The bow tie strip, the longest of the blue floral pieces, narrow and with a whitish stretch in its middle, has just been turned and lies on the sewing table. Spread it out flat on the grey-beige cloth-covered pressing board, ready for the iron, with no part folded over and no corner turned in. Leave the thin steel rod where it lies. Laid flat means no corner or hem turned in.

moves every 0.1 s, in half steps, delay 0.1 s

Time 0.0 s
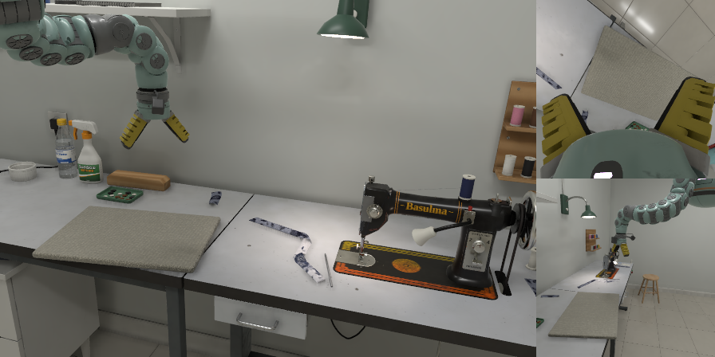C520 R439578501500600499412499452087e406521479

hold
R500502500
R500510500e500510500
R500520500e500522500
R500530500e500532500
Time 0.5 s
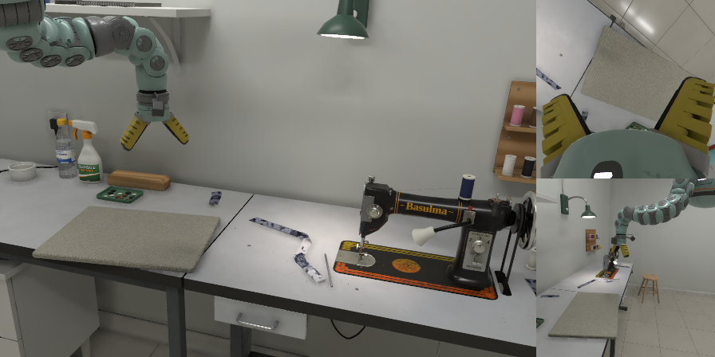C520 R439581501499600499412499452087e406524479

R500540500e500538500
R500548500e501544498
R500550500e503544499
R502544501e500542500
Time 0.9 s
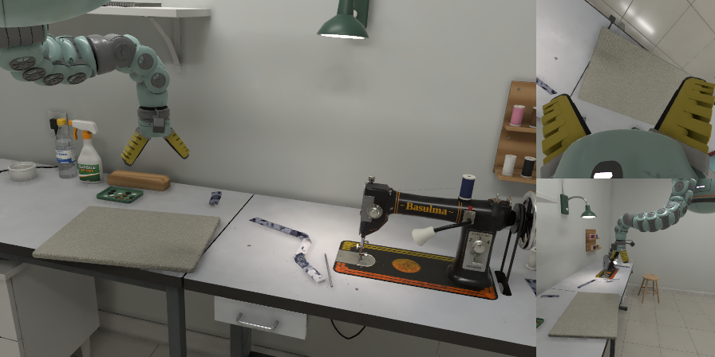C520 R439590501499600499412499452087e407533479

R500542500e500542500
R500540500e500540500
R500536500e500538500
R500538500e500540500
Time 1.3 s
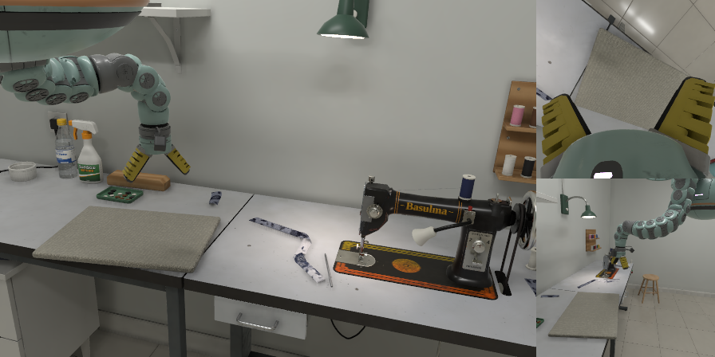C520 R439599501499600499412499452087e407541478

R500540500e500540500
R500542500e500540500
R500538500e500540500
R500536500e499540502
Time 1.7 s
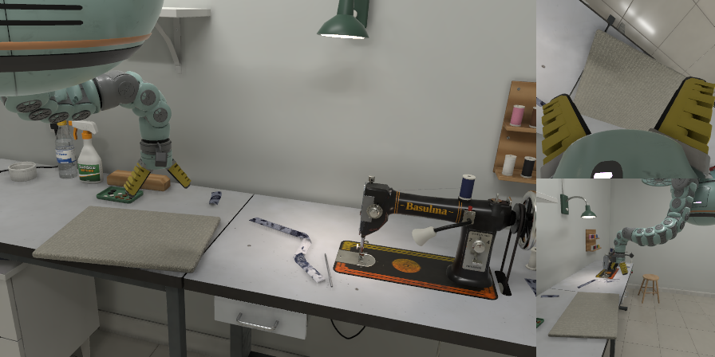C520 R439608501499600499412499452087e407550478

R500542500e500542500
R500542500e500542500
R500542500e500542500
R500540500e500542500
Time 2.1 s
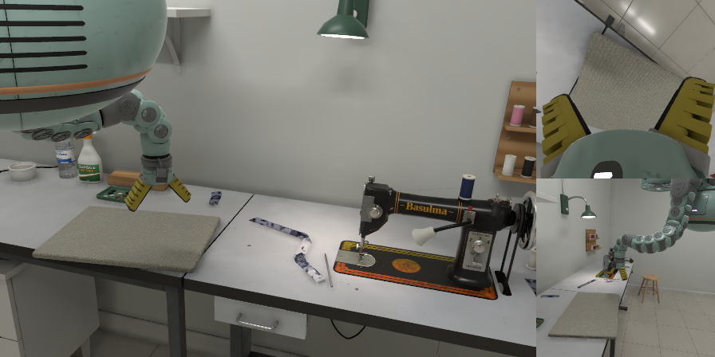C520 R439617501500600499412499452087e407559479

R500542500e500542500
R500542500e500540500
R500540500e500540500
R500538500e500540500
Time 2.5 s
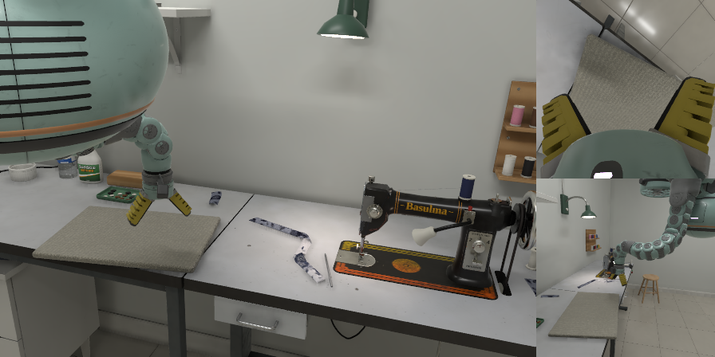C520 R439626501499600499412499452087e407568478

R500536500e499540502
R500530500e498536503
R500522500e499526502
Re500512500
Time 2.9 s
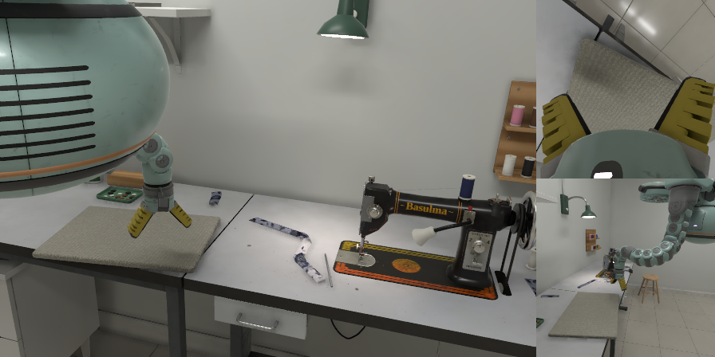C520 R439633501500600499412499452087e406576479

hold
hold
R500502500
hold
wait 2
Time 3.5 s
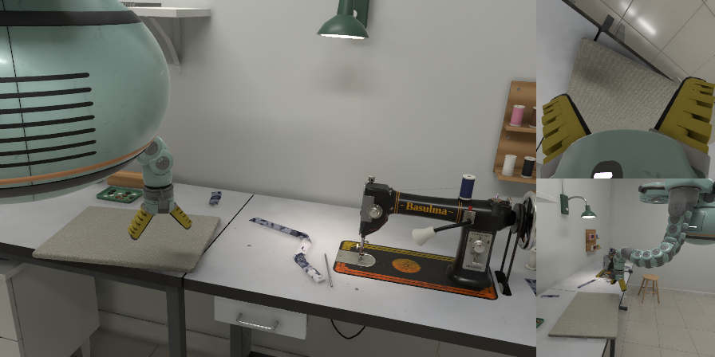C520 R439633501500600499412499452087e406576479

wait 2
R512500500499496497460
R526500499499490497460
R540500498499486495460
R551500499497480494500
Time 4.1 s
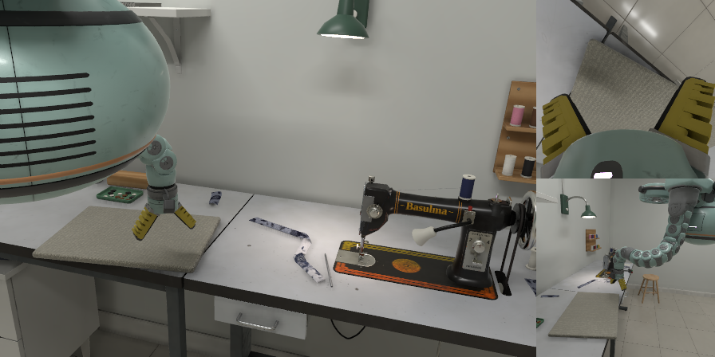C520 R445633501502600499416501446087e410577479

R563498499498474492500
R574496499497470489460
R580494498497468489464
R580492498497468489500
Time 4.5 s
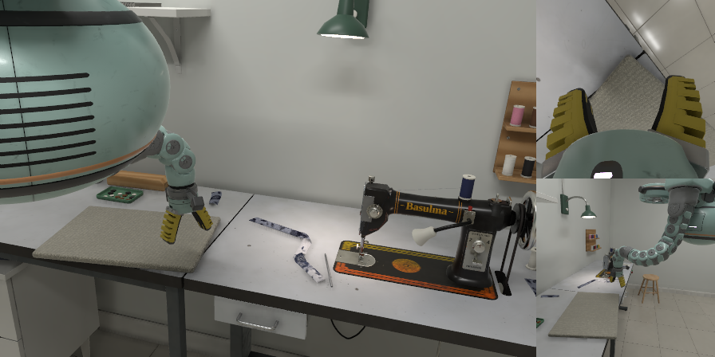C520 R460632501509600497429505429064e422577479

R579488499497468489500
R579484499498468487500
R576482500498468487500
R573480498497468489500
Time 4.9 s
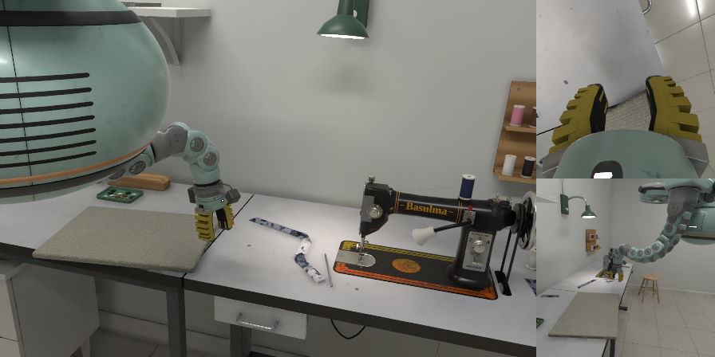C520 R477629500518598498449508414045e434576478

R573476498495468488500
R574472499495468488500
R569468500497468489500
R570464499497468489500
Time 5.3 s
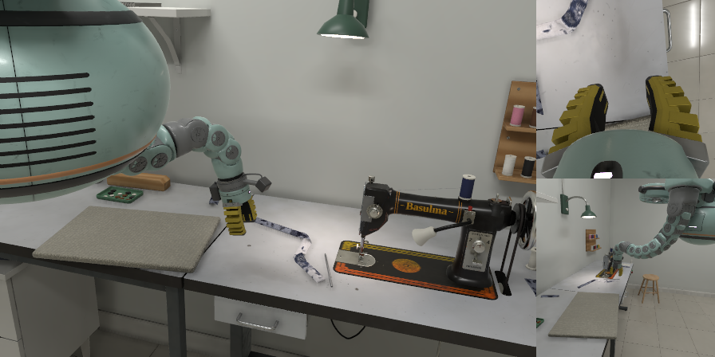C520 R493623500526597501472508404045e445572477

R567462499497468489500
R568458498497468489500
R568452498498468487500
R564448500498468487500e546454487
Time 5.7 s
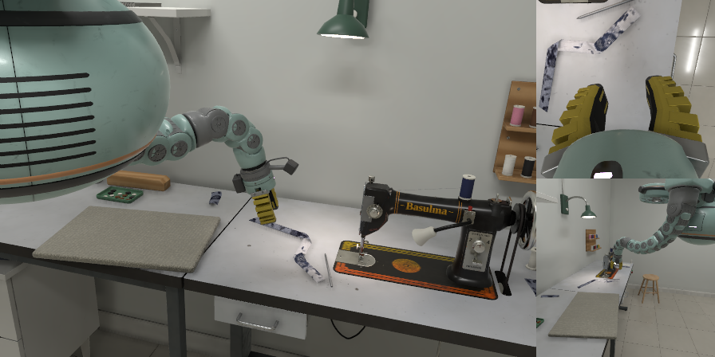C520 R508614500533594506497507400045e456565475

R563444499497468489500e548446484
R563440499497468489500e551448483
R563436499497468489500e549448482
R559434497497468489500e549442480
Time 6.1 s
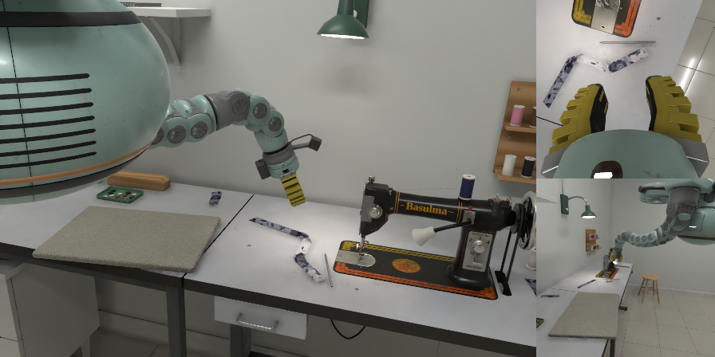C520 R522601500539591512521504402045e467553472

R549442498496472491500
R541448501498478492500
R530460501499484495500
R520472498499490497500
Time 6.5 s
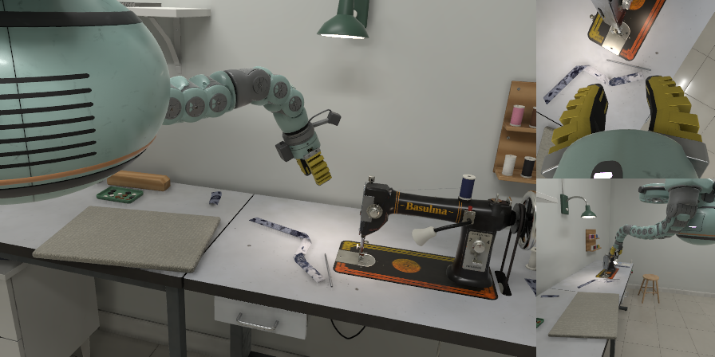C520 R531590500541590517538500408045e475541469

R512482500501494498500
hold
hold
hold
R500502500
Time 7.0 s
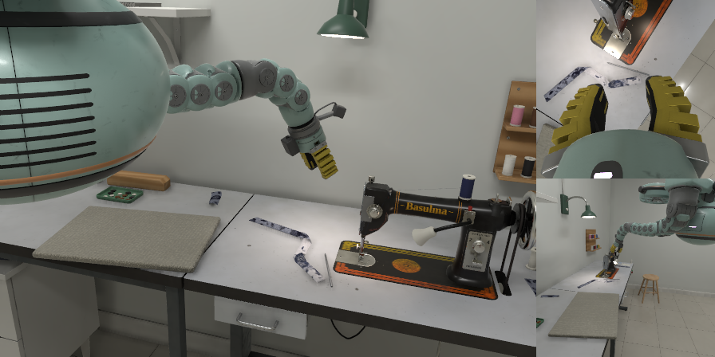C520 R532588500541589519541500409045e476538468

R500510500e497512501
R500520500e497522501
R500530500e498530499
R500538500e500538500
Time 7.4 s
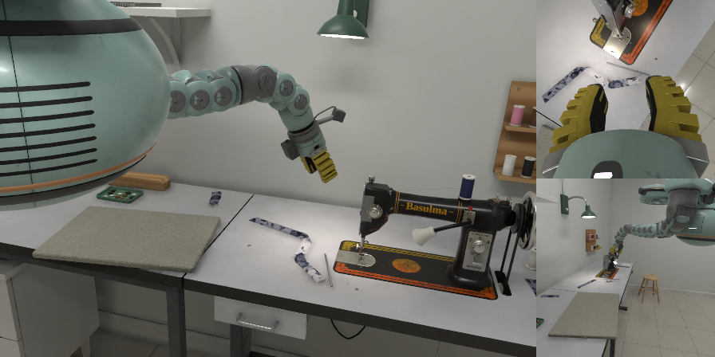C520 R532592500541589519541500409045e476542468

R500546500e498544499
R500552500e500546500
R500550500e500546500
R500542500e498544499
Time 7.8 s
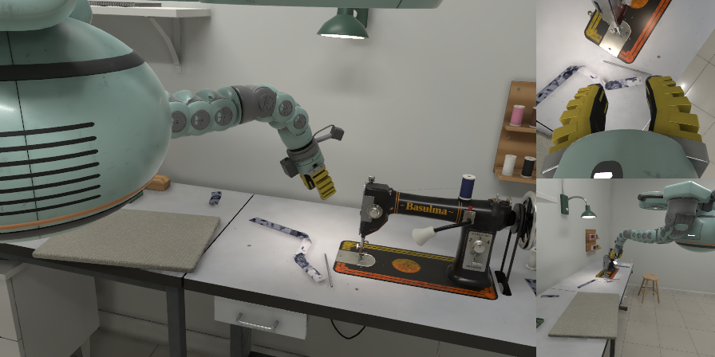C520 R532603500541589519541500409045e476552468

R500542500e498544499
R501544498e500544500
R500542500e500542500
R500540500e498542499
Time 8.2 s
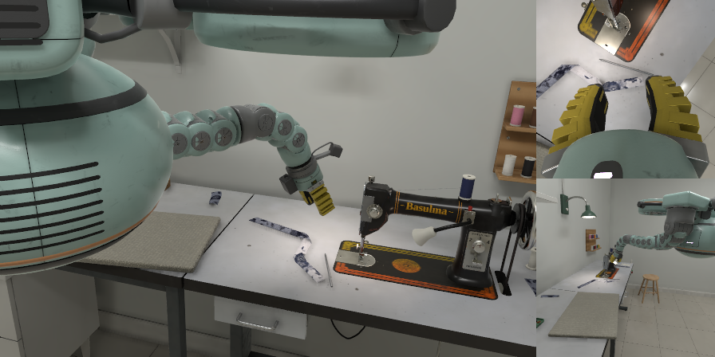C520 R532612500541589519541500409045e476562468

R500542500e498542499
R500544500e500544500
R500544500e500546500
R500544500e500546500
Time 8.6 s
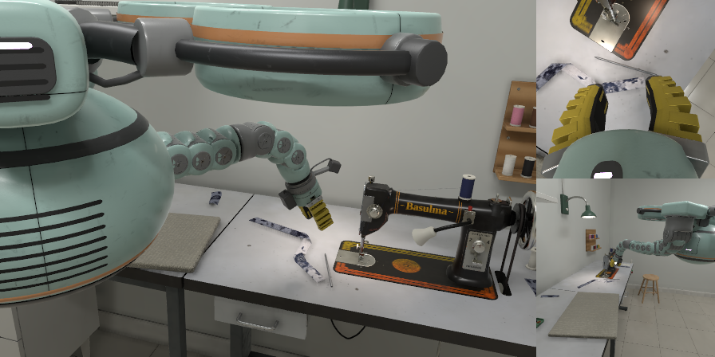C520 R532622500541589519540500409045e476571468

R500546500e499546502
R500538500e500538500
R500538500e500538500
R500540500e500540500
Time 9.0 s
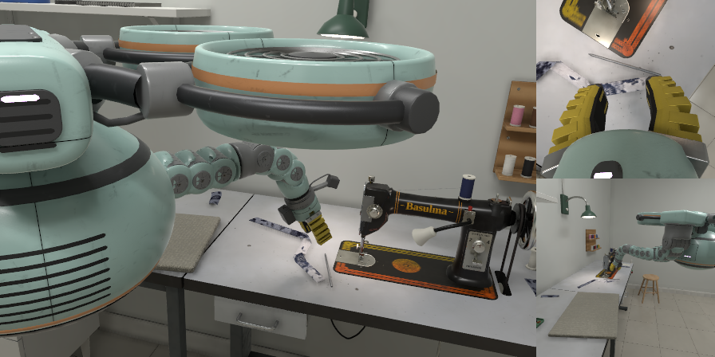C520 R532631500541589519540500409045e476580468

R500542500e500540500
R500538500e500540500
R500538500e498540499
R500540500e500540500
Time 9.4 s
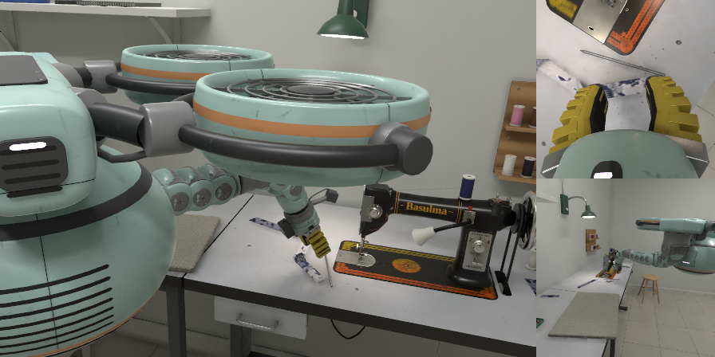C520 R532640500541589519540500409045e476589468

R500536500e500538500
R500526500e498534499
R500516500e498522499
hold
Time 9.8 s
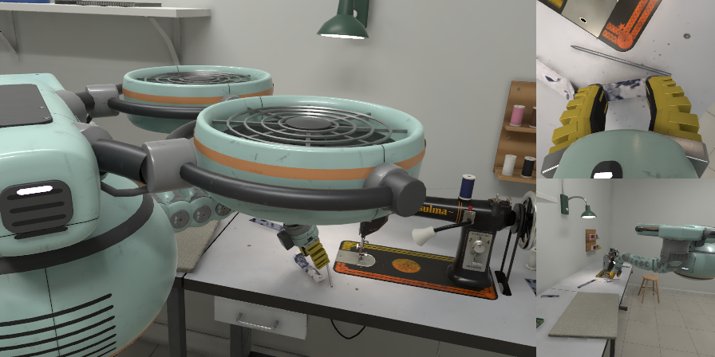C520 R532646500541589519540500409045e476596468

hold
hold
R500502500
hold
hold
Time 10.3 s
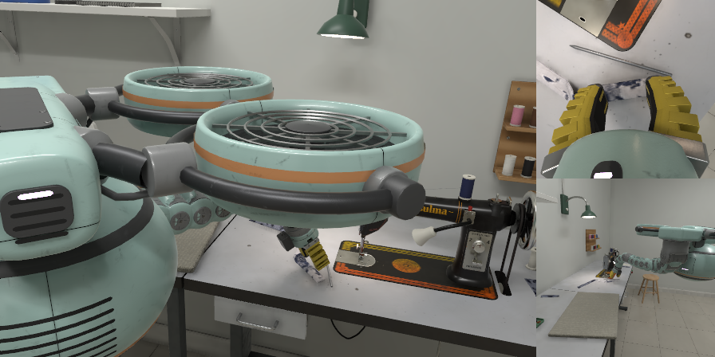C520 R532646500541589519540500409045e476596468

R498504503
R495508504e500498500
R495512504498498499500e503492499
R496510502e501492498
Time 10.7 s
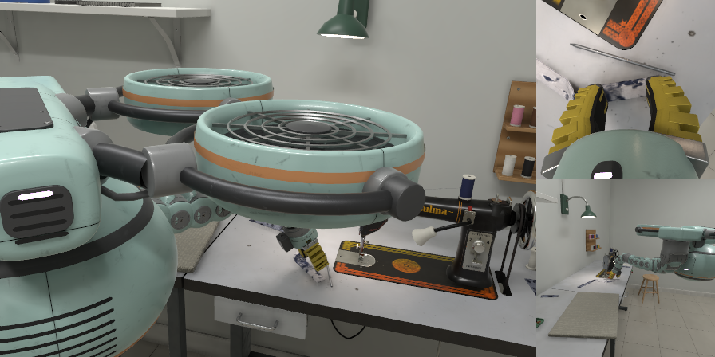C520 R532647501541589519541500409045e476595468

R496510502e498494499
R495510504e502494501
R495512504500498500500e502492501
R496512502e503490502
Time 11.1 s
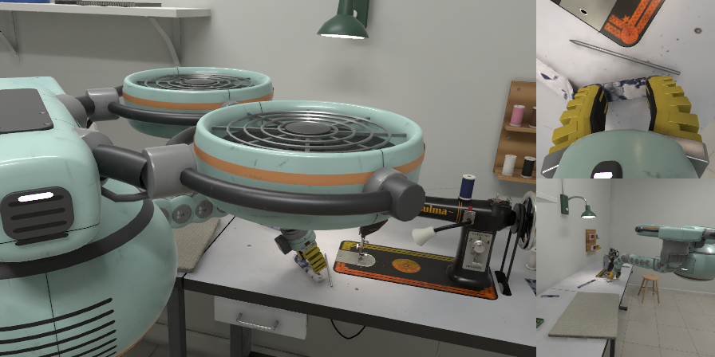C520 R531649502541589518542499409045e476594468

R502510501e502492504
R502510501e504496505
R497514501e501506503
R500512500
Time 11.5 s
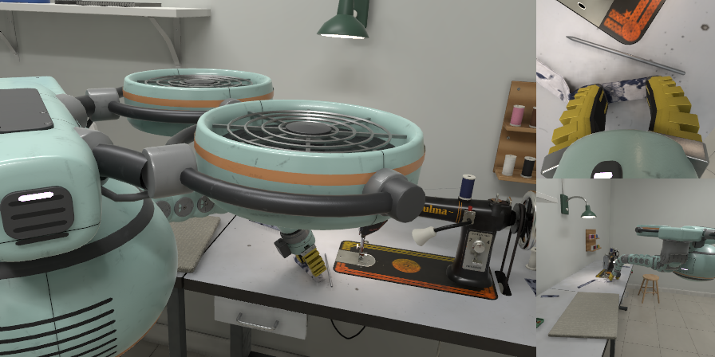C520 R531652502541589519542499409045e477593469

R500512500
R500512500
R500512500
R500512500
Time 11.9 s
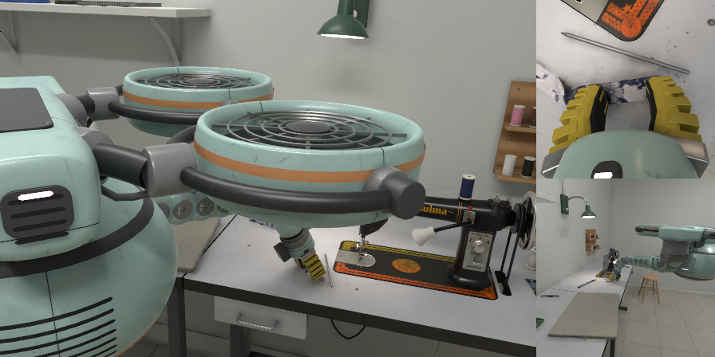C520 R531654502542589519542500409045e477595469

R500500500500500500497
hold
hold
hold
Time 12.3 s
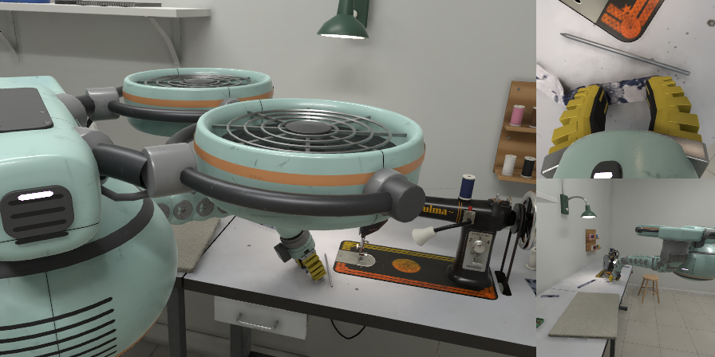C520 R531654502542589519542500409044e477595469

hold
hold
R500498500
R502494501
R503496502
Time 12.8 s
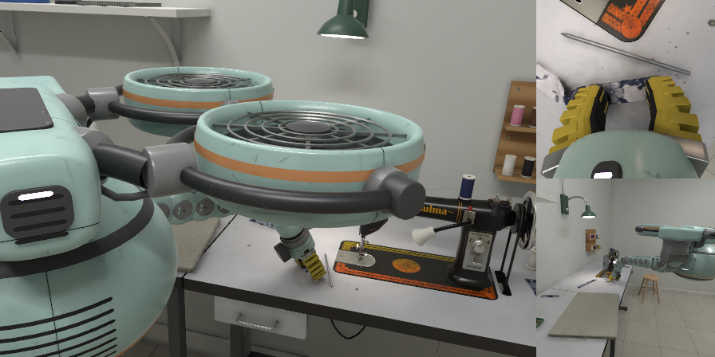C520 R531654502541589519542500409044e477594469

R503500502
R503504499
R503504499
hold
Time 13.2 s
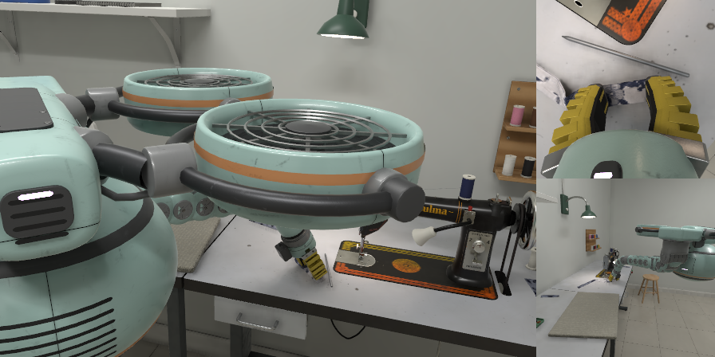C520 R532654502541589519542500409044e477595470

hold
R500502500
hold
hold
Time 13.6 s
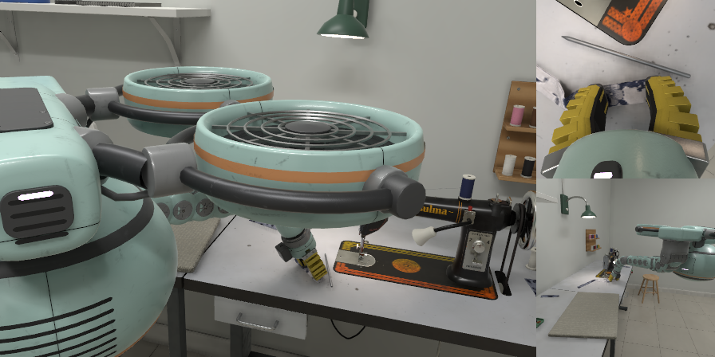C520 R532654502542589519542500409044e477595470

hold
R500502500502500501500
R500504500
hold
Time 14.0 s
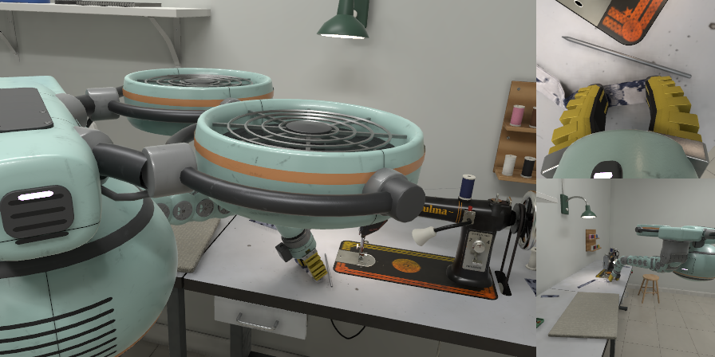C520 R532654502541589520542501409044e477596470

R497504501499504502500
R493506500497508505500
R484506500497512510500
R475508499496516511500
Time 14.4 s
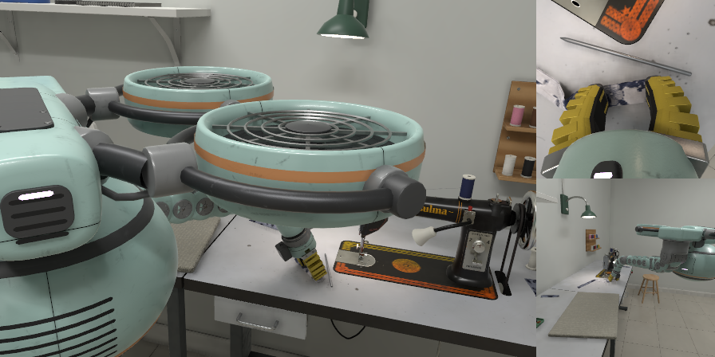C520 R531654502539590516537501407044e477595472

R470510499495520513500
R466512499495524516500
R463514497496526519500
R461516496496526519500
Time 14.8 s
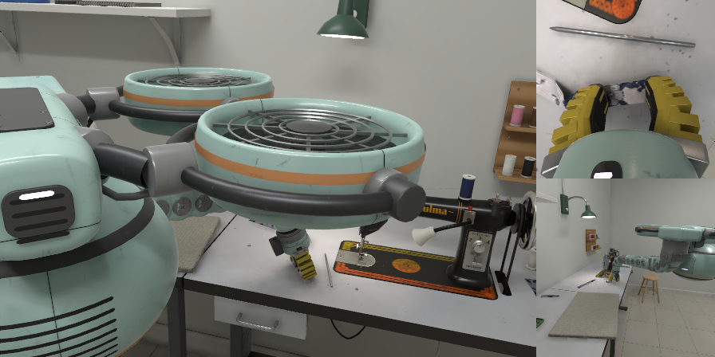C520 R525654502532594508521501402044e475595476

R457516494495526520500
R455516495497526521500
R455516495500526521500
R455516495500526521500
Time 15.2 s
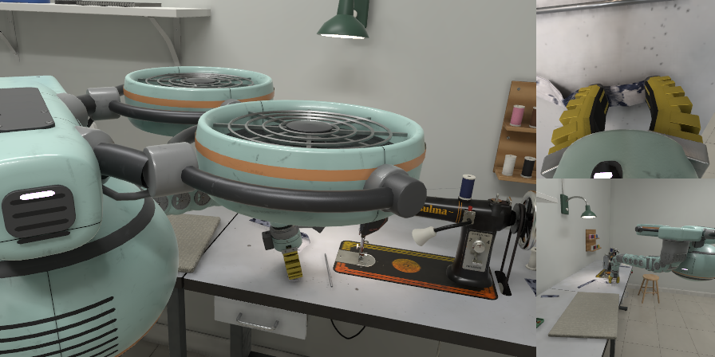C520 R518655502521598501502501400043e474593479

R456516493500526521500
R455514495500526521500
R459512495501524519500
R464512495502522517500
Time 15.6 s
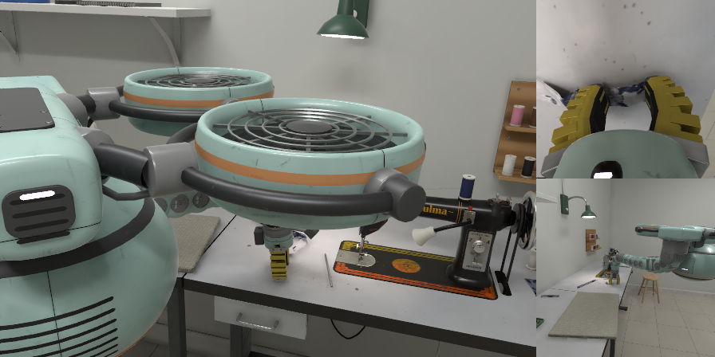C520 R511655502508600499484500401043e473594479

R468510495503520515500
R474510497503516511500
R481510496502510508500
hold
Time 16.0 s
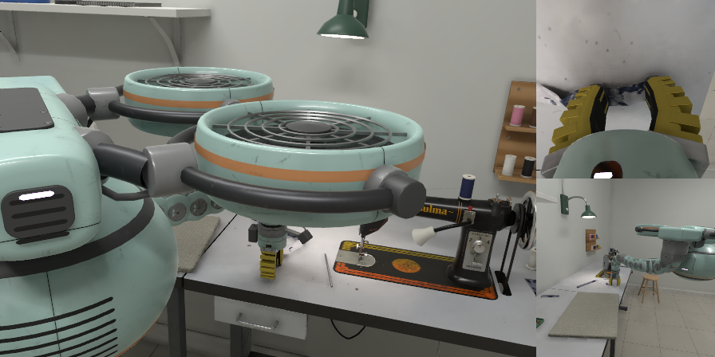C520 R506655501500600500473500404043e472597478

hold
hold
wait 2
R497508498
R497508498500500500490
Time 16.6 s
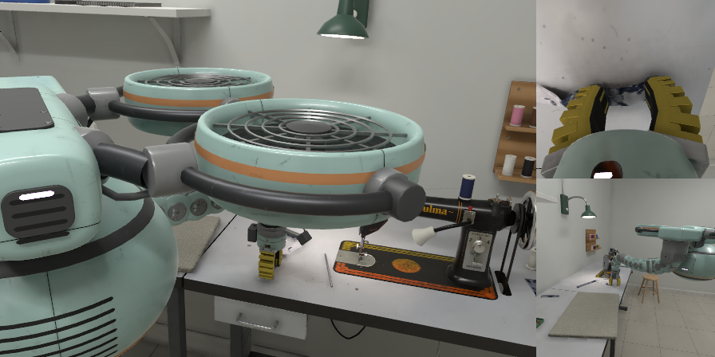C520 R506655501500600500472500404043e473597478

R497508498500500500490
R495508497500500500490
hold
R497508498
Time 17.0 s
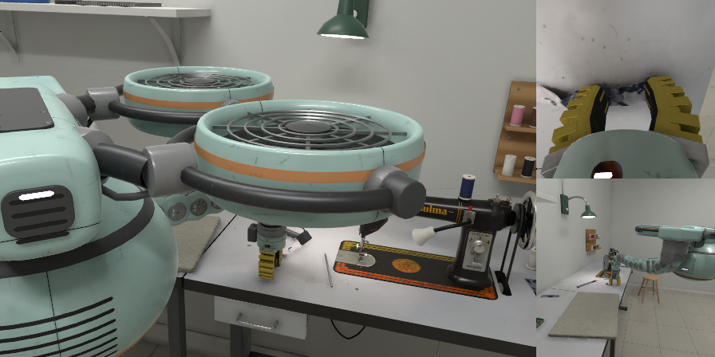C520 R506655501500600500472500404042e472597478

R498508499500500500490
R498508499500500500490
R497508498500500500490
R497506498500500500490
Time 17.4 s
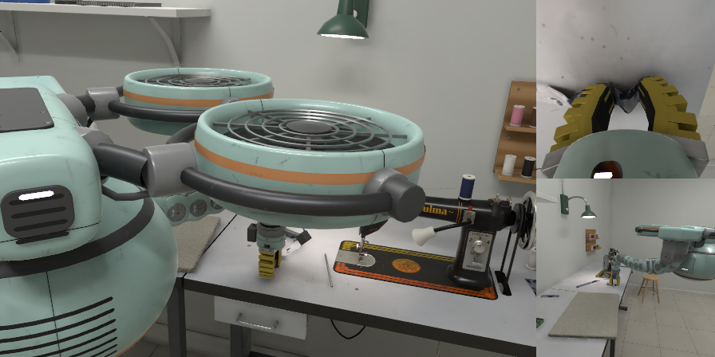C520 R506655501500600500472500404028e472597478

R498506499500500500490
R498506499500500500490
R498508499500500500490
R499506497500500500492
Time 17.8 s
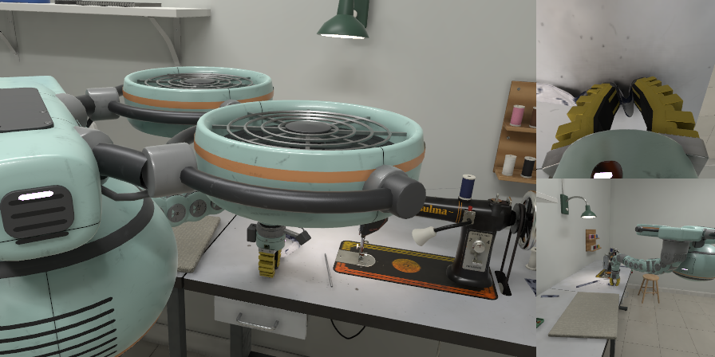C520 R506655501500600500472500404014e472598478

R499506497500500500494
hold
R498506499
hold
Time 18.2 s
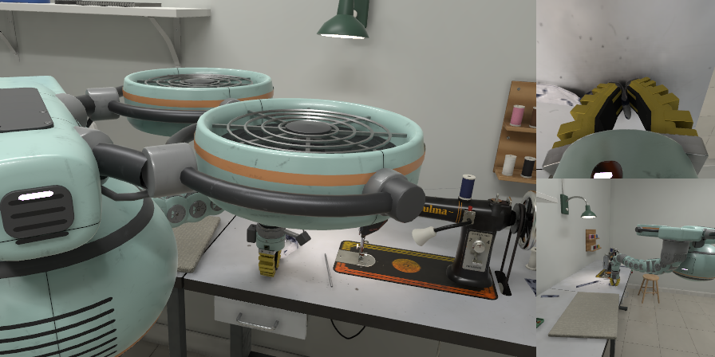C520 R506655501500600500472500404005e472598478

hold
R498508499500500500490
hold
hold
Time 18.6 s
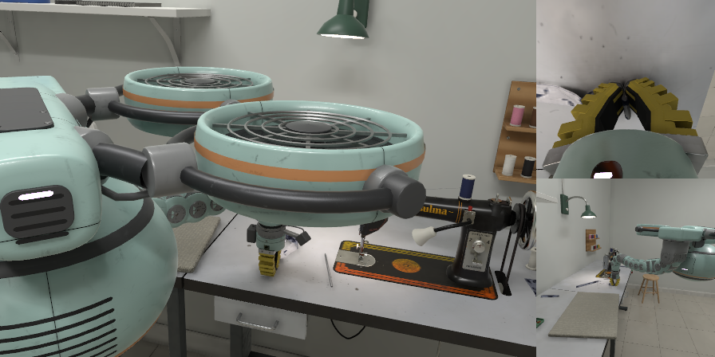C520 R506655501500600500472500404001e472598478

hold
hold
R499508497
hold
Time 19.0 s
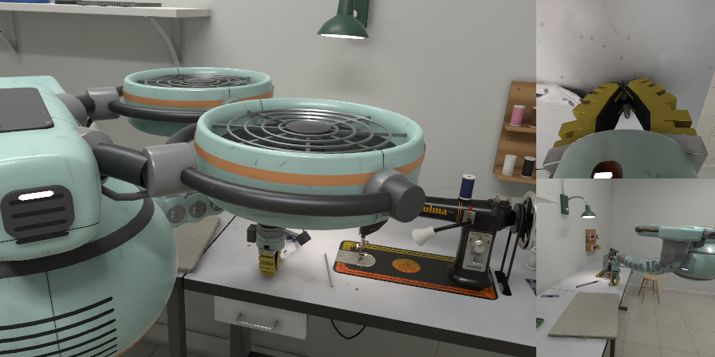C520 R506655501500600501472501404001e472598478

hold
hold
R499506497
R499500497e500494500
R499492497e503486499
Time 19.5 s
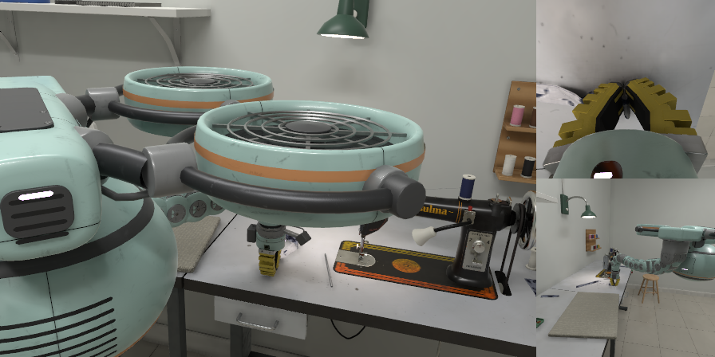C520 R506655501500600500472500404001e472597478

R498480499e503478499
R500470500e500470500
R502460501500500500500e501460503
R499454502e501458503
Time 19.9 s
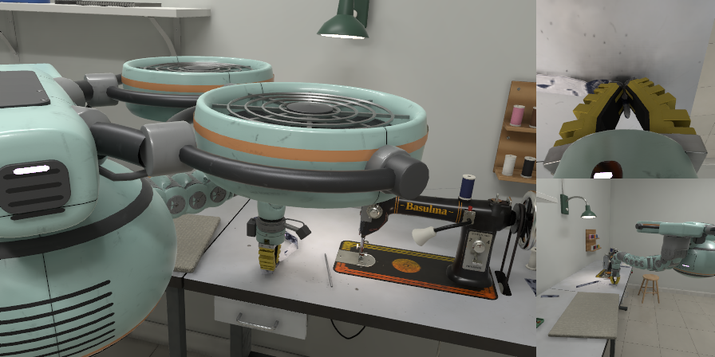C520 R506649501500600500472500404001e472590478

R500448500e500456500
R501450498e500456500
R500458500e500456500
R497462501e500458500
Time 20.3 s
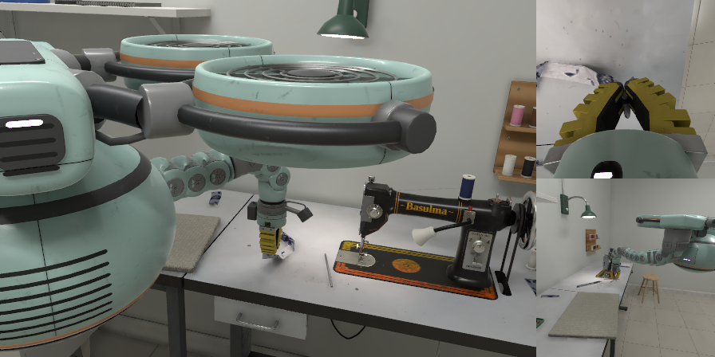C520 R506638501500600500472500404001e472581478

R498460499e500458500
R500454500e500456500
R500458500e500456500
R501458498e500456500
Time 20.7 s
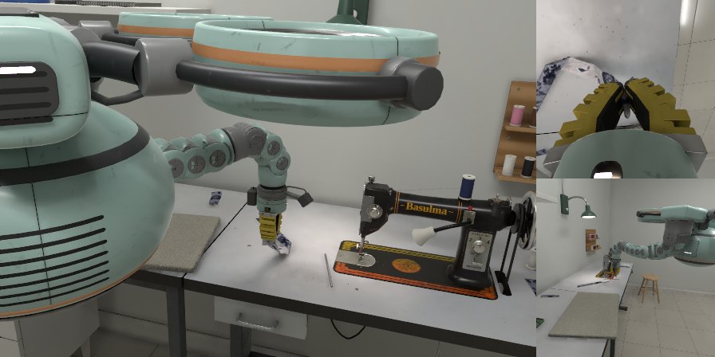C520 R506629501500600500472500404001e472572478

R500458500e500456500
R500458500e500458500
R500458500e500458500
R500458500e500458500
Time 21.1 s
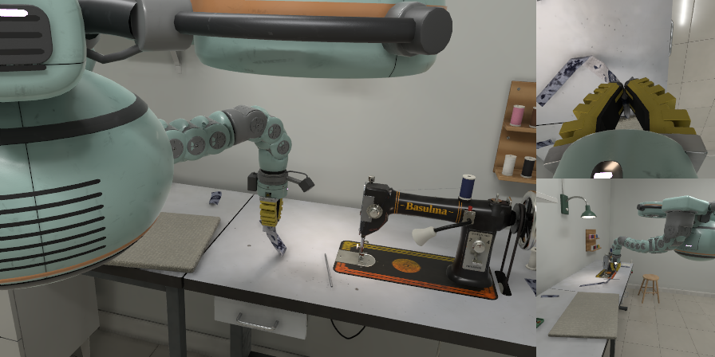C520 R505619501500600500472500404001e472562478

R500458500e500458500
R500458500e500456500
R500456500e500456500
R500456500e500458500
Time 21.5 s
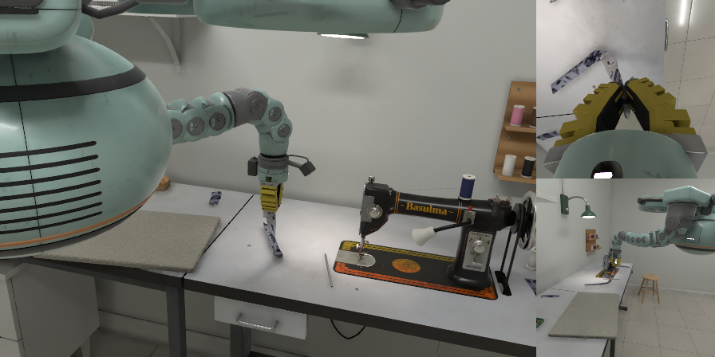C520 R505610501500600500472500404001e472553478

R500458500e500458500
R500460500e500458500
R500460500e500460500
R500462500e500462500
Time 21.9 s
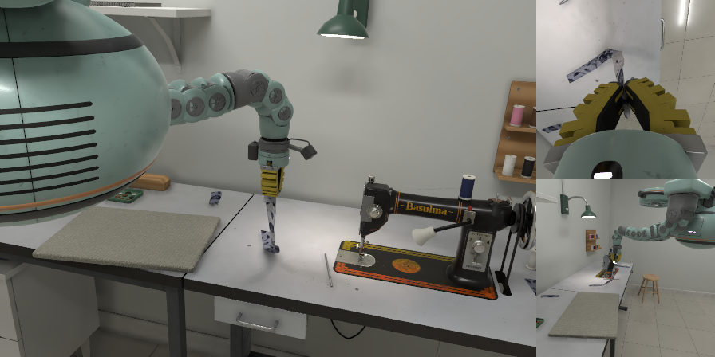C520 R506601501500600500472500404001e472544478

R500462500e500462500
R500462500e500462500
R500464500e500462500
R500464500e500460500
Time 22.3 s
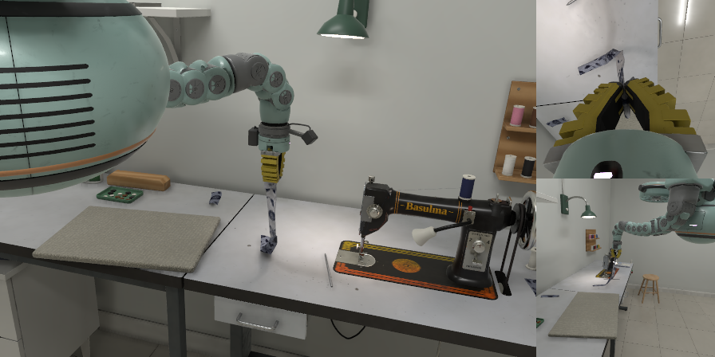C520 R506593501500600500472500404001e472536478

R500464500e500460500
R500468500e500462500
R500476500e500468500
R500486500e501482498
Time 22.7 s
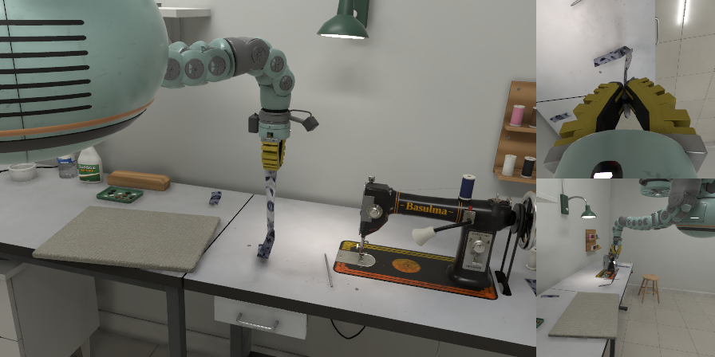C520 R505586501500600500472500404001e472527478

Re501496498
hold
hold
hold
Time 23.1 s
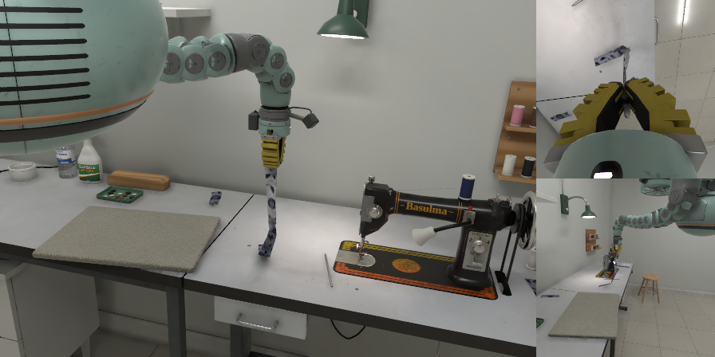C520 R505585501500600500472500404001e472527478

hold
hold
hold
hold
hold
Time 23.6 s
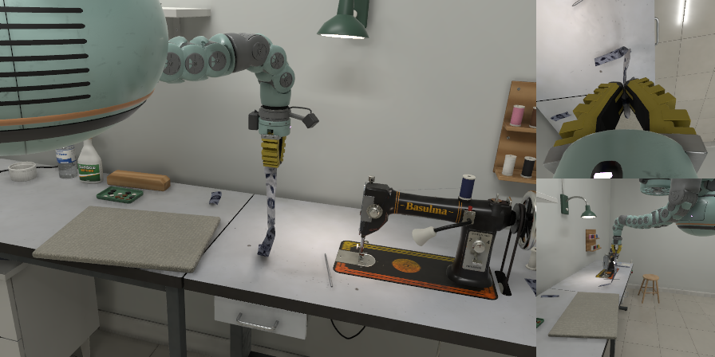C520 R505585501500600500472500404001e472527478

hold
hold
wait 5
R500496500
R501484503501500498500
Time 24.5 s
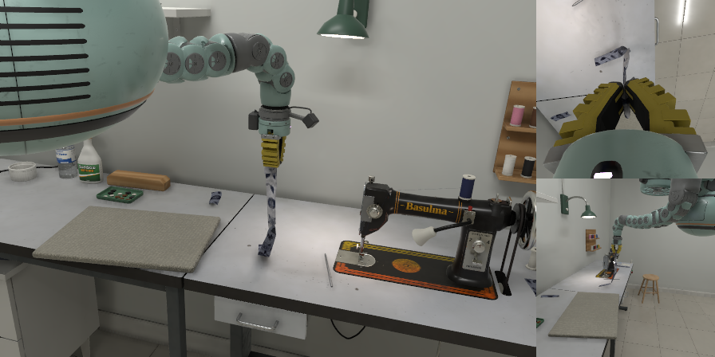C520 R505585501500600500472500404001e472527478

R501468503502500497500
R498450503503502495500
R500440504504504493500
R499440509504504493500
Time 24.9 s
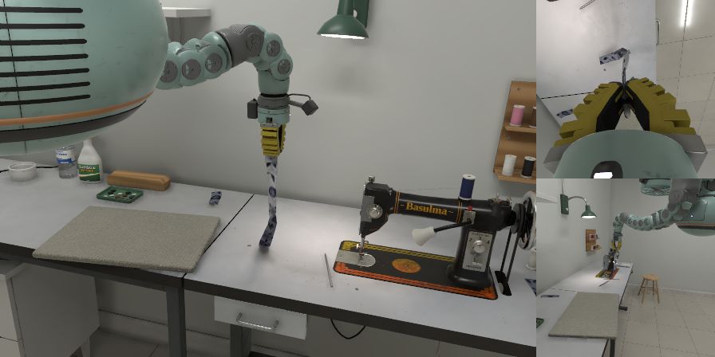C520 R505575502504600503471504404001e470527478

R497450510505504496500
R496456511505504496500
R496456511503504495500
R492446526507508492500
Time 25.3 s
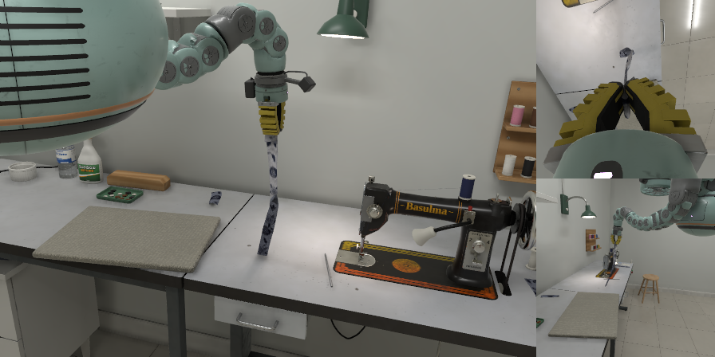C520 R505565504509599506468508406001e469523479

R482434543511514488500
R471438562516518488500e476454509
R464456574518518492500e478458510
R456476581516518496500e477464517
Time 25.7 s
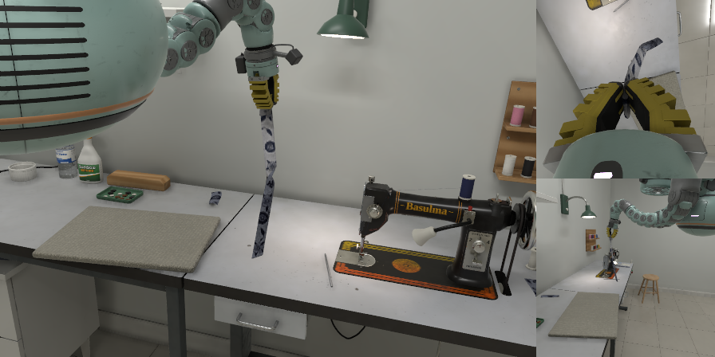C520 R499553517517597515458521411001e464514481

R451486585518518497500e479468520
R450494582519518499500e472480525
R449496581518518501500e469494538
R445498584520516502500e464502542
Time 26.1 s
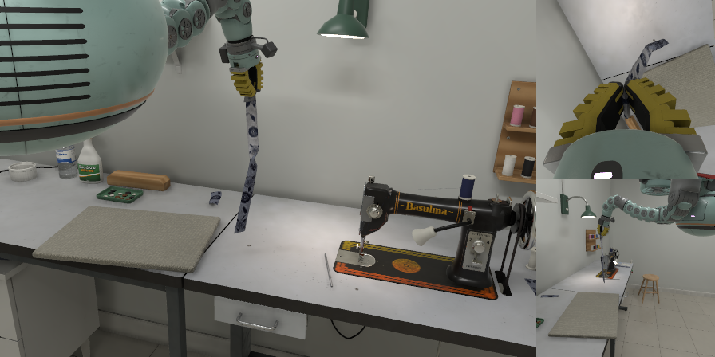C520 R489551535521595524447532421001e458509487

R443498583519514504500
R445500579519514504500
R448502570516512505500
R454500559513510505500
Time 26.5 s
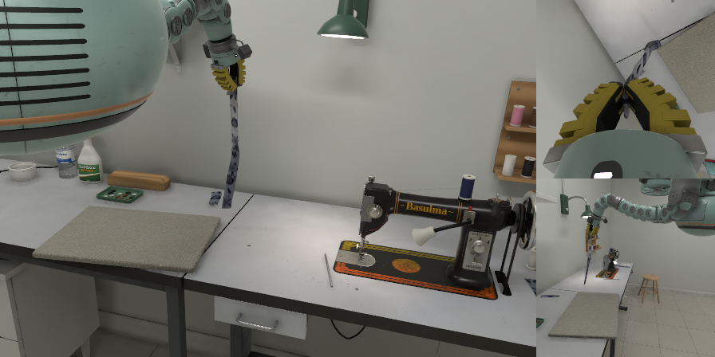C520 R477551552522592534439540432001e451509496

R460500553513510505500
R466500543511508504500
R470500536509506505500
R478498526507506504500
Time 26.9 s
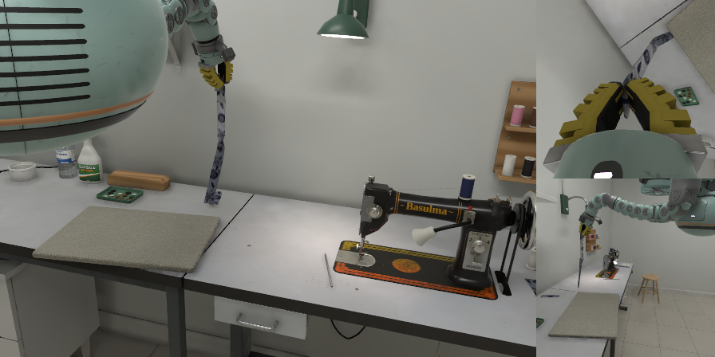C520 R469551561521590539433542439001e446509502

R482500520
R492502509502502501500
hold
hold
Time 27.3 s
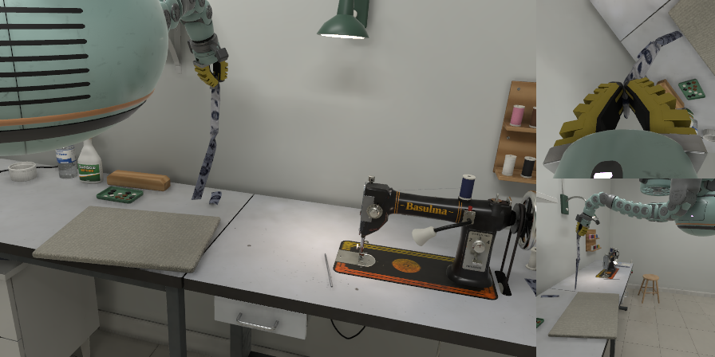C520 R467550564520589540431542441001e444508504

hold
R500500500
hold
hold
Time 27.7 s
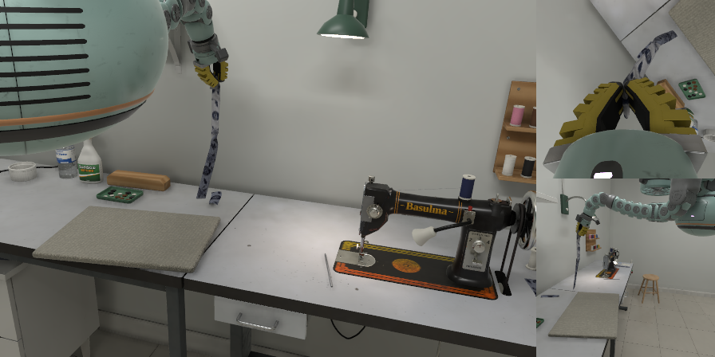C520 R467551564520589541431543441001e444508504

hold
hold
hold
hold
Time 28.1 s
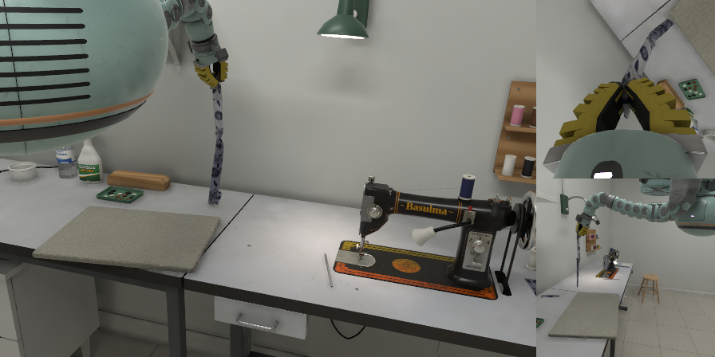C520 R467551564520589541431543441001e444508504

hold
hold
hold
hold
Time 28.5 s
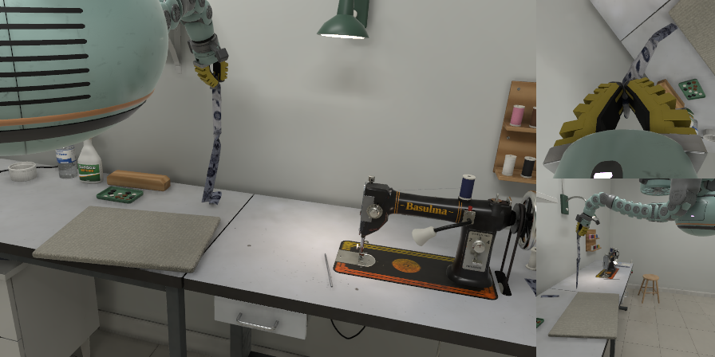C520 R467551564520589541431543441001e444508504

hold
hold
hold
hold
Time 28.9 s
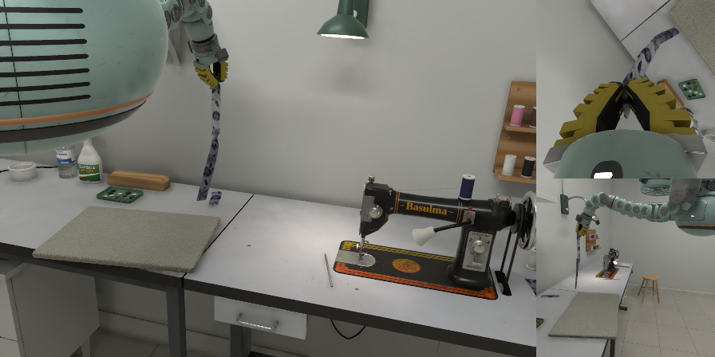C520 R467551564520589541431543441001e444508504

hold
hold
hold
hold
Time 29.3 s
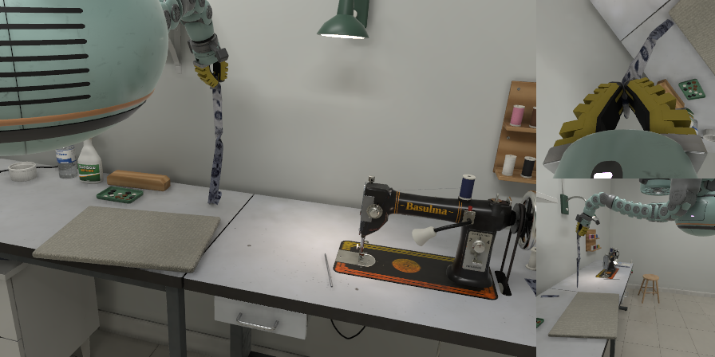C520 R467551564520589541431543441001e444508504

hold
hold
hold
hold
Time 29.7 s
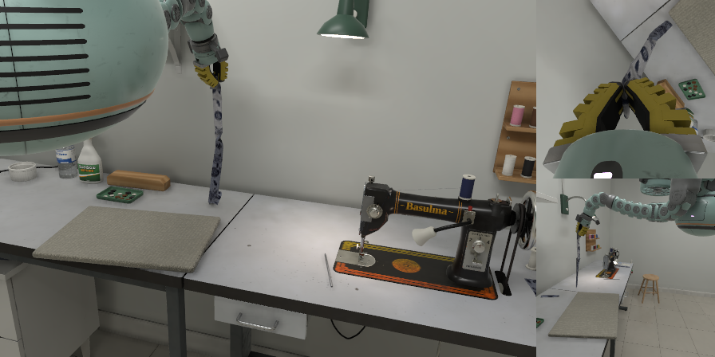C520 R467551564520589541431543441001e444508504

hold
hold
hold
hold
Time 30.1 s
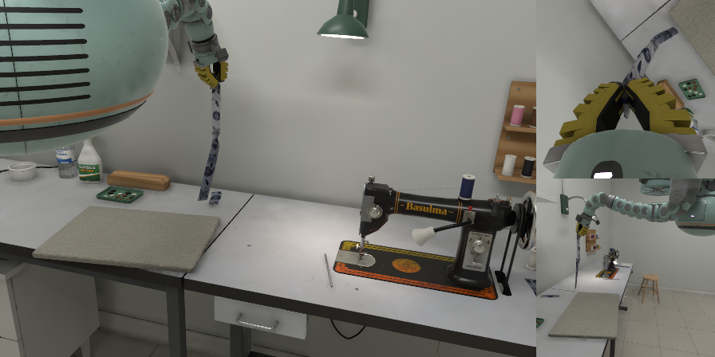C520 R467551564520589541431543441001e444508504

hold
hold
hold
hold
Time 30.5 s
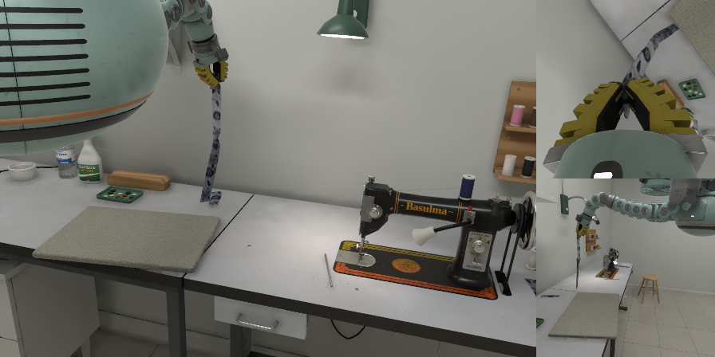C520 R467551564520589541431543441001e444508504

hold
hold
hold
hold
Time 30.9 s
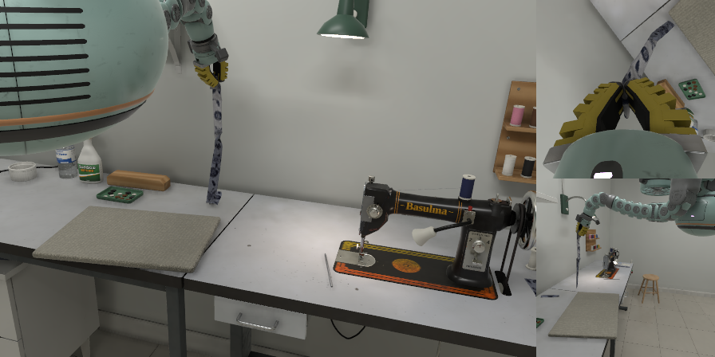C520 R467551564520589541431543441001e444508504

hold
hold
hold
hold
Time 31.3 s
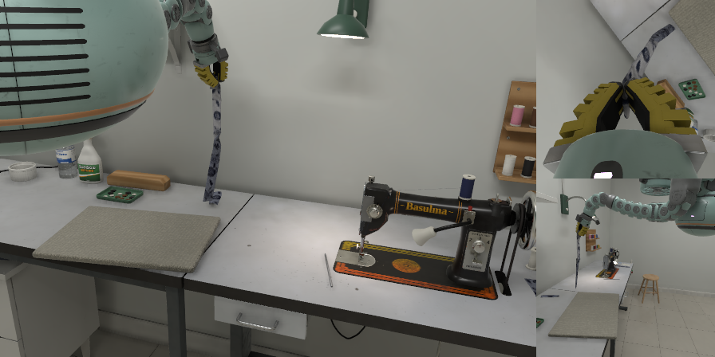C520 R467551564520589541431543441001e444508504

hold
hold
hold
hold
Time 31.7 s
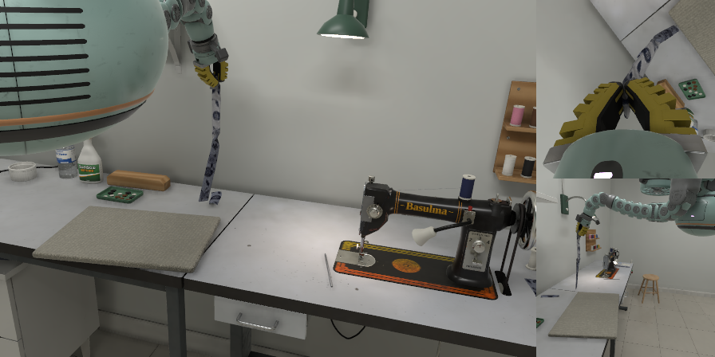C520 R467551564520589541431543441001e444508504

hold
hold
hold
hold
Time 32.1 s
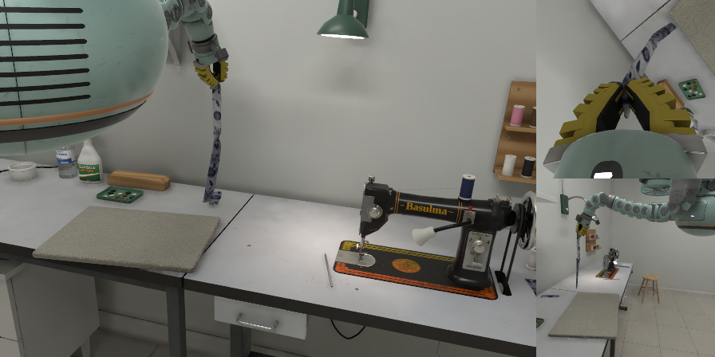C520 R467551564520589541431543441001e444508504

hold
hold
hold
hold
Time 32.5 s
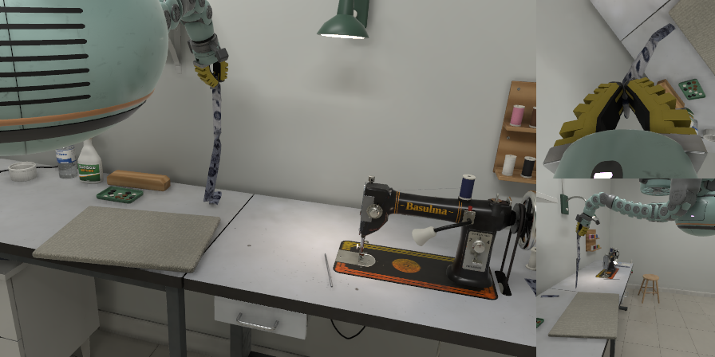C520 R467551564520589541431543441001e444508504

hold
hold
hold
hold
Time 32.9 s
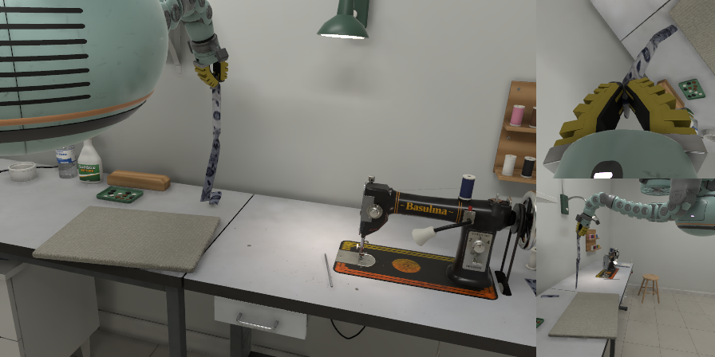C520 R467551564520589541431543441001e444508504

hold
hold
hold
hold
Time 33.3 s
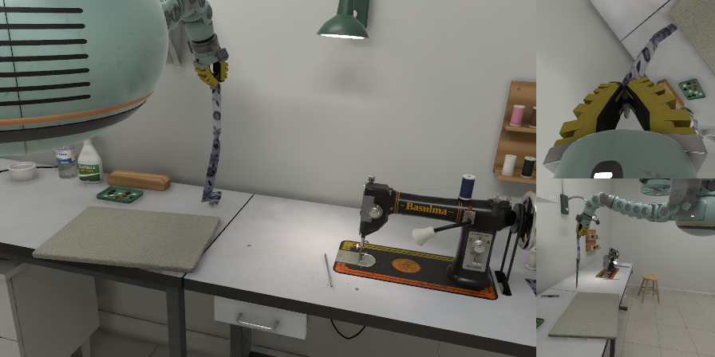C520 R467551564520589541431543441001e444508504

hold
hold
R501502498500504500500
R502504497500508500500
R505506496500516500500
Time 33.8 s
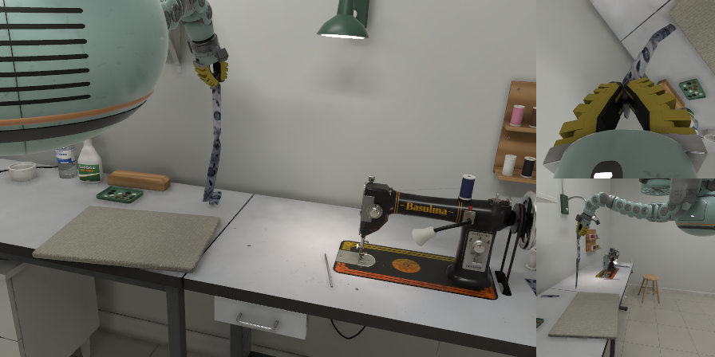C520 R467551564521589540430543442001e444509504

R507508492500522500500
R508510491500526500500
R510512487500530500500
R508512486500532500500
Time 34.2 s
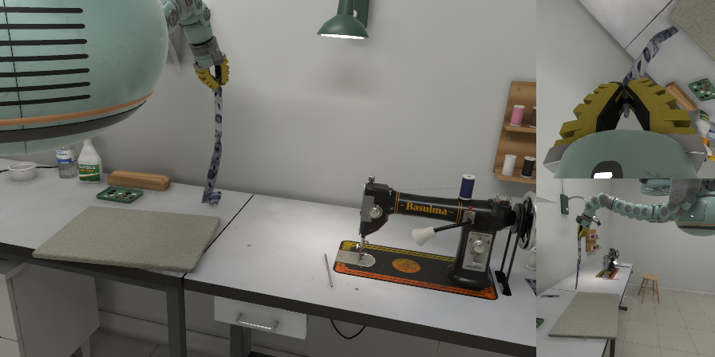C520 R469553562528589536421542455001e442511504

R506516485500532500500
R504518486500530500500
R502518485500528500500e487514502
R499518486500522500500
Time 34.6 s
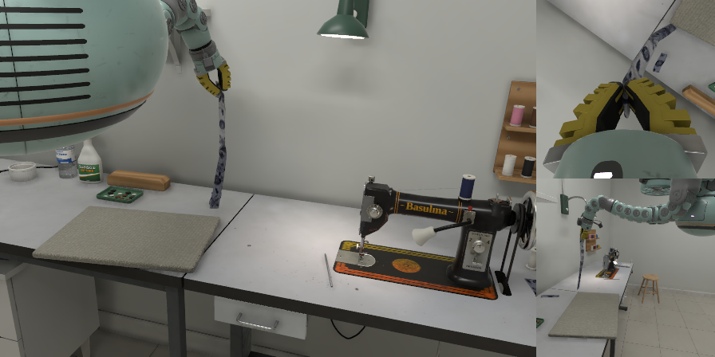C520 R470556559535589528413542475001e439515505

R495520485500518500500
R488524484500512500500
R484526484
R475524483499500502500
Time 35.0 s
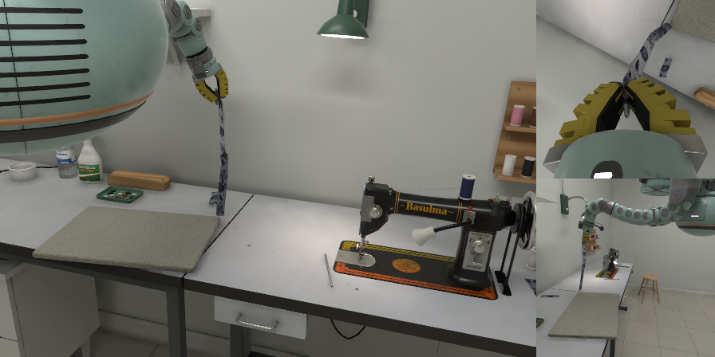C520 R468561555538589524411542485001e435521504

R466528478498500503500
R458528473499500506500e451542485
R452530470498500508500e432552491
R447536465498500508500e423552493
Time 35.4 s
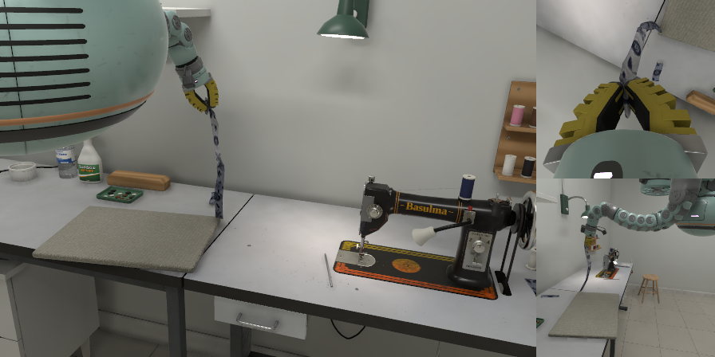C520 R460567550535591524409539485001e425530501

R444538461496500507500
R437542457495500509500
R433544457497500510500e421536480
R428548452497500510500
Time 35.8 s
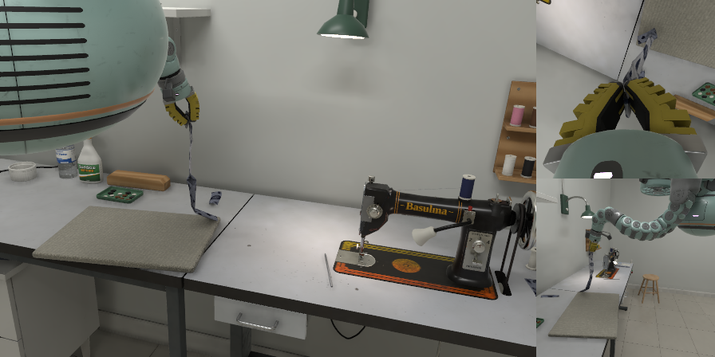C520 R447575541529593522407533484001e408538497

R428550449494502510500
R425552450494500510500
R424556452496500511500e438542460
R427558451496500511500
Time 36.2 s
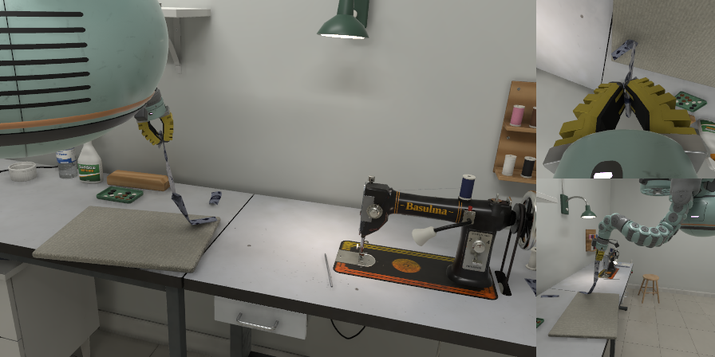C520 R432586530521596519404524484001e393546489

R432558454497500510500
R432566454496500511500e458538448
R432568454496500511500
R435574460497500510500
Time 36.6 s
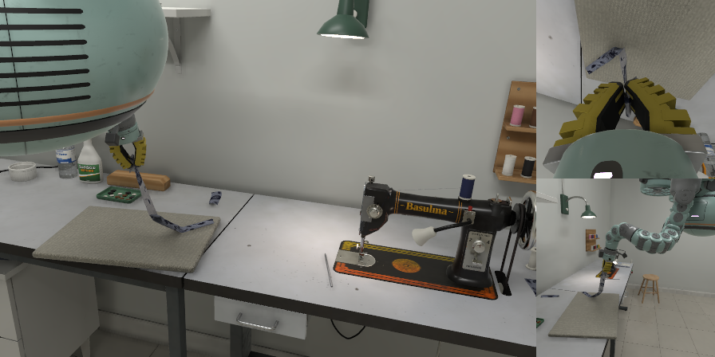C520 R417600520513598517403516484001e383554478

R436578468497502510500e477540457
R442580473495502509500
R444584481495502509500
R442584497495500509500
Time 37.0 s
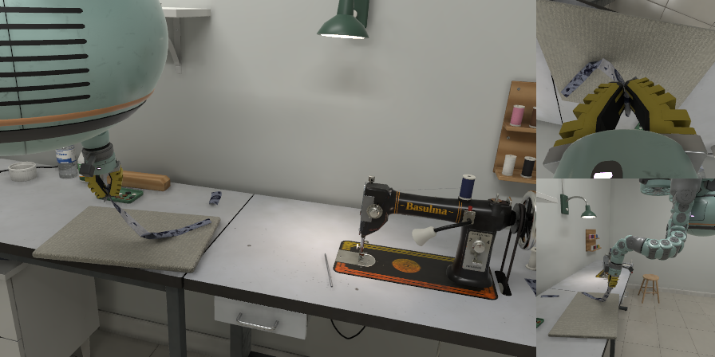C520 R404617513507599513402509484001e379562471

R446580510495500509500
R450572519495502509500
R451562525499502506500
R457550523500500504500
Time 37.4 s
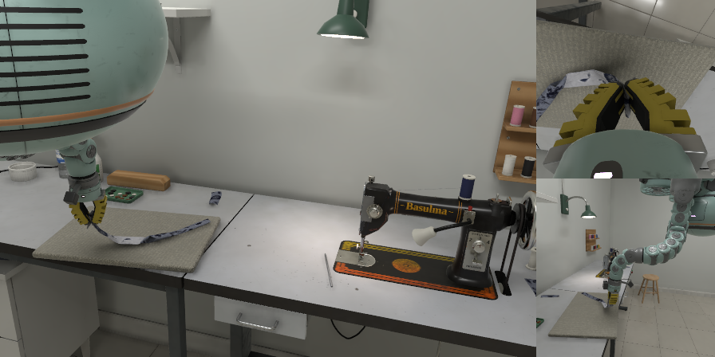C520 R391635515501600508401503485001e382568474

R464540518498500503500
R472528516
R478520510499502502500
R488510505
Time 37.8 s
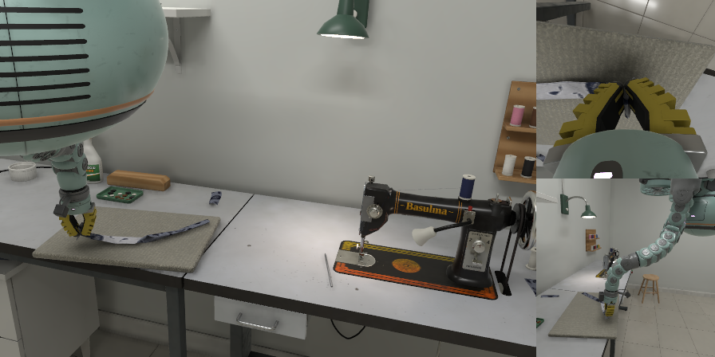C520 R384643518500600507401501485001e386570480

R496502502
hold
hold
hold
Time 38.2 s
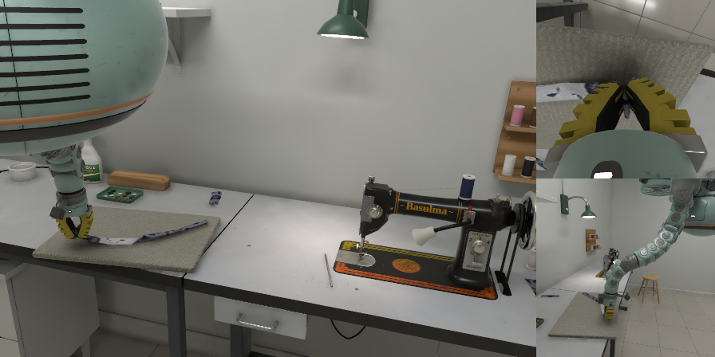C520 R382644519499600507401500486001e387570480

hold
R500502500
R500506500500498500500
R500510500
R503510499
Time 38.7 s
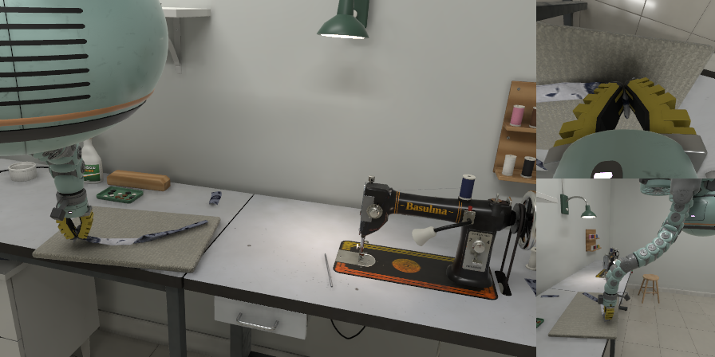C520 R382645519499600507401500485001e388570481

R503508499
R504508500
R504510500
R504510500
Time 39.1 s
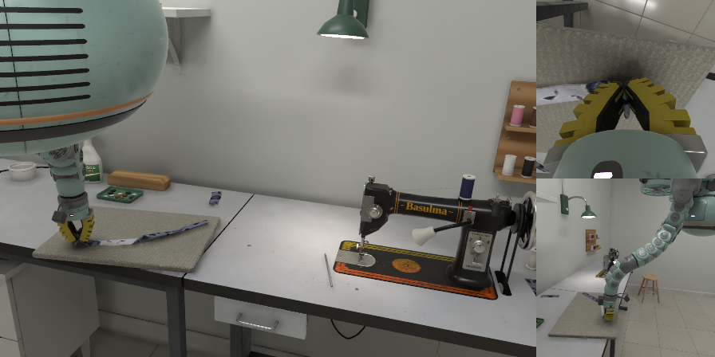C520 R383647519499600507401500485001e390571482

R504508500
R507508504
R507508504
R504508500
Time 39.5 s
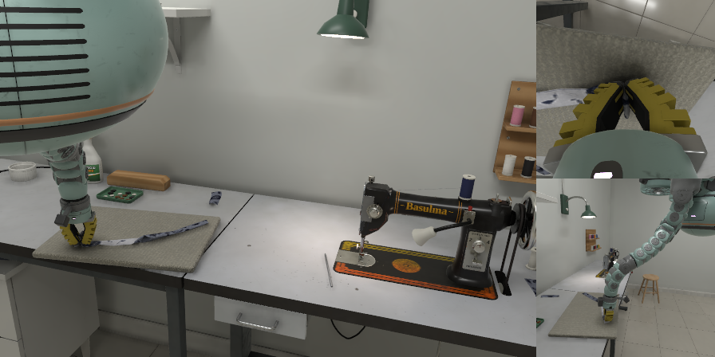C520 R385649519500600507401501485001e392571484

R499510497499500502500
R500510500
R501508503
R499510497
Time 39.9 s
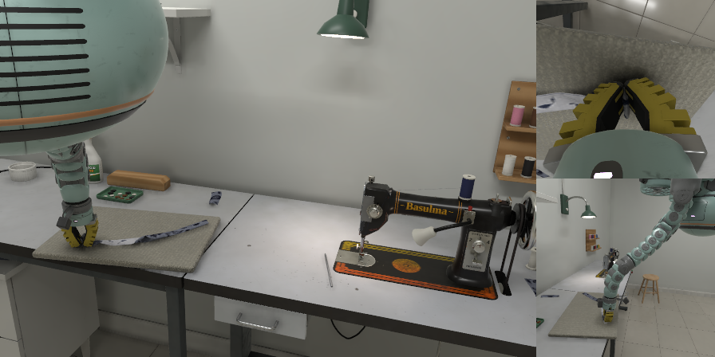C520 R385651519499600507401500485001e394570487

R501500498
hold
hold
hold
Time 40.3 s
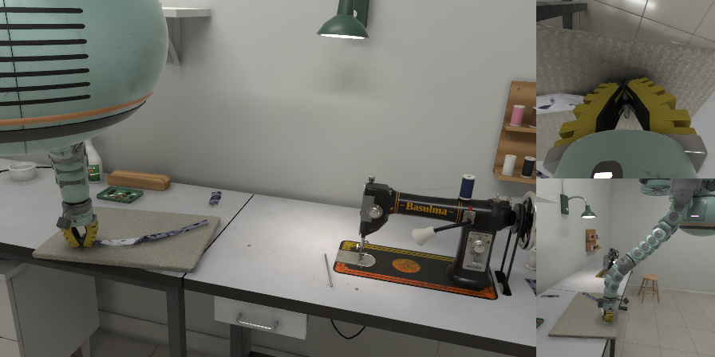C520 R385650519499600507401500485001e394570487

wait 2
R498500499
R494502499
R488504497500500500517
R484502495
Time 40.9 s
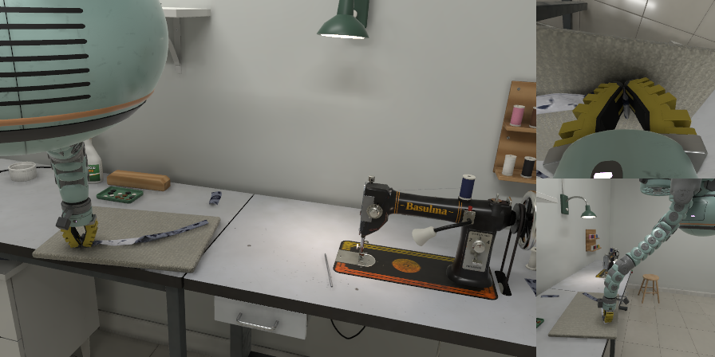C520 R384651519499600507401500485001e394570487

R484502495500500500533
R486502496
R486502496500500500540
R487502495501500503535
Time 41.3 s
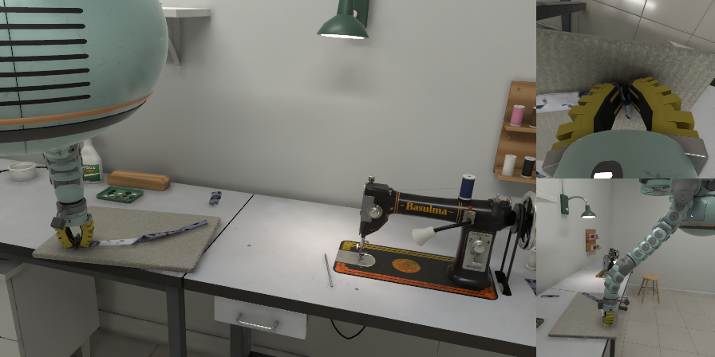C520 R381650519499600507401500485020e392570487

R487504495499500502529
R490504494500500500500
R491504495
R491504495
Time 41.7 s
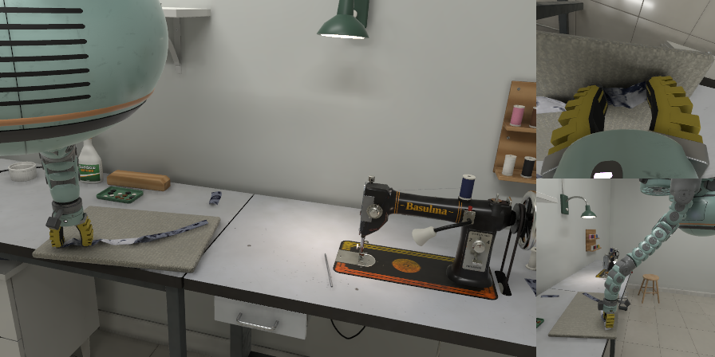C520 R379650518499600507401500485051e390570486

R489502496
R487502495
R489504496
hold
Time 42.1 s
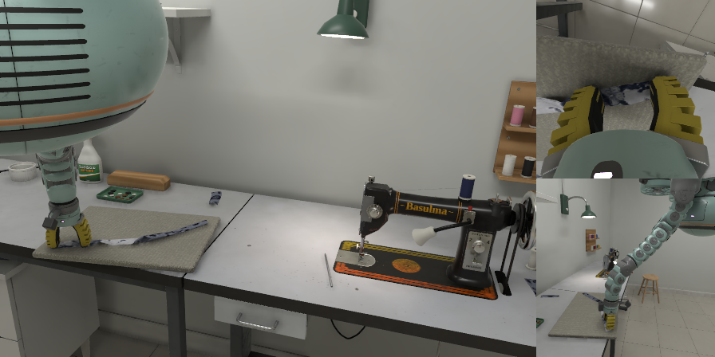C520 R377650518499600507401500485052e389570486

R495502497500500500497
hold
hold
hold
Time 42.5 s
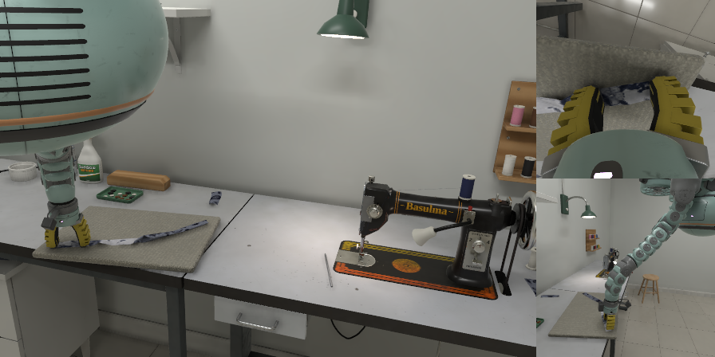C520 R377650518499600507401500485051e389570486

hold
hold
R499494497500500500503
R498482496500500500510
R499468497
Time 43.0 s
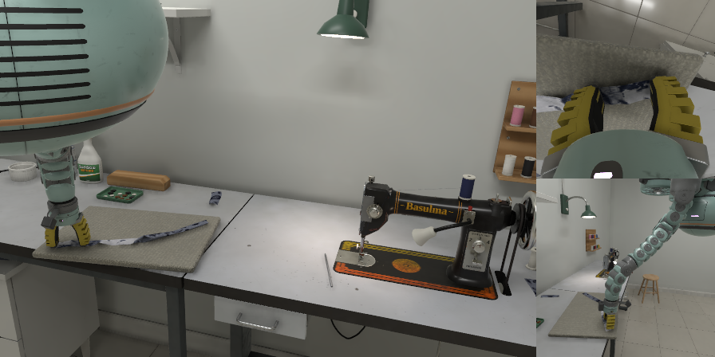C520 R376649517499600507401500485056e387570483

R499456502502500501514
R503446495
R505442487499500497509
R506448482e460472470
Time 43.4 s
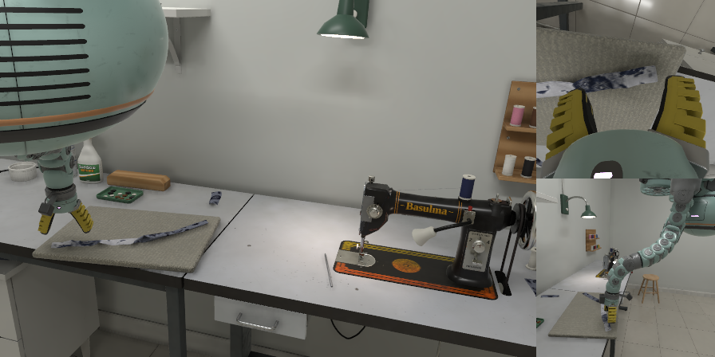C520 R377637516498600507401500485077e379568475

R507456481500500500510e469472478
R507468481e477480480
R505478484e485492482
R502488492
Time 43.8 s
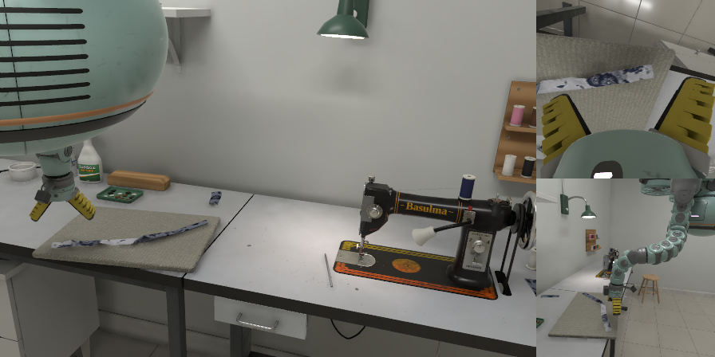C520 R378630512498600507401499485087e374564470

R499496497
hold
R500500500
hold
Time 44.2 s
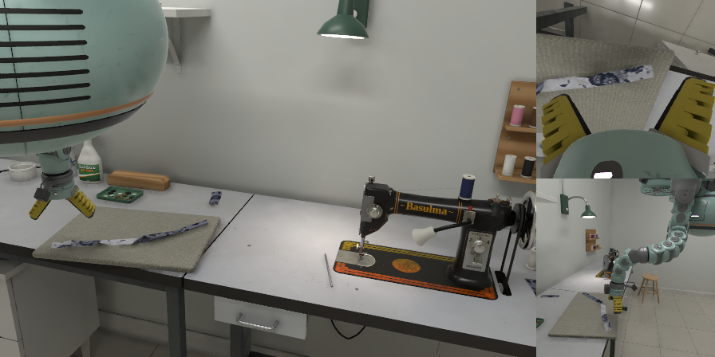C520 R378629512498600507401499485087e373563470

hold
hold
hold
hold
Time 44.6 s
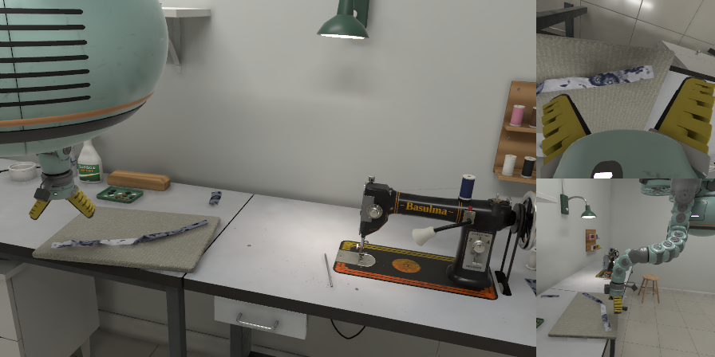C520 R378629511498600507401500485087e373563470

hold
hold
hold
hold
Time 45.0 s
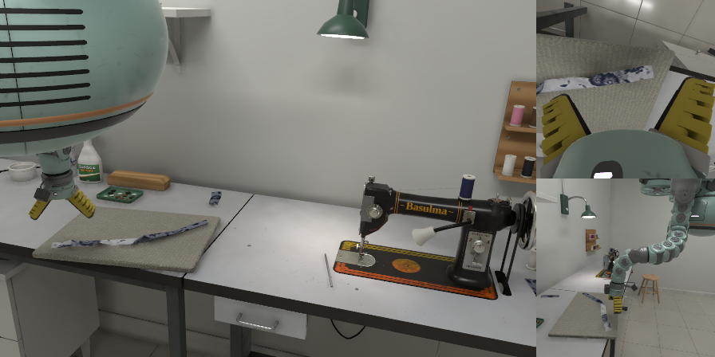C520 R378629511498600507401500485087e373563470

done
